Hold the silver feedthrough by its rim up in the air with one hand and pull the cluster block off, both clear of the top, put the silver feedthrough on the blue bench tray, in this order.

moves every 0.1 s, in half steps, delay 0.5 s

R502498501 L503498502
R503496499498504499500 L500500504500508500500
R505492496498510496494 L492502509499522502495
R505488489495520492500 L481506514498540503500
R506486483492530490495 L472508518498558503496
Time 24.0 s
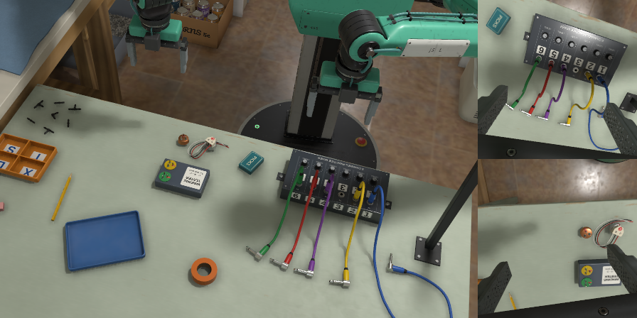C553 R466735501500600501599500486110e428695584 L566716450500600500599500486110e656673472

R506484480490536486500 L464510522498574503500e471518493
R506480475490542482495 L458516528497588505496e467520493
R507480474491546480500 L454518530495594504500
R510480473492546478494 L454522530495596504495
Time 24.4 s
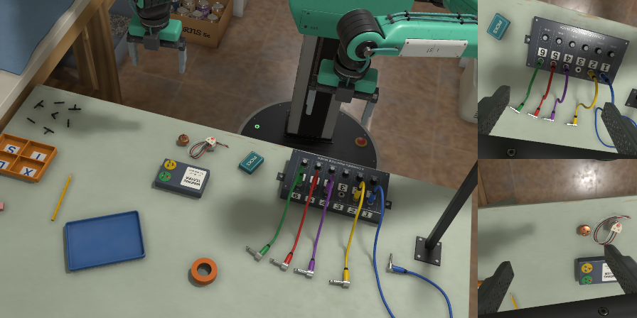C553 R466734500502600499598498481104e428695584 L565717451499600500597501475105e656674472

R508482472494546477500 L456524528492596505500
R508482472495546475495 L454526530492596505496e463526495
R508482472496546476500 L454528530491596503500e462524497
R507484474497544475495 L453528529491594503496e463526498
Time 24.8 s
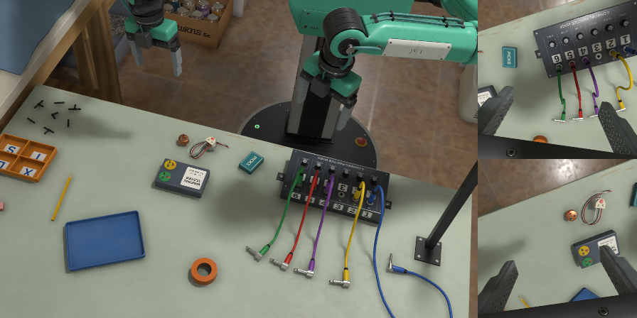C553 R467731495512599491588485454094e428696585 L557720456496600499568502427097e651677471

R508484472498542473500 L454532530491594503500e461530498
R508486472501542472495 L456534528489594502496e462530499
R508486472502542471500 L454536530486596503500e460532500
R507486474503542469495 L456538528486594503495e461530501
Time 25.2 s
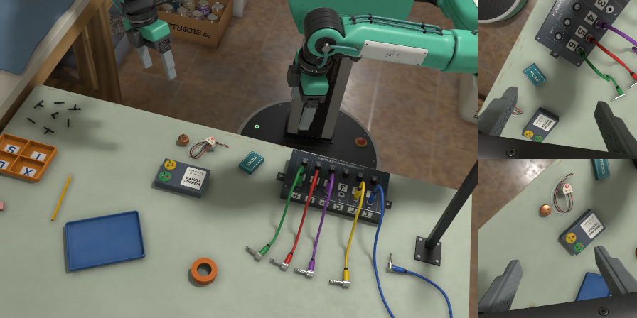C553 R468727489524595481564470429083e427697585 L546725462493600498504499400088e643683469

R508486477503540469500 L456540528486594503500e463532502
R507488474504540467494 L454542530484596502496e459532505
R507488474506538468500 L456544528484594502500e461532506
R507488474507536467495 L456546528483594501496e460530507
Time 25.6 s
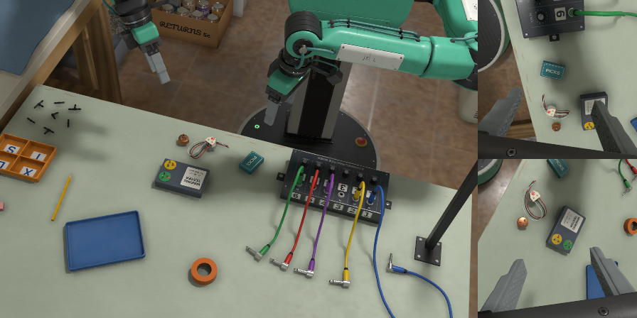C553 R470725483535590472531461413073e427697585 L536733467489599497439491422080e636689469

R508490472508536465500 L456550528482592503500e464530508
R507492474509536463495 L454552530482594503496e463530509
R507492474509534463500 L454554530480594501500e462530511
R507492474512532463496 L454554530478594500496e461530513
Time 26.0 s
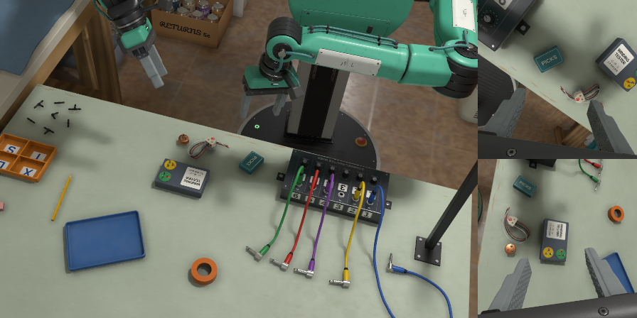C553 R471723477545581463494461408062e427698586 L526742473485599496403485481071e628695469

R506494475511528464500 L458552525479586499500e460528515
R507494478512524467500 L462548526481578500500e462526514
R505496484510520473500 L471540519486562500500e474520512
R505494489506514480500e499498497 L480528516490546501500e480518509
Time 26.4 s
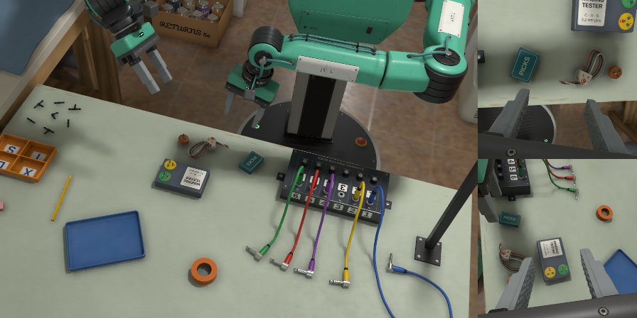C553 R472721470554571455461473412052e427699586 L516753479481598495414486549063e620701471

R504496493502508489500e498510496 L489516510493528500500
R503496499500504496497e500508493
R503500502501500498497
hold
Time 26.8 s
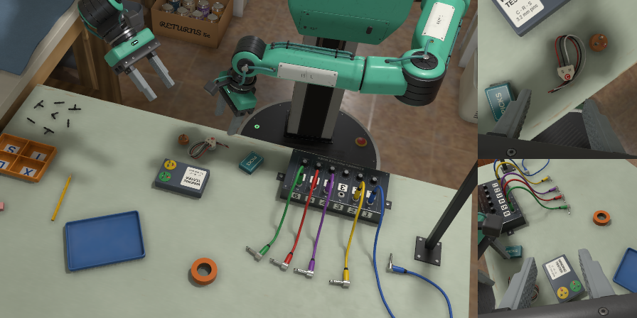C553 R472720465561561449440494420048e427699585 L507764484478597494458496591059e612707474

hold
hold
R501498503
hold
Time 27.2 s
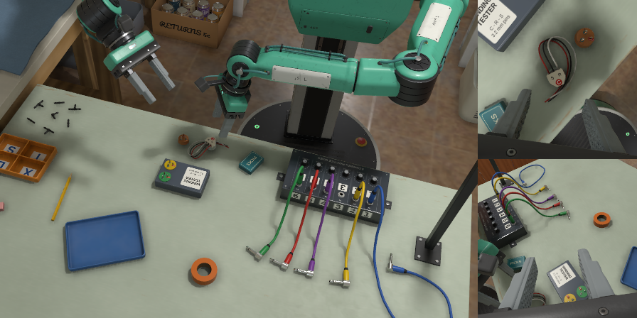C553 R472720464563557447435500424045e427700584 L504768486477597494474500597059e609709475

R504496505 L503498502
L505496503
hold
R503496502
hold
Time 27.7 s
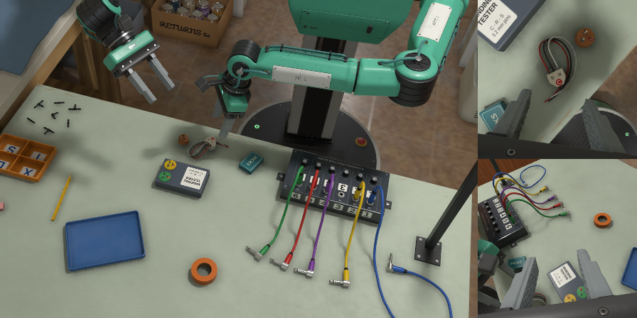C553 R472720464563557447436500423045e427700584 L504768486477597494474500596059e609709475

L502498501500500500493
L497506501
L492516497499500502488
L485530493
L480544490501500503495
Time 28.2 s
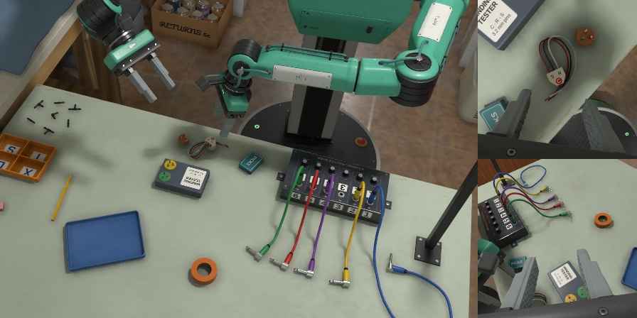C553 R473720464563557447436500423045e427700584 L505767486477597494474500596059e609709475

L481546493
L491540496
L498528499
L502518501500500500494
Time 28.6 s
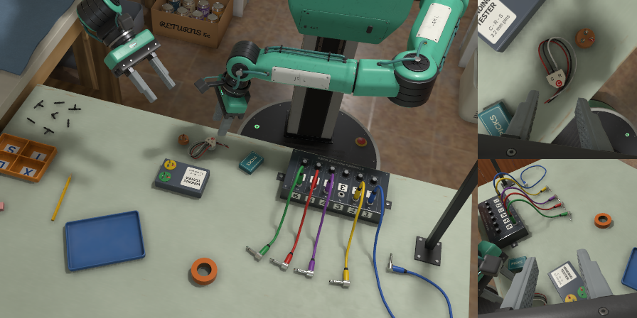C553 R473720464563557448436500423045e427700584 L504769485477597493474500596040e608710475

L502510501
L501506503
hold
L502500501
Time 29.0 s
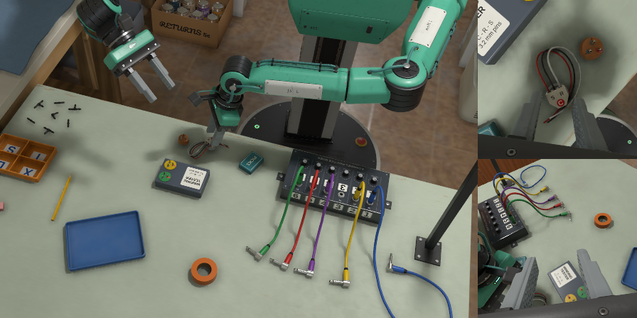C553 R473720464563557448436500423045e427700584 L500778483476597494474499596035e605716477

L502498501500500500471
hold
hold
hold
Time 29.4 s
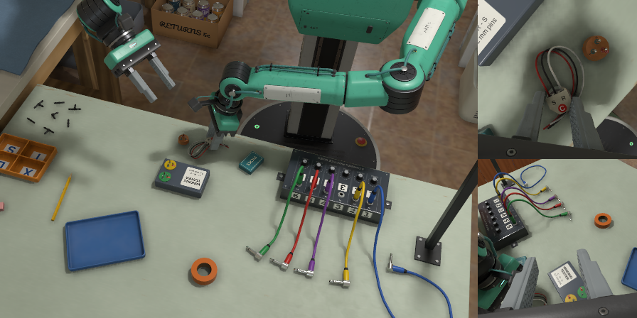C553 R473720464563557448436500423045e427700584 L500782483476597494473499596029e605718478

L503496502499498502500
L503484502500490500500
L504470500503482499500
L502454501506472499500e492472502
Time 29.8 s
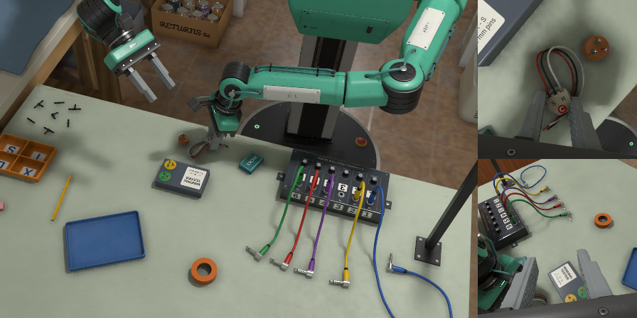C553 R473720464563557448436500423045e427700584 L500782483476597494473499596027e605718478

L502444501508466498500
L504440500508462498500
L506442499508462498500
L508446495507462497500
L510450495507462497500
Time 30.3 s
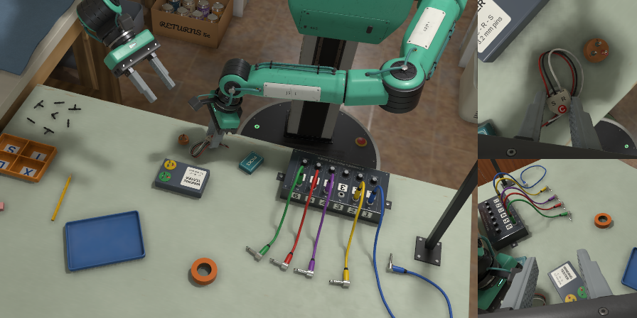C553 R473720464563557448436500423045e427700584 L500779483477597493467499594027e605717478

L513456491506460499500
L515460488507460500500
L517464485508462498500e506480499
L518464483508462498500e508478498
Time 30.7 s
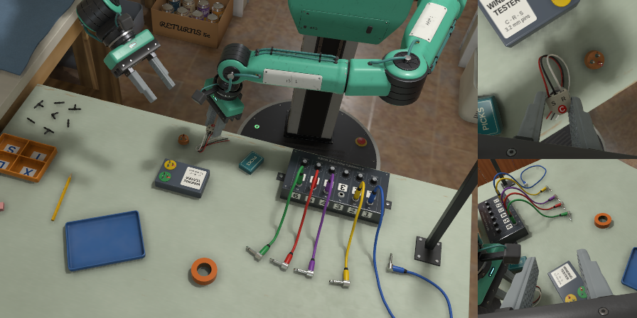C553 R473720464563557448436500423045e427700584 L500767483480598493443494582027e604710478

L519468481507462497500
L521472482508462498500
L522472481507462500500
R506498502 L523472479507462500500
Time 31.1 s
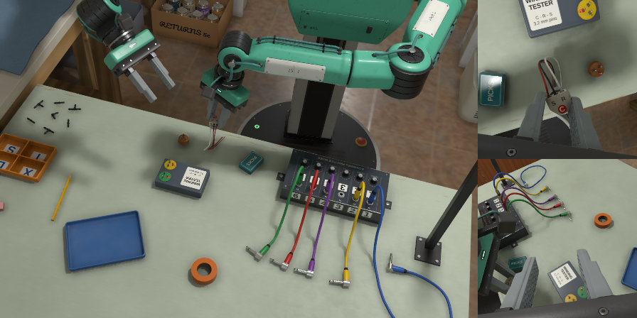C553 R473720464563557448436500423045e427700584 L502758481483598493422491562027e604706477

R516500501 L523472479507462497500
R531502501 L523474479507462497500
R546506499 L523474479508462498500
R559508500 L523474479508462498500e511488498
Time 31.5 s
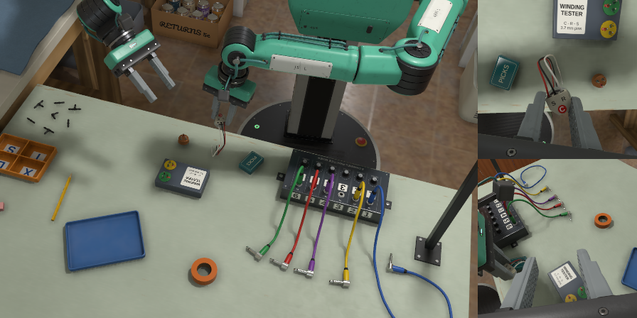C553 R473720464563557448436500423045e427700584 L506752477487599495408489537027e606702476

R565508499 L523474479508462498500e508482498
R565508499 L522472481506462499500
R563510498 L522474481506462499500
R563510498 L522474481508462498500
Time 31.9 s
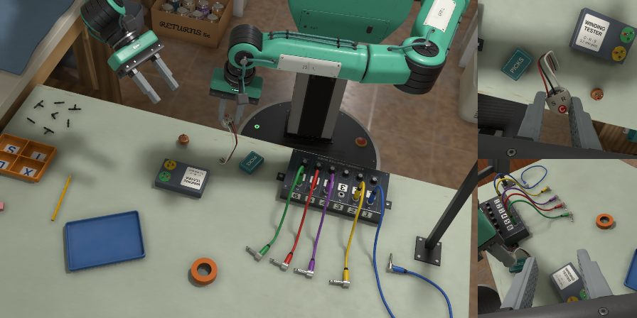C553 R476720464563557447436500423045e427700584 L510746472489599496401489509027e609700475

R565510499 L523474479508462498500
R565510499e506478468 L521472478508462498500
R565510499e507472467 L522472481508462498500
R563508498 L522472481506462499500
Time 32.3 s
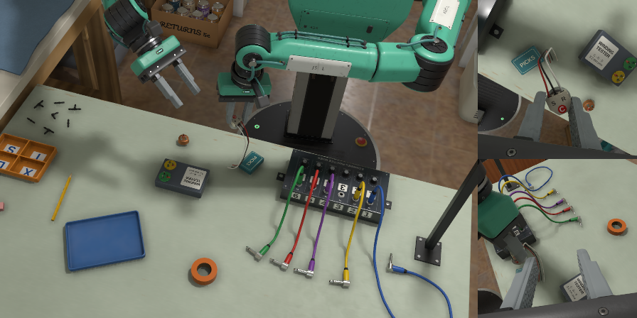C553 R488723463563557448436500423045e427698581 L515741467491600499402491480027e612696474

R563510498 L523474479506462499500
R560508498 L522476481508462498500
R552506500 L517480485507470500500
R535504501 L511484490503480499500e503486502
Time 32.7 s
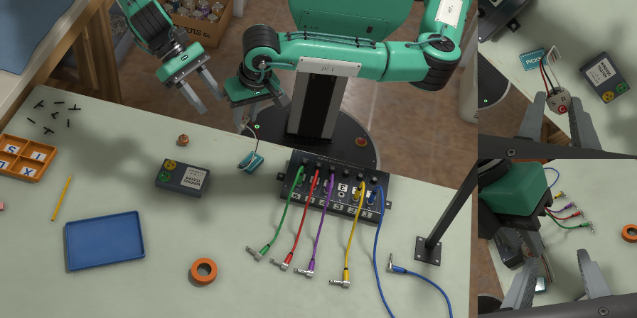C553 R501726462563557448436500423045e428694575 L519736462492600503412494453027e615694474

R519502503 L507490497501490498500e498490503
hold
hold
hold
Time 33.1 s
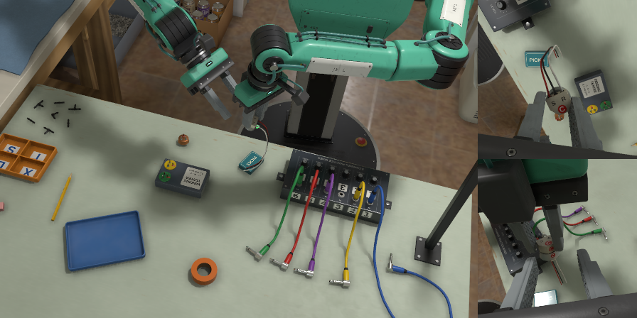C553 R514728461563557448436500423045e430689568 L523731458492599506429498430027e617693473

hold
hold
hold
R503498502
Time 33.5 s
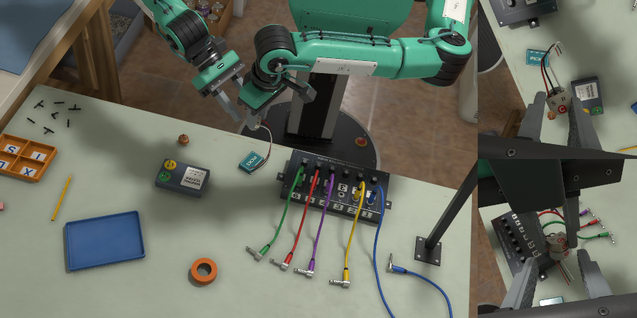C553 R519729461563557447436500423045e431687565 L524729457492599507435500424027e618691473

hold
hold
hold
hold
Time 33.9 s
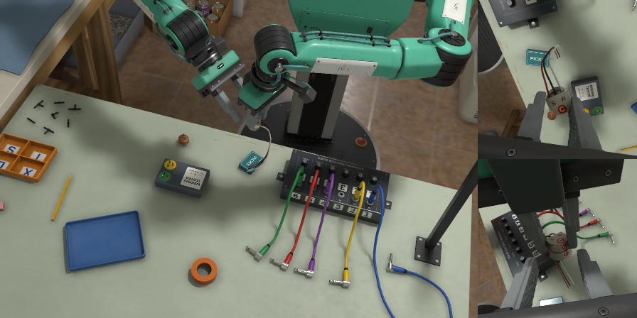C553 R519729461563557447436500423045e431687565 L524729456492599507435500424027e618691473

hold
hold
hold
hold
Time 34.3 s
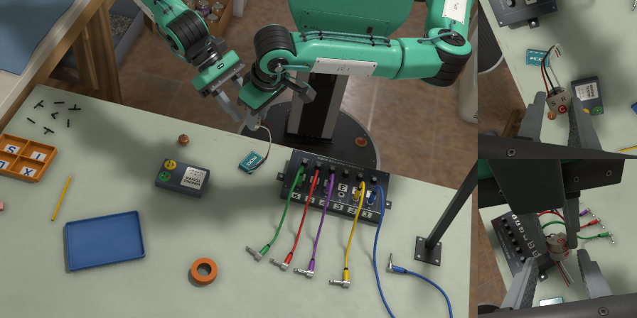C553 R519729461563557447436500423045e431687565 L524729456492599507435500424027e618691473

hold
hold
hold
R507504497499502502497
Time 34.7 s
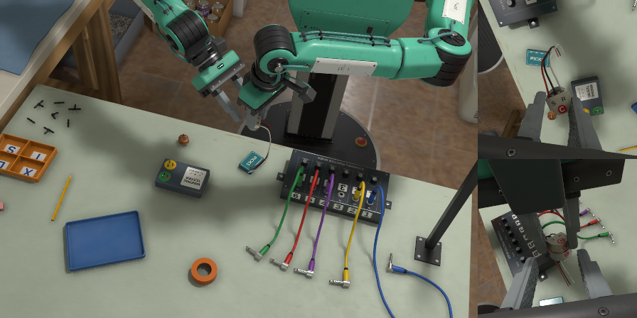C553 R519729461563557447436500423045e431687565 L524729456492599507435500424027e618691473

R510510492
R515518488499502502497
R515524484499504502500
R516522486e511484472
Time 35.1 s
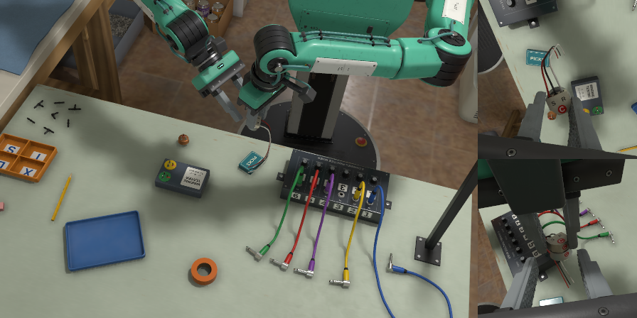C553 R519729461563557447436500423045e431687565 L524729456492599507435500424027e618691473

R514514490500502500500
R507504497
hold
hold
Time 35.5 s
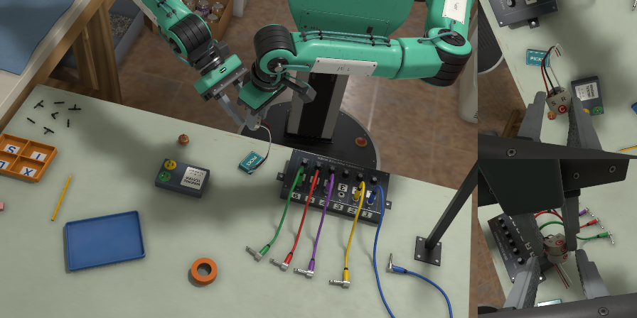C553 R520731459562557446435499424041e432686562 L524729456492599507435500424027e618691473

R503498502500500500460
hold
hold
hold
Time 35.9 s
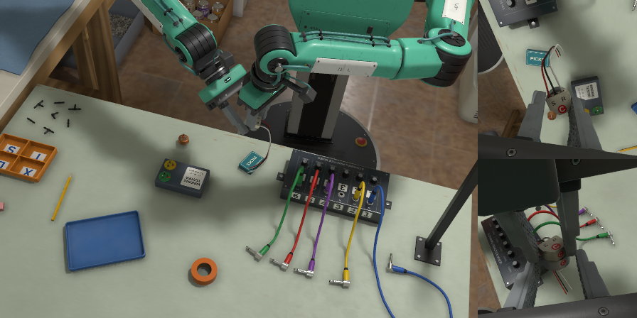C553 R522735456561558446434499425041e433684558 L524729456492599507435500424027e618691473

hold
hold
L503498502
hold
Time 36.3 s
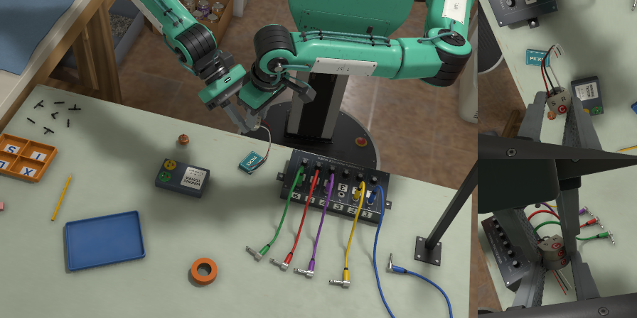C553 R522735456561558446434499425028e433684558 L524729456492599507435500424027e618691473

hold
hold
L503492502493496503500
L504488500491496503500
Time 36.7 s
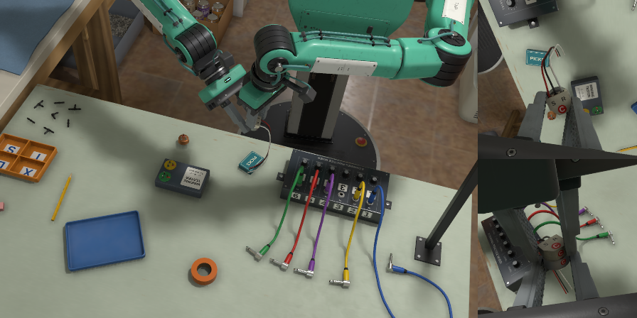C553 R522735456561558446434499425028e433684558 L524729456492599507435500424027e618691473

L506490502500502496500
L507492500512506489500
L506494499512502500500
L503494499502496516500
L506492502491494511500
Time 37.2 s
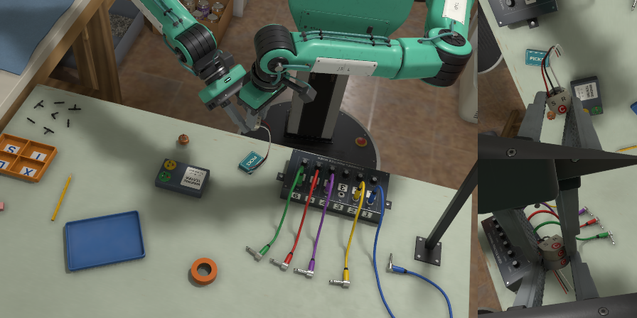C553 R522735456561557446434499425028e433684558 L524729456491599505436498423027e619691473

L506492502484496499500
L503492502496502488500
L502494501511506486500
L504496498512502500500
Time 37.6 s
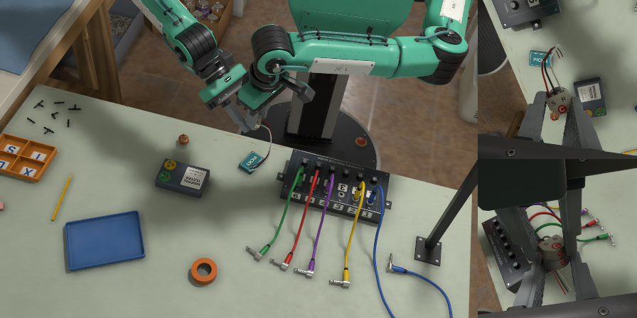C553 R522734456561557445434499425028e433684558 L524728456493599509435503424027e617691473

L506494499502496516500e528506490
L509492501491494511500
L505492503484496499500
L501492503496502488500
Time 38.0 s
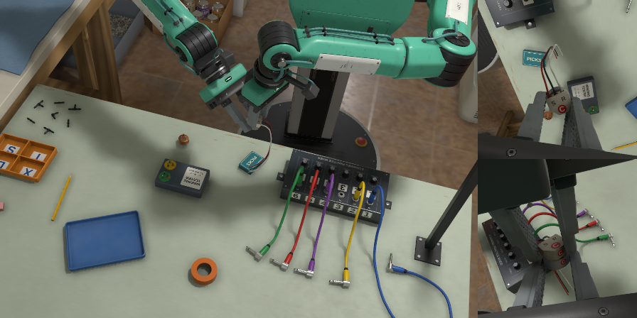C553 R523734456561557445434499425028e433684558 L524728456492600504436498423027e619690473

L502494501511506486500
L506496499512502500500
L508496498502496516500
L509492501491494511500
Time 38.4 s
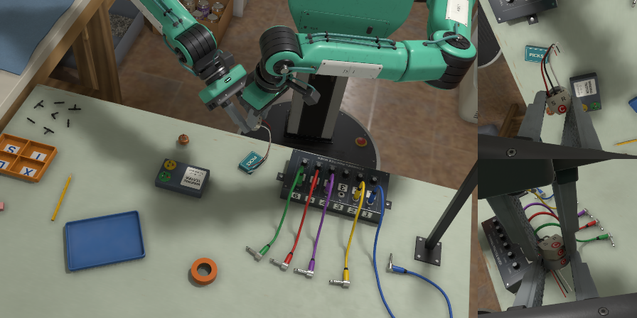C553 R523734456561557445434499425028e433684558 L525728456488599507436498423027e621691472

L505492503484496499500
L501492503496502488500
L502494501511506486500
L504496498512504500500
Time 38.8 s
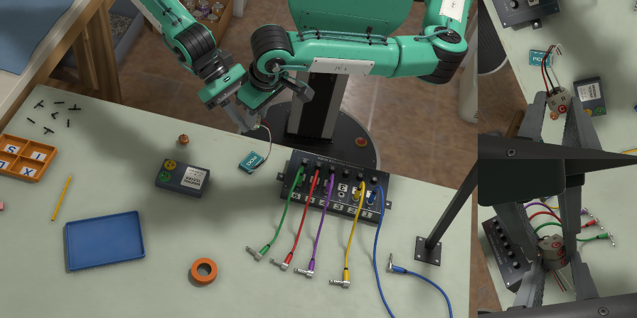C553 R522735456561557445434499425028e433684558 L524728456493599509435503424027e617691473

L507496500502498516500e526504488
L509494501491494511500
L505492503484494499500
L501494503496502488500
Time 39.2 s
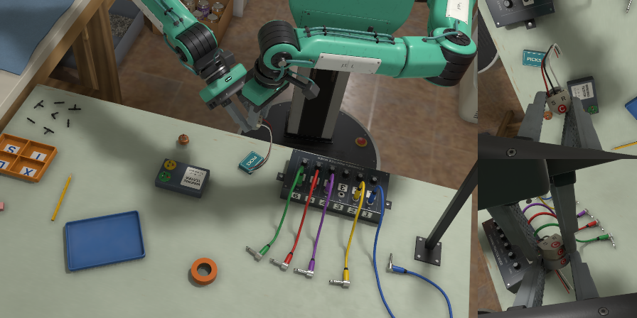C553 R523734456561557445434499425028e433684558 L524727456492600504436498423027e619690473

L502494501511506486500
L506496499512502500500
L507494500504496517500
L509494501499496516500
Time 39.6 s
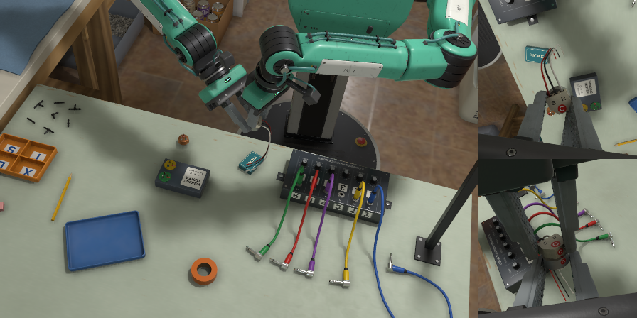C553 R523734456561557445434499425028e433683558 L525728456488599507436498423027e621690472

hold
hold
hold
L504494500
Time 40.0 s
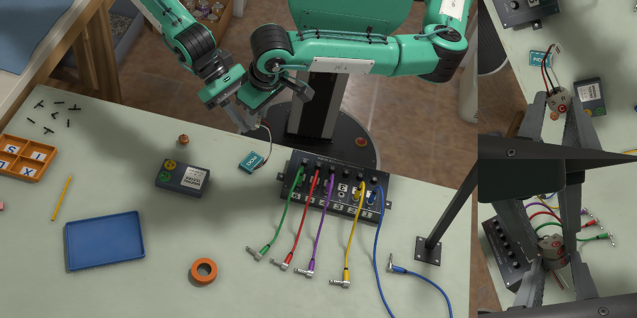C553 R522735456561557445434500425028e433684558 L524728456493599509435503424027e617690473

hold
hold
hold
hold
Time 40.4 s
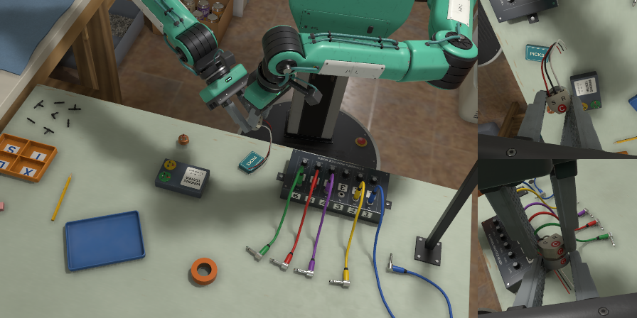C553 R523735456561557445434499425028e433684558 L525727456486599509436498423027e621691472

hold
hold
hold
hold
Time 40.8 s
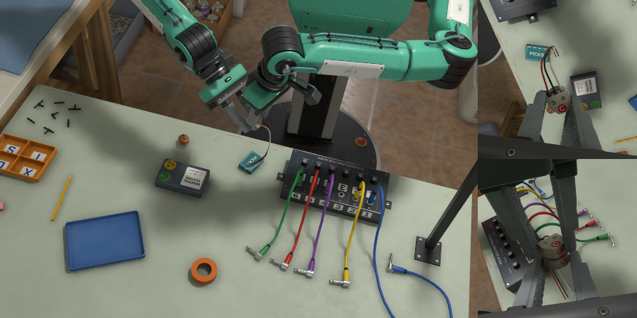C553 R523734456561557445434499425028e433684558 L525727456486599509436498423027e621691472

hold
hold
hold
hold
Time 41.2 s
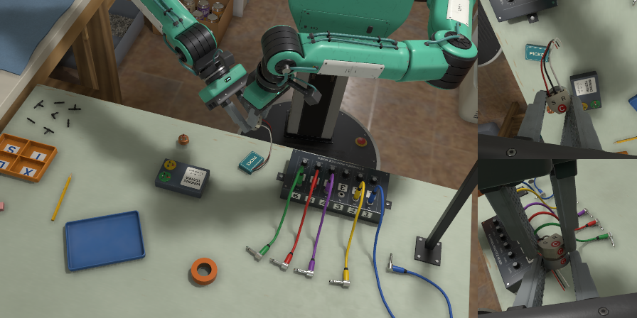C553 R523734456561557445434499425028e433684558 L524727456487599509436498423027e621691472

hold
hold
hold
hold
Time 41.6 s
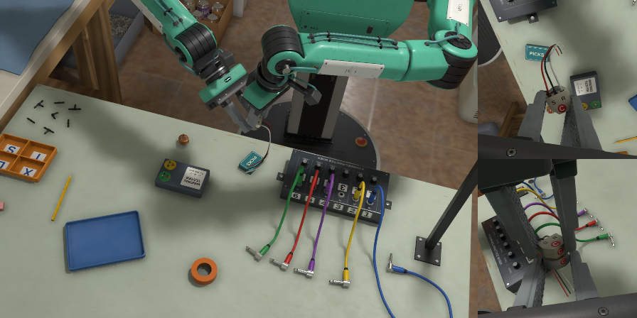C553 R523734456561557445434499425028e433684558 L525727456486599509436498423027e621691472

hold
hold
hold
hold
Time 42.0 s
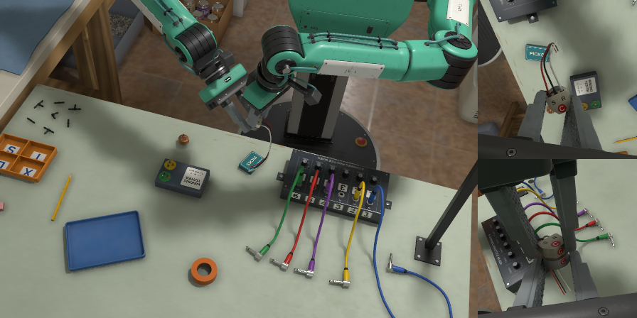C553 R523734456561557445434499425028e433684558 L525727456486599509436498423027e621691472

L504496500500500500510
L504496500500500500506
hold
hold
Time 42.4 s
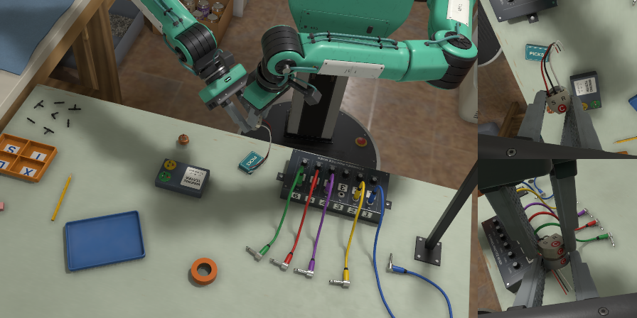C553 R523734456561557445434499425028e433684558 L525727456486599509436498423027e621691472

L502498504501500503500
L501502506507500507500
L500506504516502515500
L500506504520502520500
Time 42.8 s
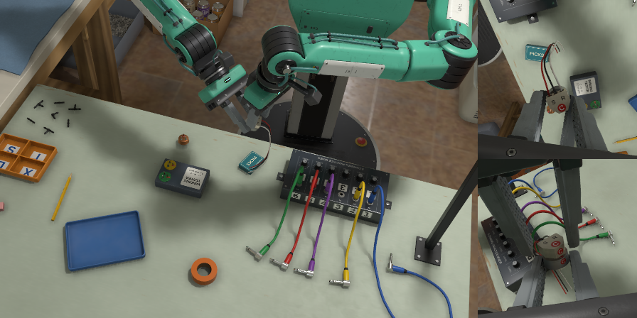C553 R522735456561558446434499425028e433684558 L525727456487599509436498423033e621691472

L500504504521500523500
L498502506521500526500
L500500504520500527500
L501500503521500526500
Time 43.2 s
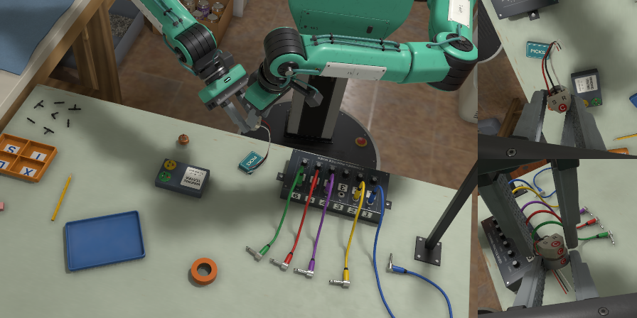C553 R522735456561558446434499425028e433684558 L524727456483598513436499423033e622692471

L503498502519500522500e522536495
L502498504510500514500
hold
L501498503502500501500
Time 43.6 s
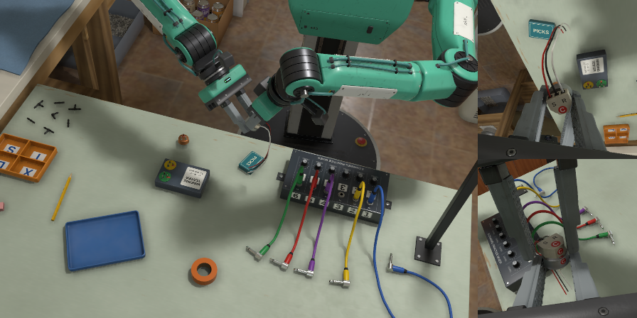C553 R522735456561558446434499425028e433684558 L524729457467590528435500424033e627701469

L502498501500500500497
L503498502500500500500
L503498502500500500470
hold
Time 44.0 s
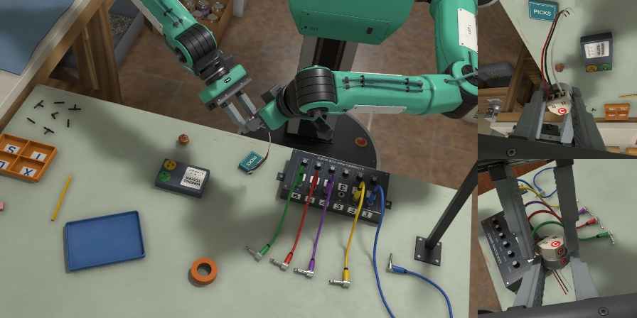C553 R522735456561558446434499425028e433684558 L524728457456582537436499424033e632708468

hold
L503494502503502495500
L504490500506504490500
L504490500503500502500
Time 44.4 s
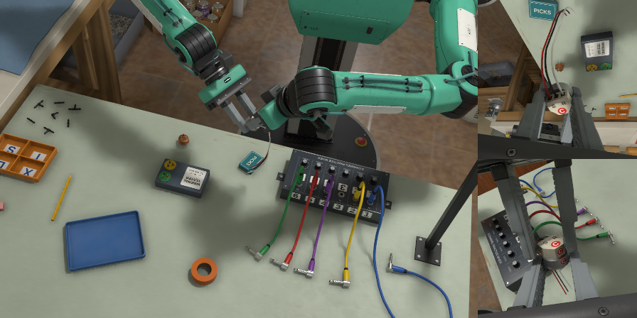C553 R522735456561558446434499425028e433684558 L524728457456582537436500424027e632709468

R501500503499500502500 L504492500499496516500
R503502502 L507492500491494513500
L504492500486496500500
L502492501496502488500
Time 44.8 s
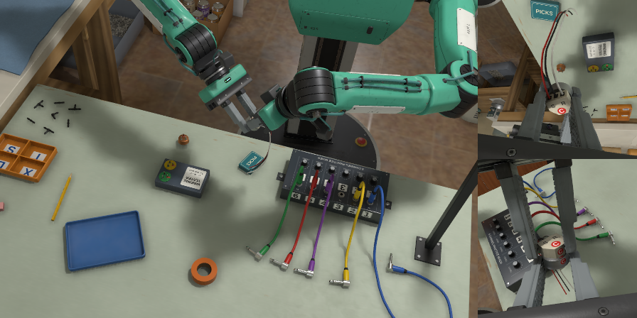C553 R523735456561557446434500425028e433684558 L524728457458582539435502424027e631708468

L502494501511506486500
L504496500512502500500
L507494500502496516500
L507492500491494513500
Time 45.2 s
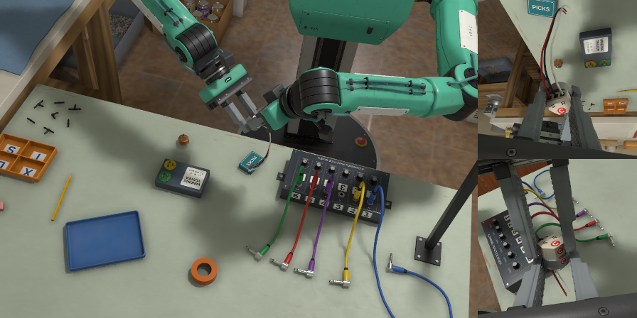C553 R523734456561557445434498425028e433684558 L524728456453581536436497423027e634710467

L505492503484496502500
L501492503496502488500e479474503
L502494501513506484500e462478507
L504496498512504500500
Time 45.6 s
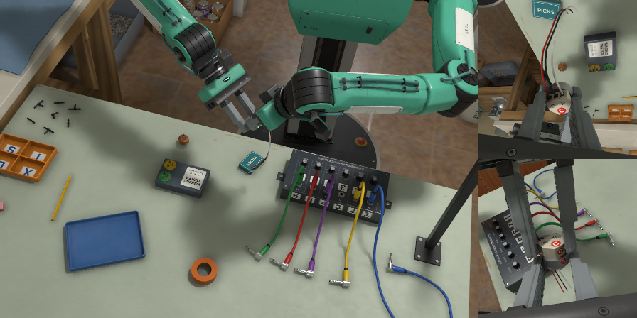C553 R522735456561557445434499425028e433684558 L523728457457581539435502424027e630708468

L507496500504496517500
L509494501491494513500
L506492502486496500500
L501492503496502488500
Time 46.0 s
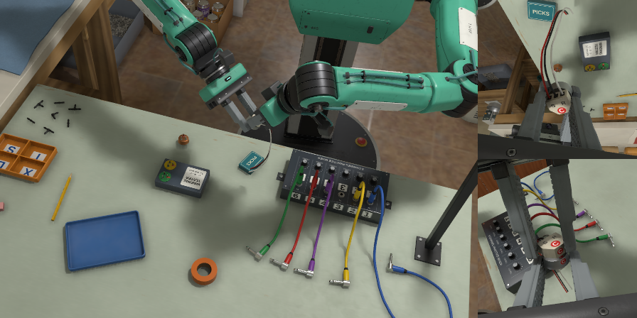C553 R522734456561556445434499425028e433684559 L524727457458583536435500424027e632708468

L502494501510506485500
L504494500512502500500
L507494500504496517500
L509494501491494513500
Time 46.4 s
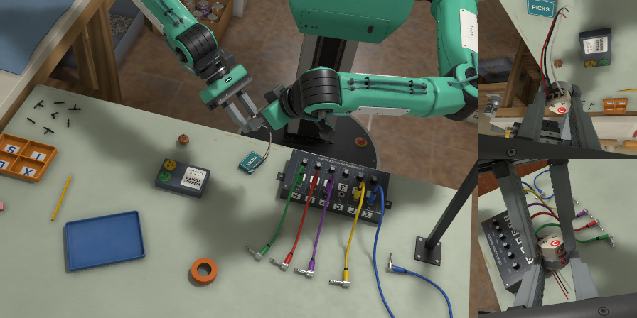C553 R523734456561557445434498425028e433683558 L524727456453581535436497423027e634710467

L506492502486496500500
L501492503496502488500
L502494501513506484500
L503496499512504500500e487498501
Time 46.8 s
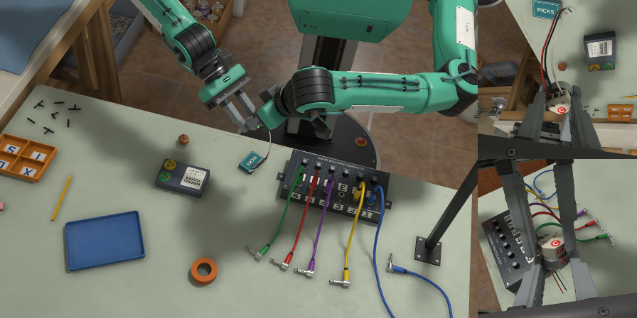C553 R522735456561557445434499425028e433683558 L523727457456581539435502424027e630708468

L506496499503496518500
L509492501490494515500
L508490503484496499500
L502492504497502486500
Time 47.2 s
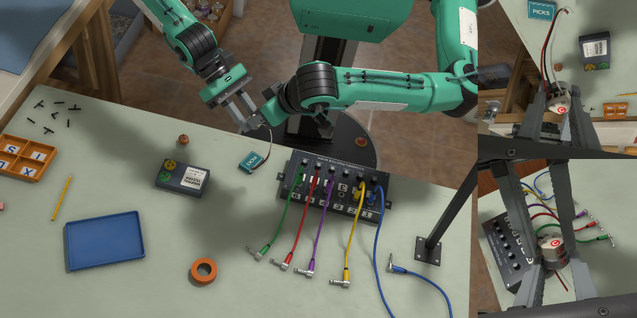C553 R523734456561556445434499425028e433683558 L524727457457583536435500424027e632708468

L502496501513506484500
L504496498512502500500
L507494497504496517500
L510492499501496517500
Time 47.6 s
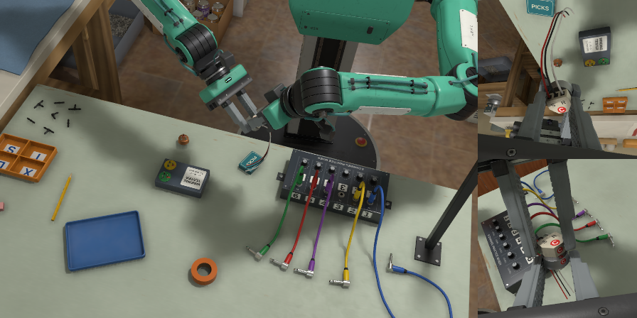C553 R523734456561557445434498425028e433684558 L524727456452580535436496423027e634709467

L508492503499498509500
L503494502
L502496501
hold
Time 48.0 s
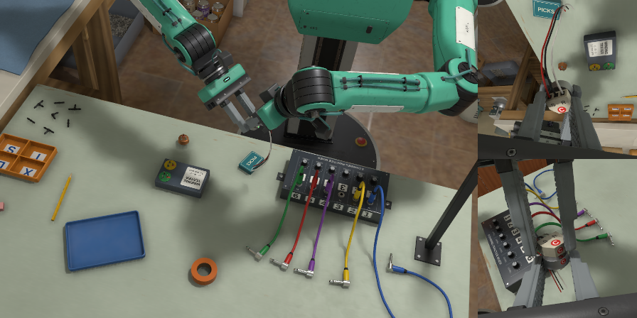C553 R522735456561557445434499425028e433684558 L524727456456581540435502424027e630707468

hold
hold
hold
hold
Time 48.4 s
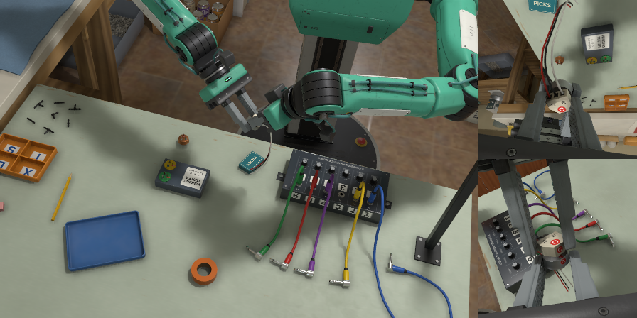C553 R523734456561557445434498425028e433684558 L524727457451578539436498423027e634710467

hold
hold
hold
hold
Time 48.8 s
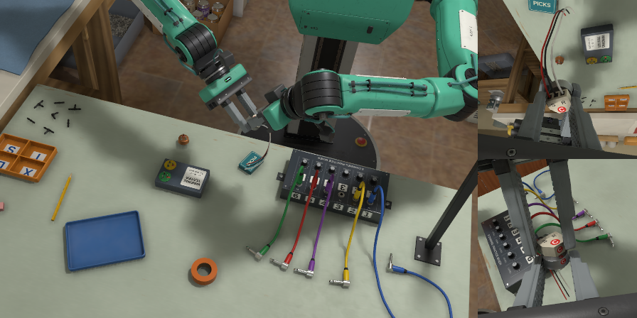C553 R523734456561557445434499425028e433684558 L524727456451578539436498423027e634710467

hold
hold
hold
hold
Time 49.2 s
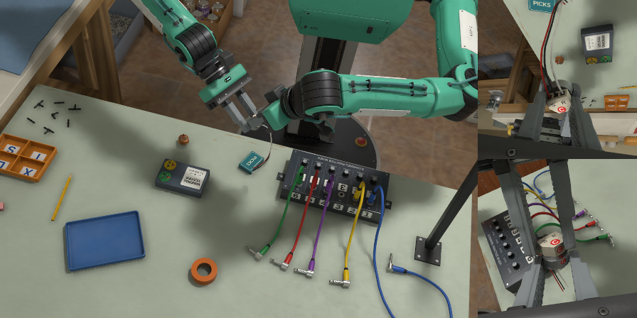C553 R523734456561557445434499425028e433684558 L524727456451578539436498423027e634710467

hold
hold
hold
hold
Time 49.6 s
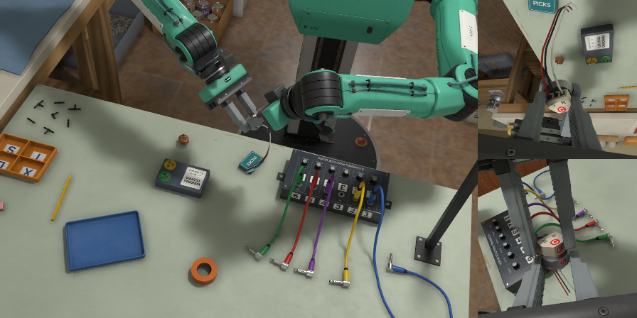C553 R523734456561557445434499425028e433684558 L524727456451578539436498423027e634710467

hold
hold
hold
hold
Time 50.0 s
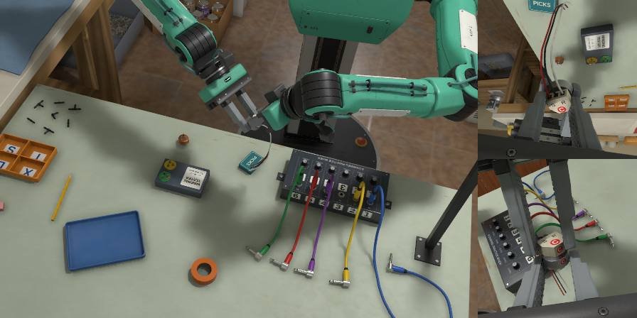C553 R523734456561557445434499425028e433684558 L524727456451578539436498423027e634710467

hold
R501502503502502501510
R501502503502502501506
R501502503502500501500
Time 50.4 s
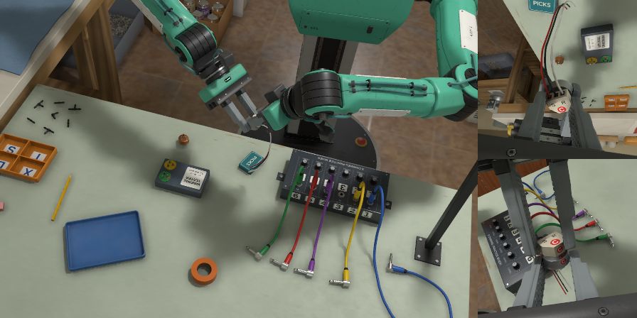C553 R523734456561557445434499425028e433684558 L524727456451578539436498423027e634710467

hold
R503498502 L501500503498500496500
L497502505490500486500
L494504510481500478500
L492506512477500476500
L495504508482500479500
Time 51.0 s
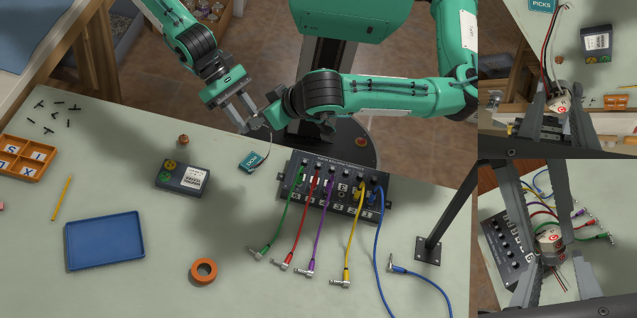C553 R522735456561557445434499425034e433684558 L524726456451578539436498423027e635710467

L500502504490500489500
L503500502496500495500
L504498500e494490501
R503498502500500500497
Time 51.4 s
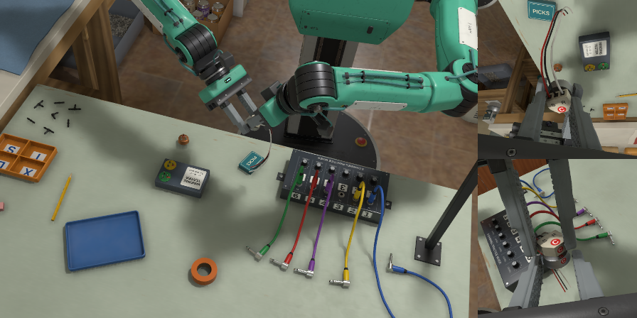C553 R522735456561558445434499425034e433684558 L523727457458585533436498423027e631706468

hold
hold
R503498502500500500469
hold
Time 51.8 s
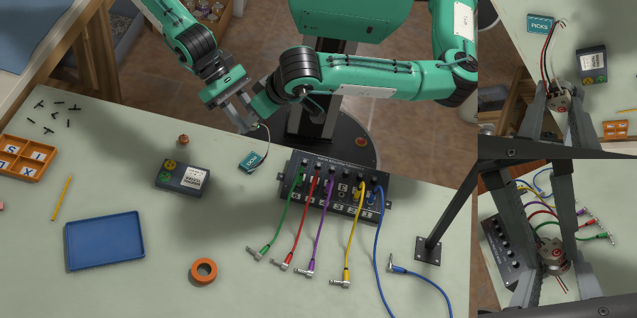C553 R522735456561558445434499425034e433683558 L522728458467591525436498423027e627701469

hold
L502494504491500499500
L503490502480498494500
L503488502490500486500
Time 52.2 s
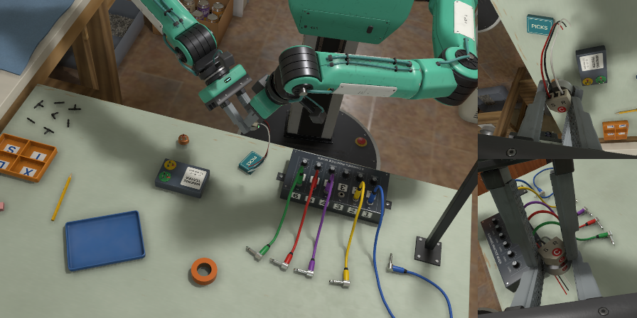C553 R522735456561558445434499425031e433683558 L522728458467591525436498423027e627700469

R501500503 L503490502512502482500
L503492499515500495500
L503494499506498516500
L506492502491498518500
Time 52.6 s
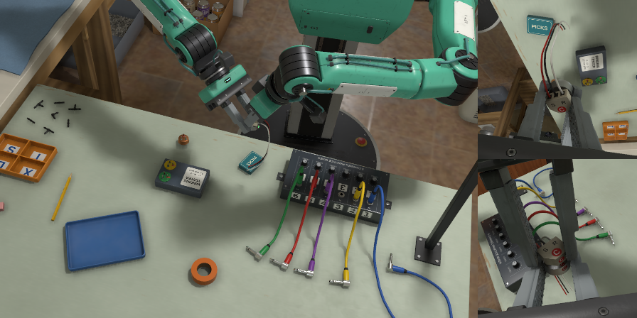C553 R522735456561557445434499425028e433684558 L523728458468592524436497423027e628699469

L507490504482498505500
L502490504493500488500
L501492503512502482500
R499506502 L503494499515502495500
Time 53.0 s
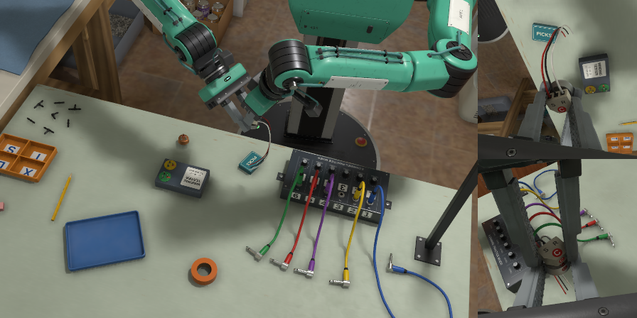C553 R522734456561557445434499425028e433684558 L522727458475594525435503424027e623697470

L506492499505500518500e527514491
L509490501491498518500
L508488503482498503500
L502490504493500488500
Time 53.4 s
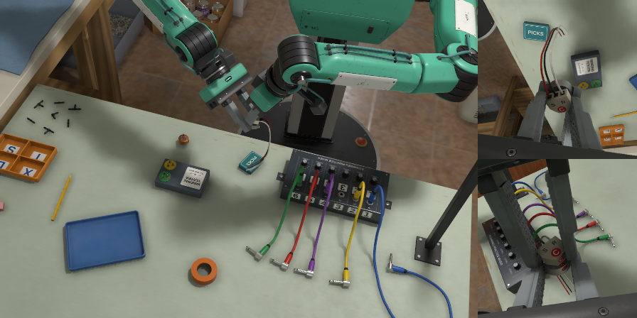C553 R523734456561557445434499425028e433684558 L523727458472594519436496423027e626697470

L501490503512502482500
L503492499515500495500
L506492499505498518500
L507490500491498518500
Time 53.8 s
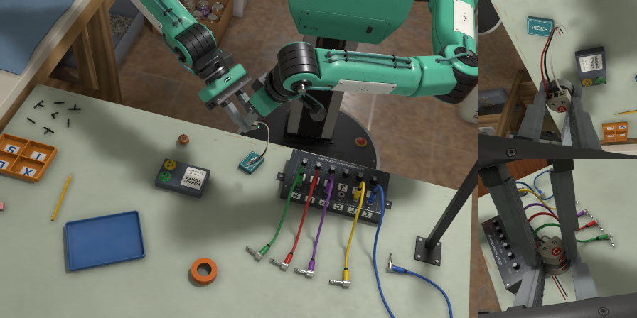C553 R523734456561557445434499425028e433684558 L523727457468592523436497423027e628698469

L506488502482498503500
L501494506493500488500
L500498504512502482500
L502500501517502485500
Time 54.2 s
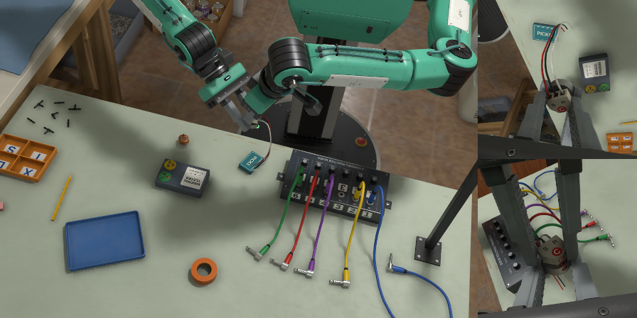C553 R522734456561557445434499425028e433684558 L522726458476594525435503424027e623696471

L504500500507502493500
L506498502
L505496503500500500500
hold
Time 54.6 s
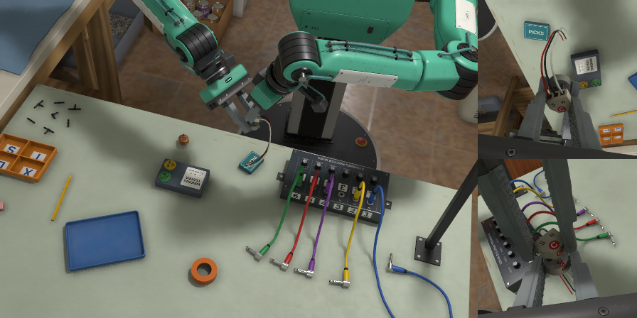C553 R523735456561558445434499425028e433684558 L523725458472594519436496423027e626696470

hold
hold
hold
R502498501 L503500502
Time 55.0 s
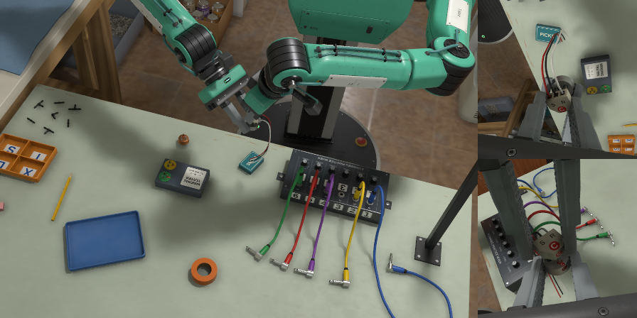C553 R522735456561558446434499425028e433684558 L523725458479594526435506424027e621695471

hold
hold
L502498501
hold
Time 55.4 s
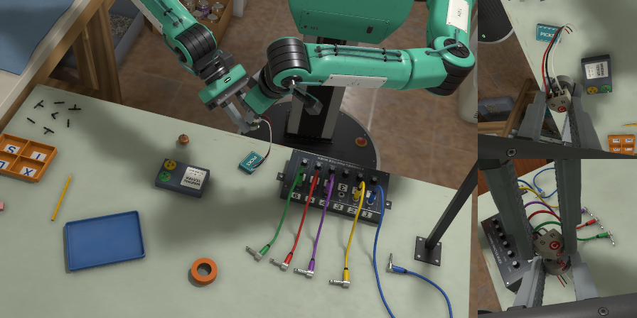C553 R522735456561558445434499425028e433684558 L523725458479594526435506424027e621695471

hold
hold
hold
hold
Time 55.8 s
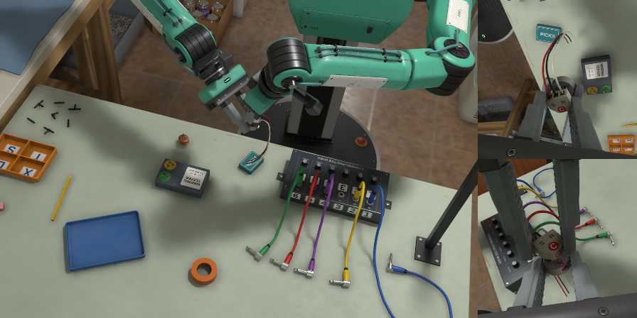C553 R522735456561558445434499425028e433684558 L523725458479594526435506424027e621695471

hold
hold
hold
hold
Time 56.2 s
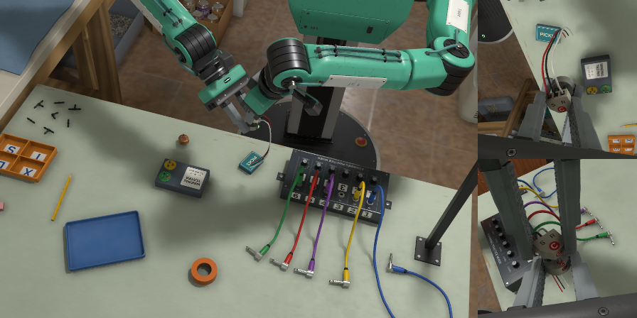C553 R522735456561558445434499425028e433684558 L523725458479594526435506424027e621695471

hold
hold
hold
hold
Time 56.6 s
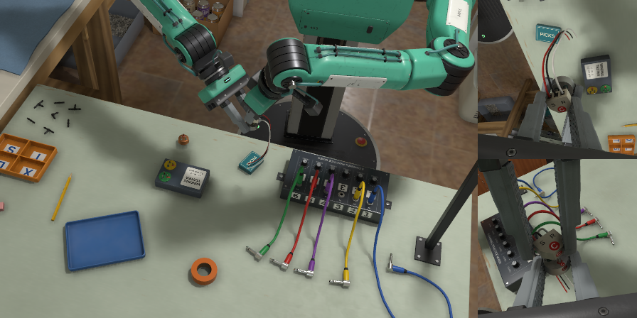C553 R522735456561558445434499425028e433684558 L523725458479594526435506424027e621695471

R491496513 L503494502496500507500e514496497
R475494524 L503492502491498513500
R456494536499502502500 L512492496
R442496534499504502500 L518498490500502504500
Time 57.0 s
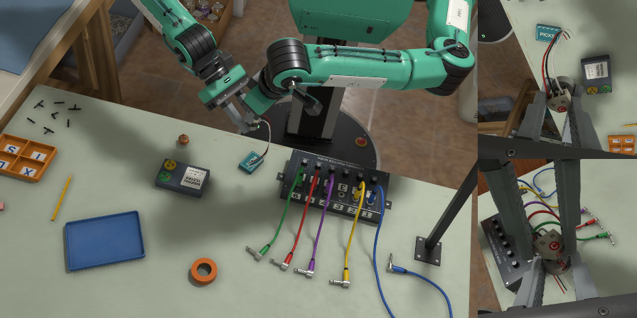C553 R522735456561558445434499425028e433684558 L523725458479594526435506424027e621695471

R428508504498510499500 L519508486499512502500
R421520468499516497500 L512518489494522501500
R418526443497520498500 L502526497493530500500
R418528435497522498500 L491530506493536500500
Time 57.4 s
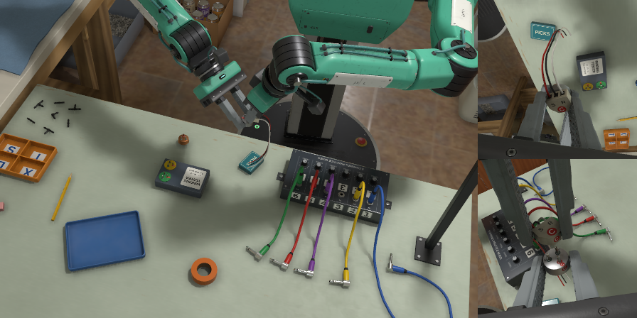C553 R518735459561557445433499425028e432686562 L523725458473594522436500423027e624695470

R418528435497524498500 L484532514493538500500
R418528435496524500500 L485532516493538500500
R422532436496522500500 L485532516493538500500
R424536437497522498500 L485532512493538500500e464508512
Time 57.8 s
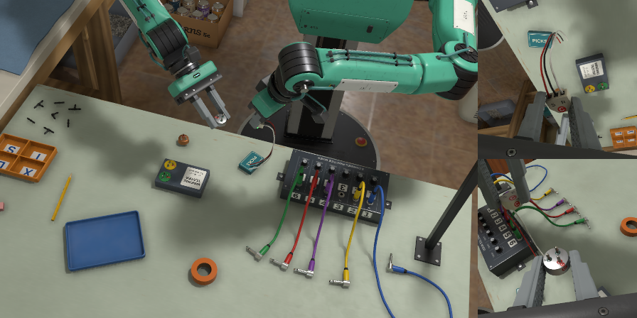C553 R502737458556556440427499431028e428694572 L526727455475594523428497431027e626697470

R423540439497520498500 L484534514493538500500e465508513
R425544440496520500500 L486532515492538502500e465512511
R426550441496520500500 L485532516492538502500e466516512
R430552443497518498500 L486534517493536500500e468512513
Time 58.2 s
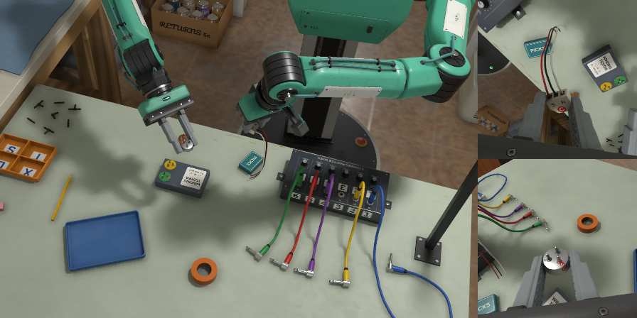C553 R484744444546554430417499444028e429695569 L522735457481595525411495454027e620700471

R430558446497516498500 L488538518493538500500
R432560447496516500500 L489536521493538500500
R434560448497516501500 L489536524492538502500
R435558449498516499500 L491538525492538502500
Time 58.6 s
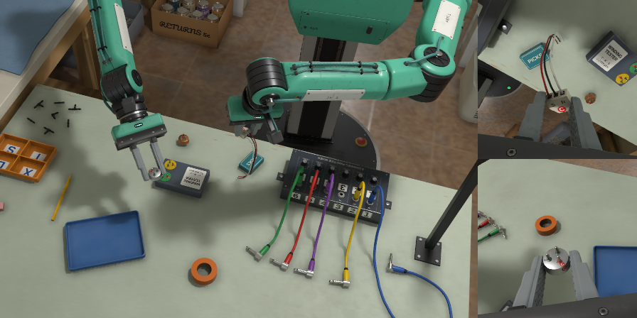C553 R468754430537552423410499456028e430699562 L518742459488596524402492481027e614703473

R445558455497514498500 L492542528493538500500
R459556464498512499500e523574465 L492542531493538500500
R477548480 L493544533493538500500
R493538496 L494544534493538500500e479516510
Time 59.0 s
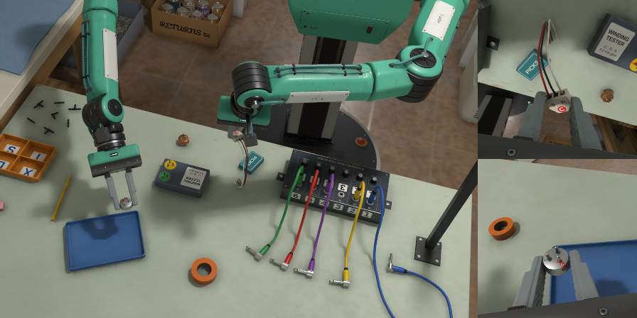C553 R452767419528550418406499467028e432707553 L515750463494598521401492509027e609705475

R502524501 L493542533493538500500e481512511
R503516502 L494542534492538502500
R504508500 L493546533492538502500
L492544531493536500500
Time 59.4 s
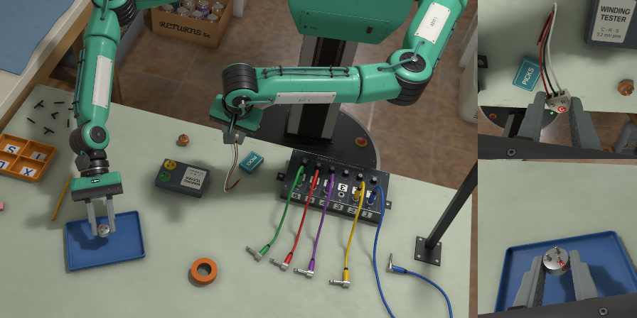C553 R441780410521549415403500476028e436720545 L513760469499599517407493537027e605710477

L494544532493536500500
L494544532494536501500
R503496502 L495544523496526502500
L498538511497512501500
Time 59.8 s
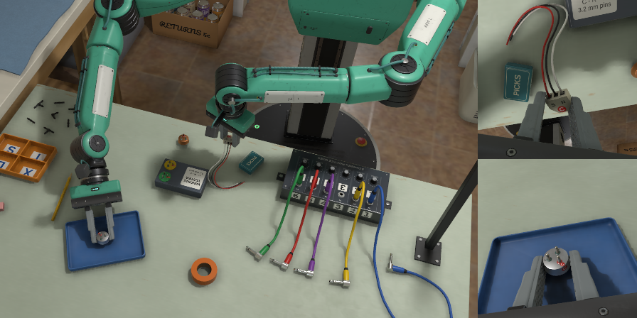C553 R440785410521549415403500476028e437726544 L511770476503599511422496562027e603713478

L502528504
L502518504
L503506502500500500500
L502500501
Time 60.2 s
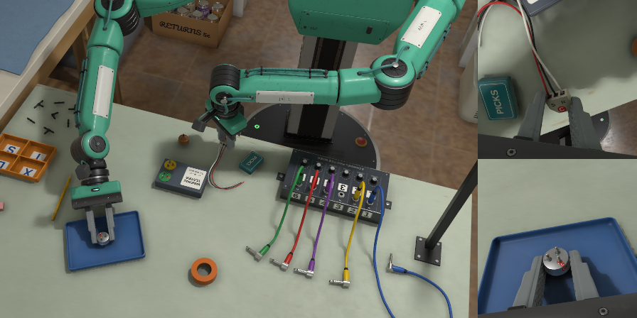C553 R440785410521549415403500476028e437726544 L509780482505600505441499580027e600717480

hold
hold
L503498502
hold
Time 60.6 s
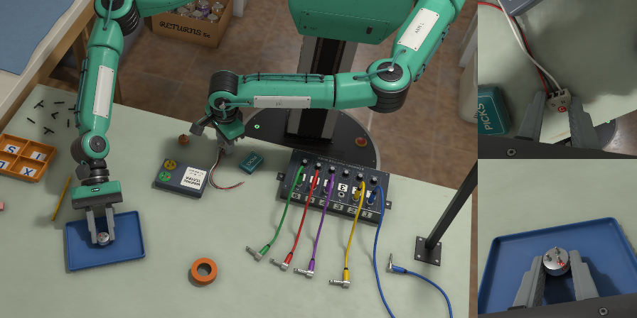C553 R440786410521549415403500476028e437726544 L509786483505600504443499582027e599721481

hold
R503494502
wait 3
R503494502498500499510
R503492502498500499515 L502500501500500500510
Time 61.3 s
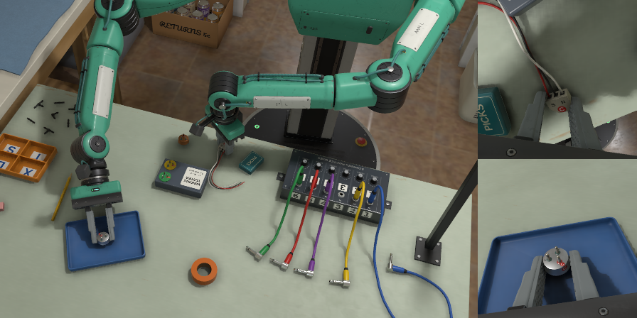C553 R440786410521549415403500476028e437726544 L509786483505600504443499582027e599721482

R502486508
R499478516499500502506 L503498502500500500509
R495466526 L503488502
R493454533500500500505 L503476502499500502505e498486499
R494434539 L502458501e499472497
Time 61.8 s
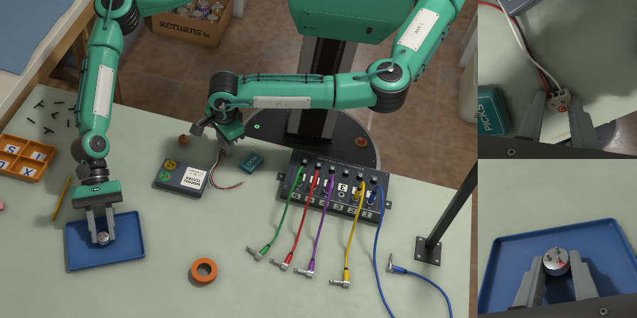C553 R440785410521548415403500476031e437726544 L509786483505600504443499582027e599721482

R494420539 L502440501500500500506
R496428533 L502424501
R496446524 L500416500500500500504
R501472513502500501500 L500428500
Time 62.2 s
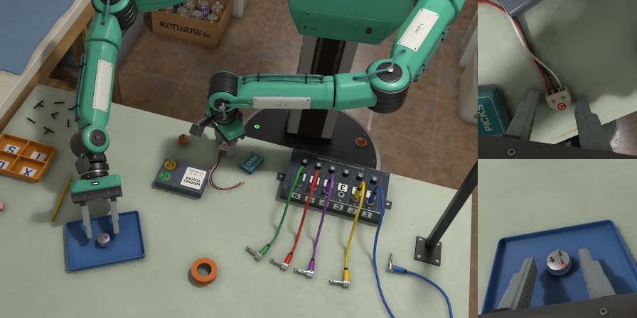C553 R440781412521548415403499476049e435724547 L509785482505600505443499582041e599721482

R502490504502500501503 L502448501
R503498502500500500500 L502472501
hold
hold
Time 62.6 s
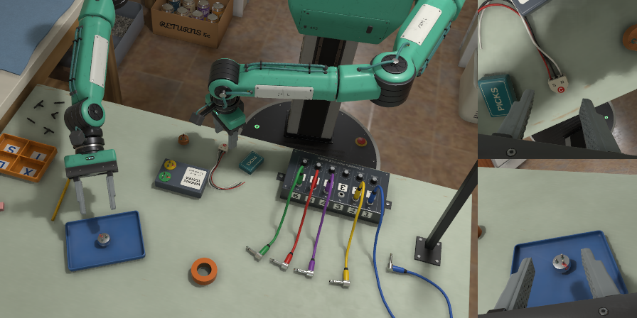C553 R438767420521548415403500476054e431714556 L509774482505600504443499582052e599714481

hold
hold
hold
hold
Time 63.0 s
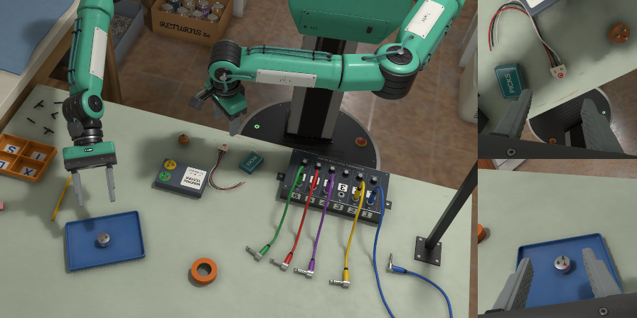C553 R438764421521549415403500476057e430712558 L509762482505600504443499582056e599709480

hold
L503496502
hold
hold
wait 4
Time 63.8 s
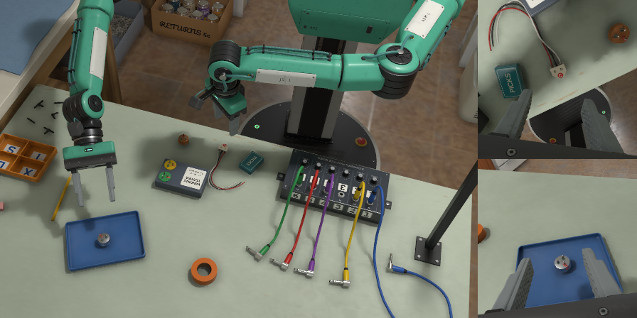C553 R438764421521548415403500476057e430712558 L509762482505600504443499582056e599709480

hold
hold
hold
hold
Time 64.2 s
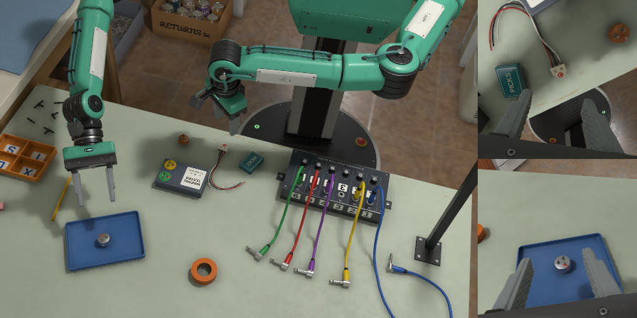C553 R438764421521548415403500476057e430712558 L509762482505600504443499582056e599709480

hold
hold
hold
hold
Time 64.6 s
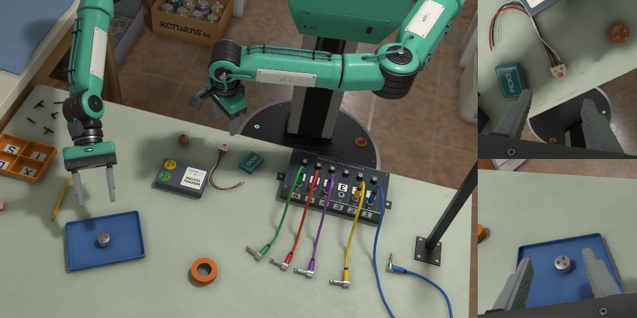C553 R438764421521548415403500476057e430712558 L509762482505600504443499582056e599709480

done
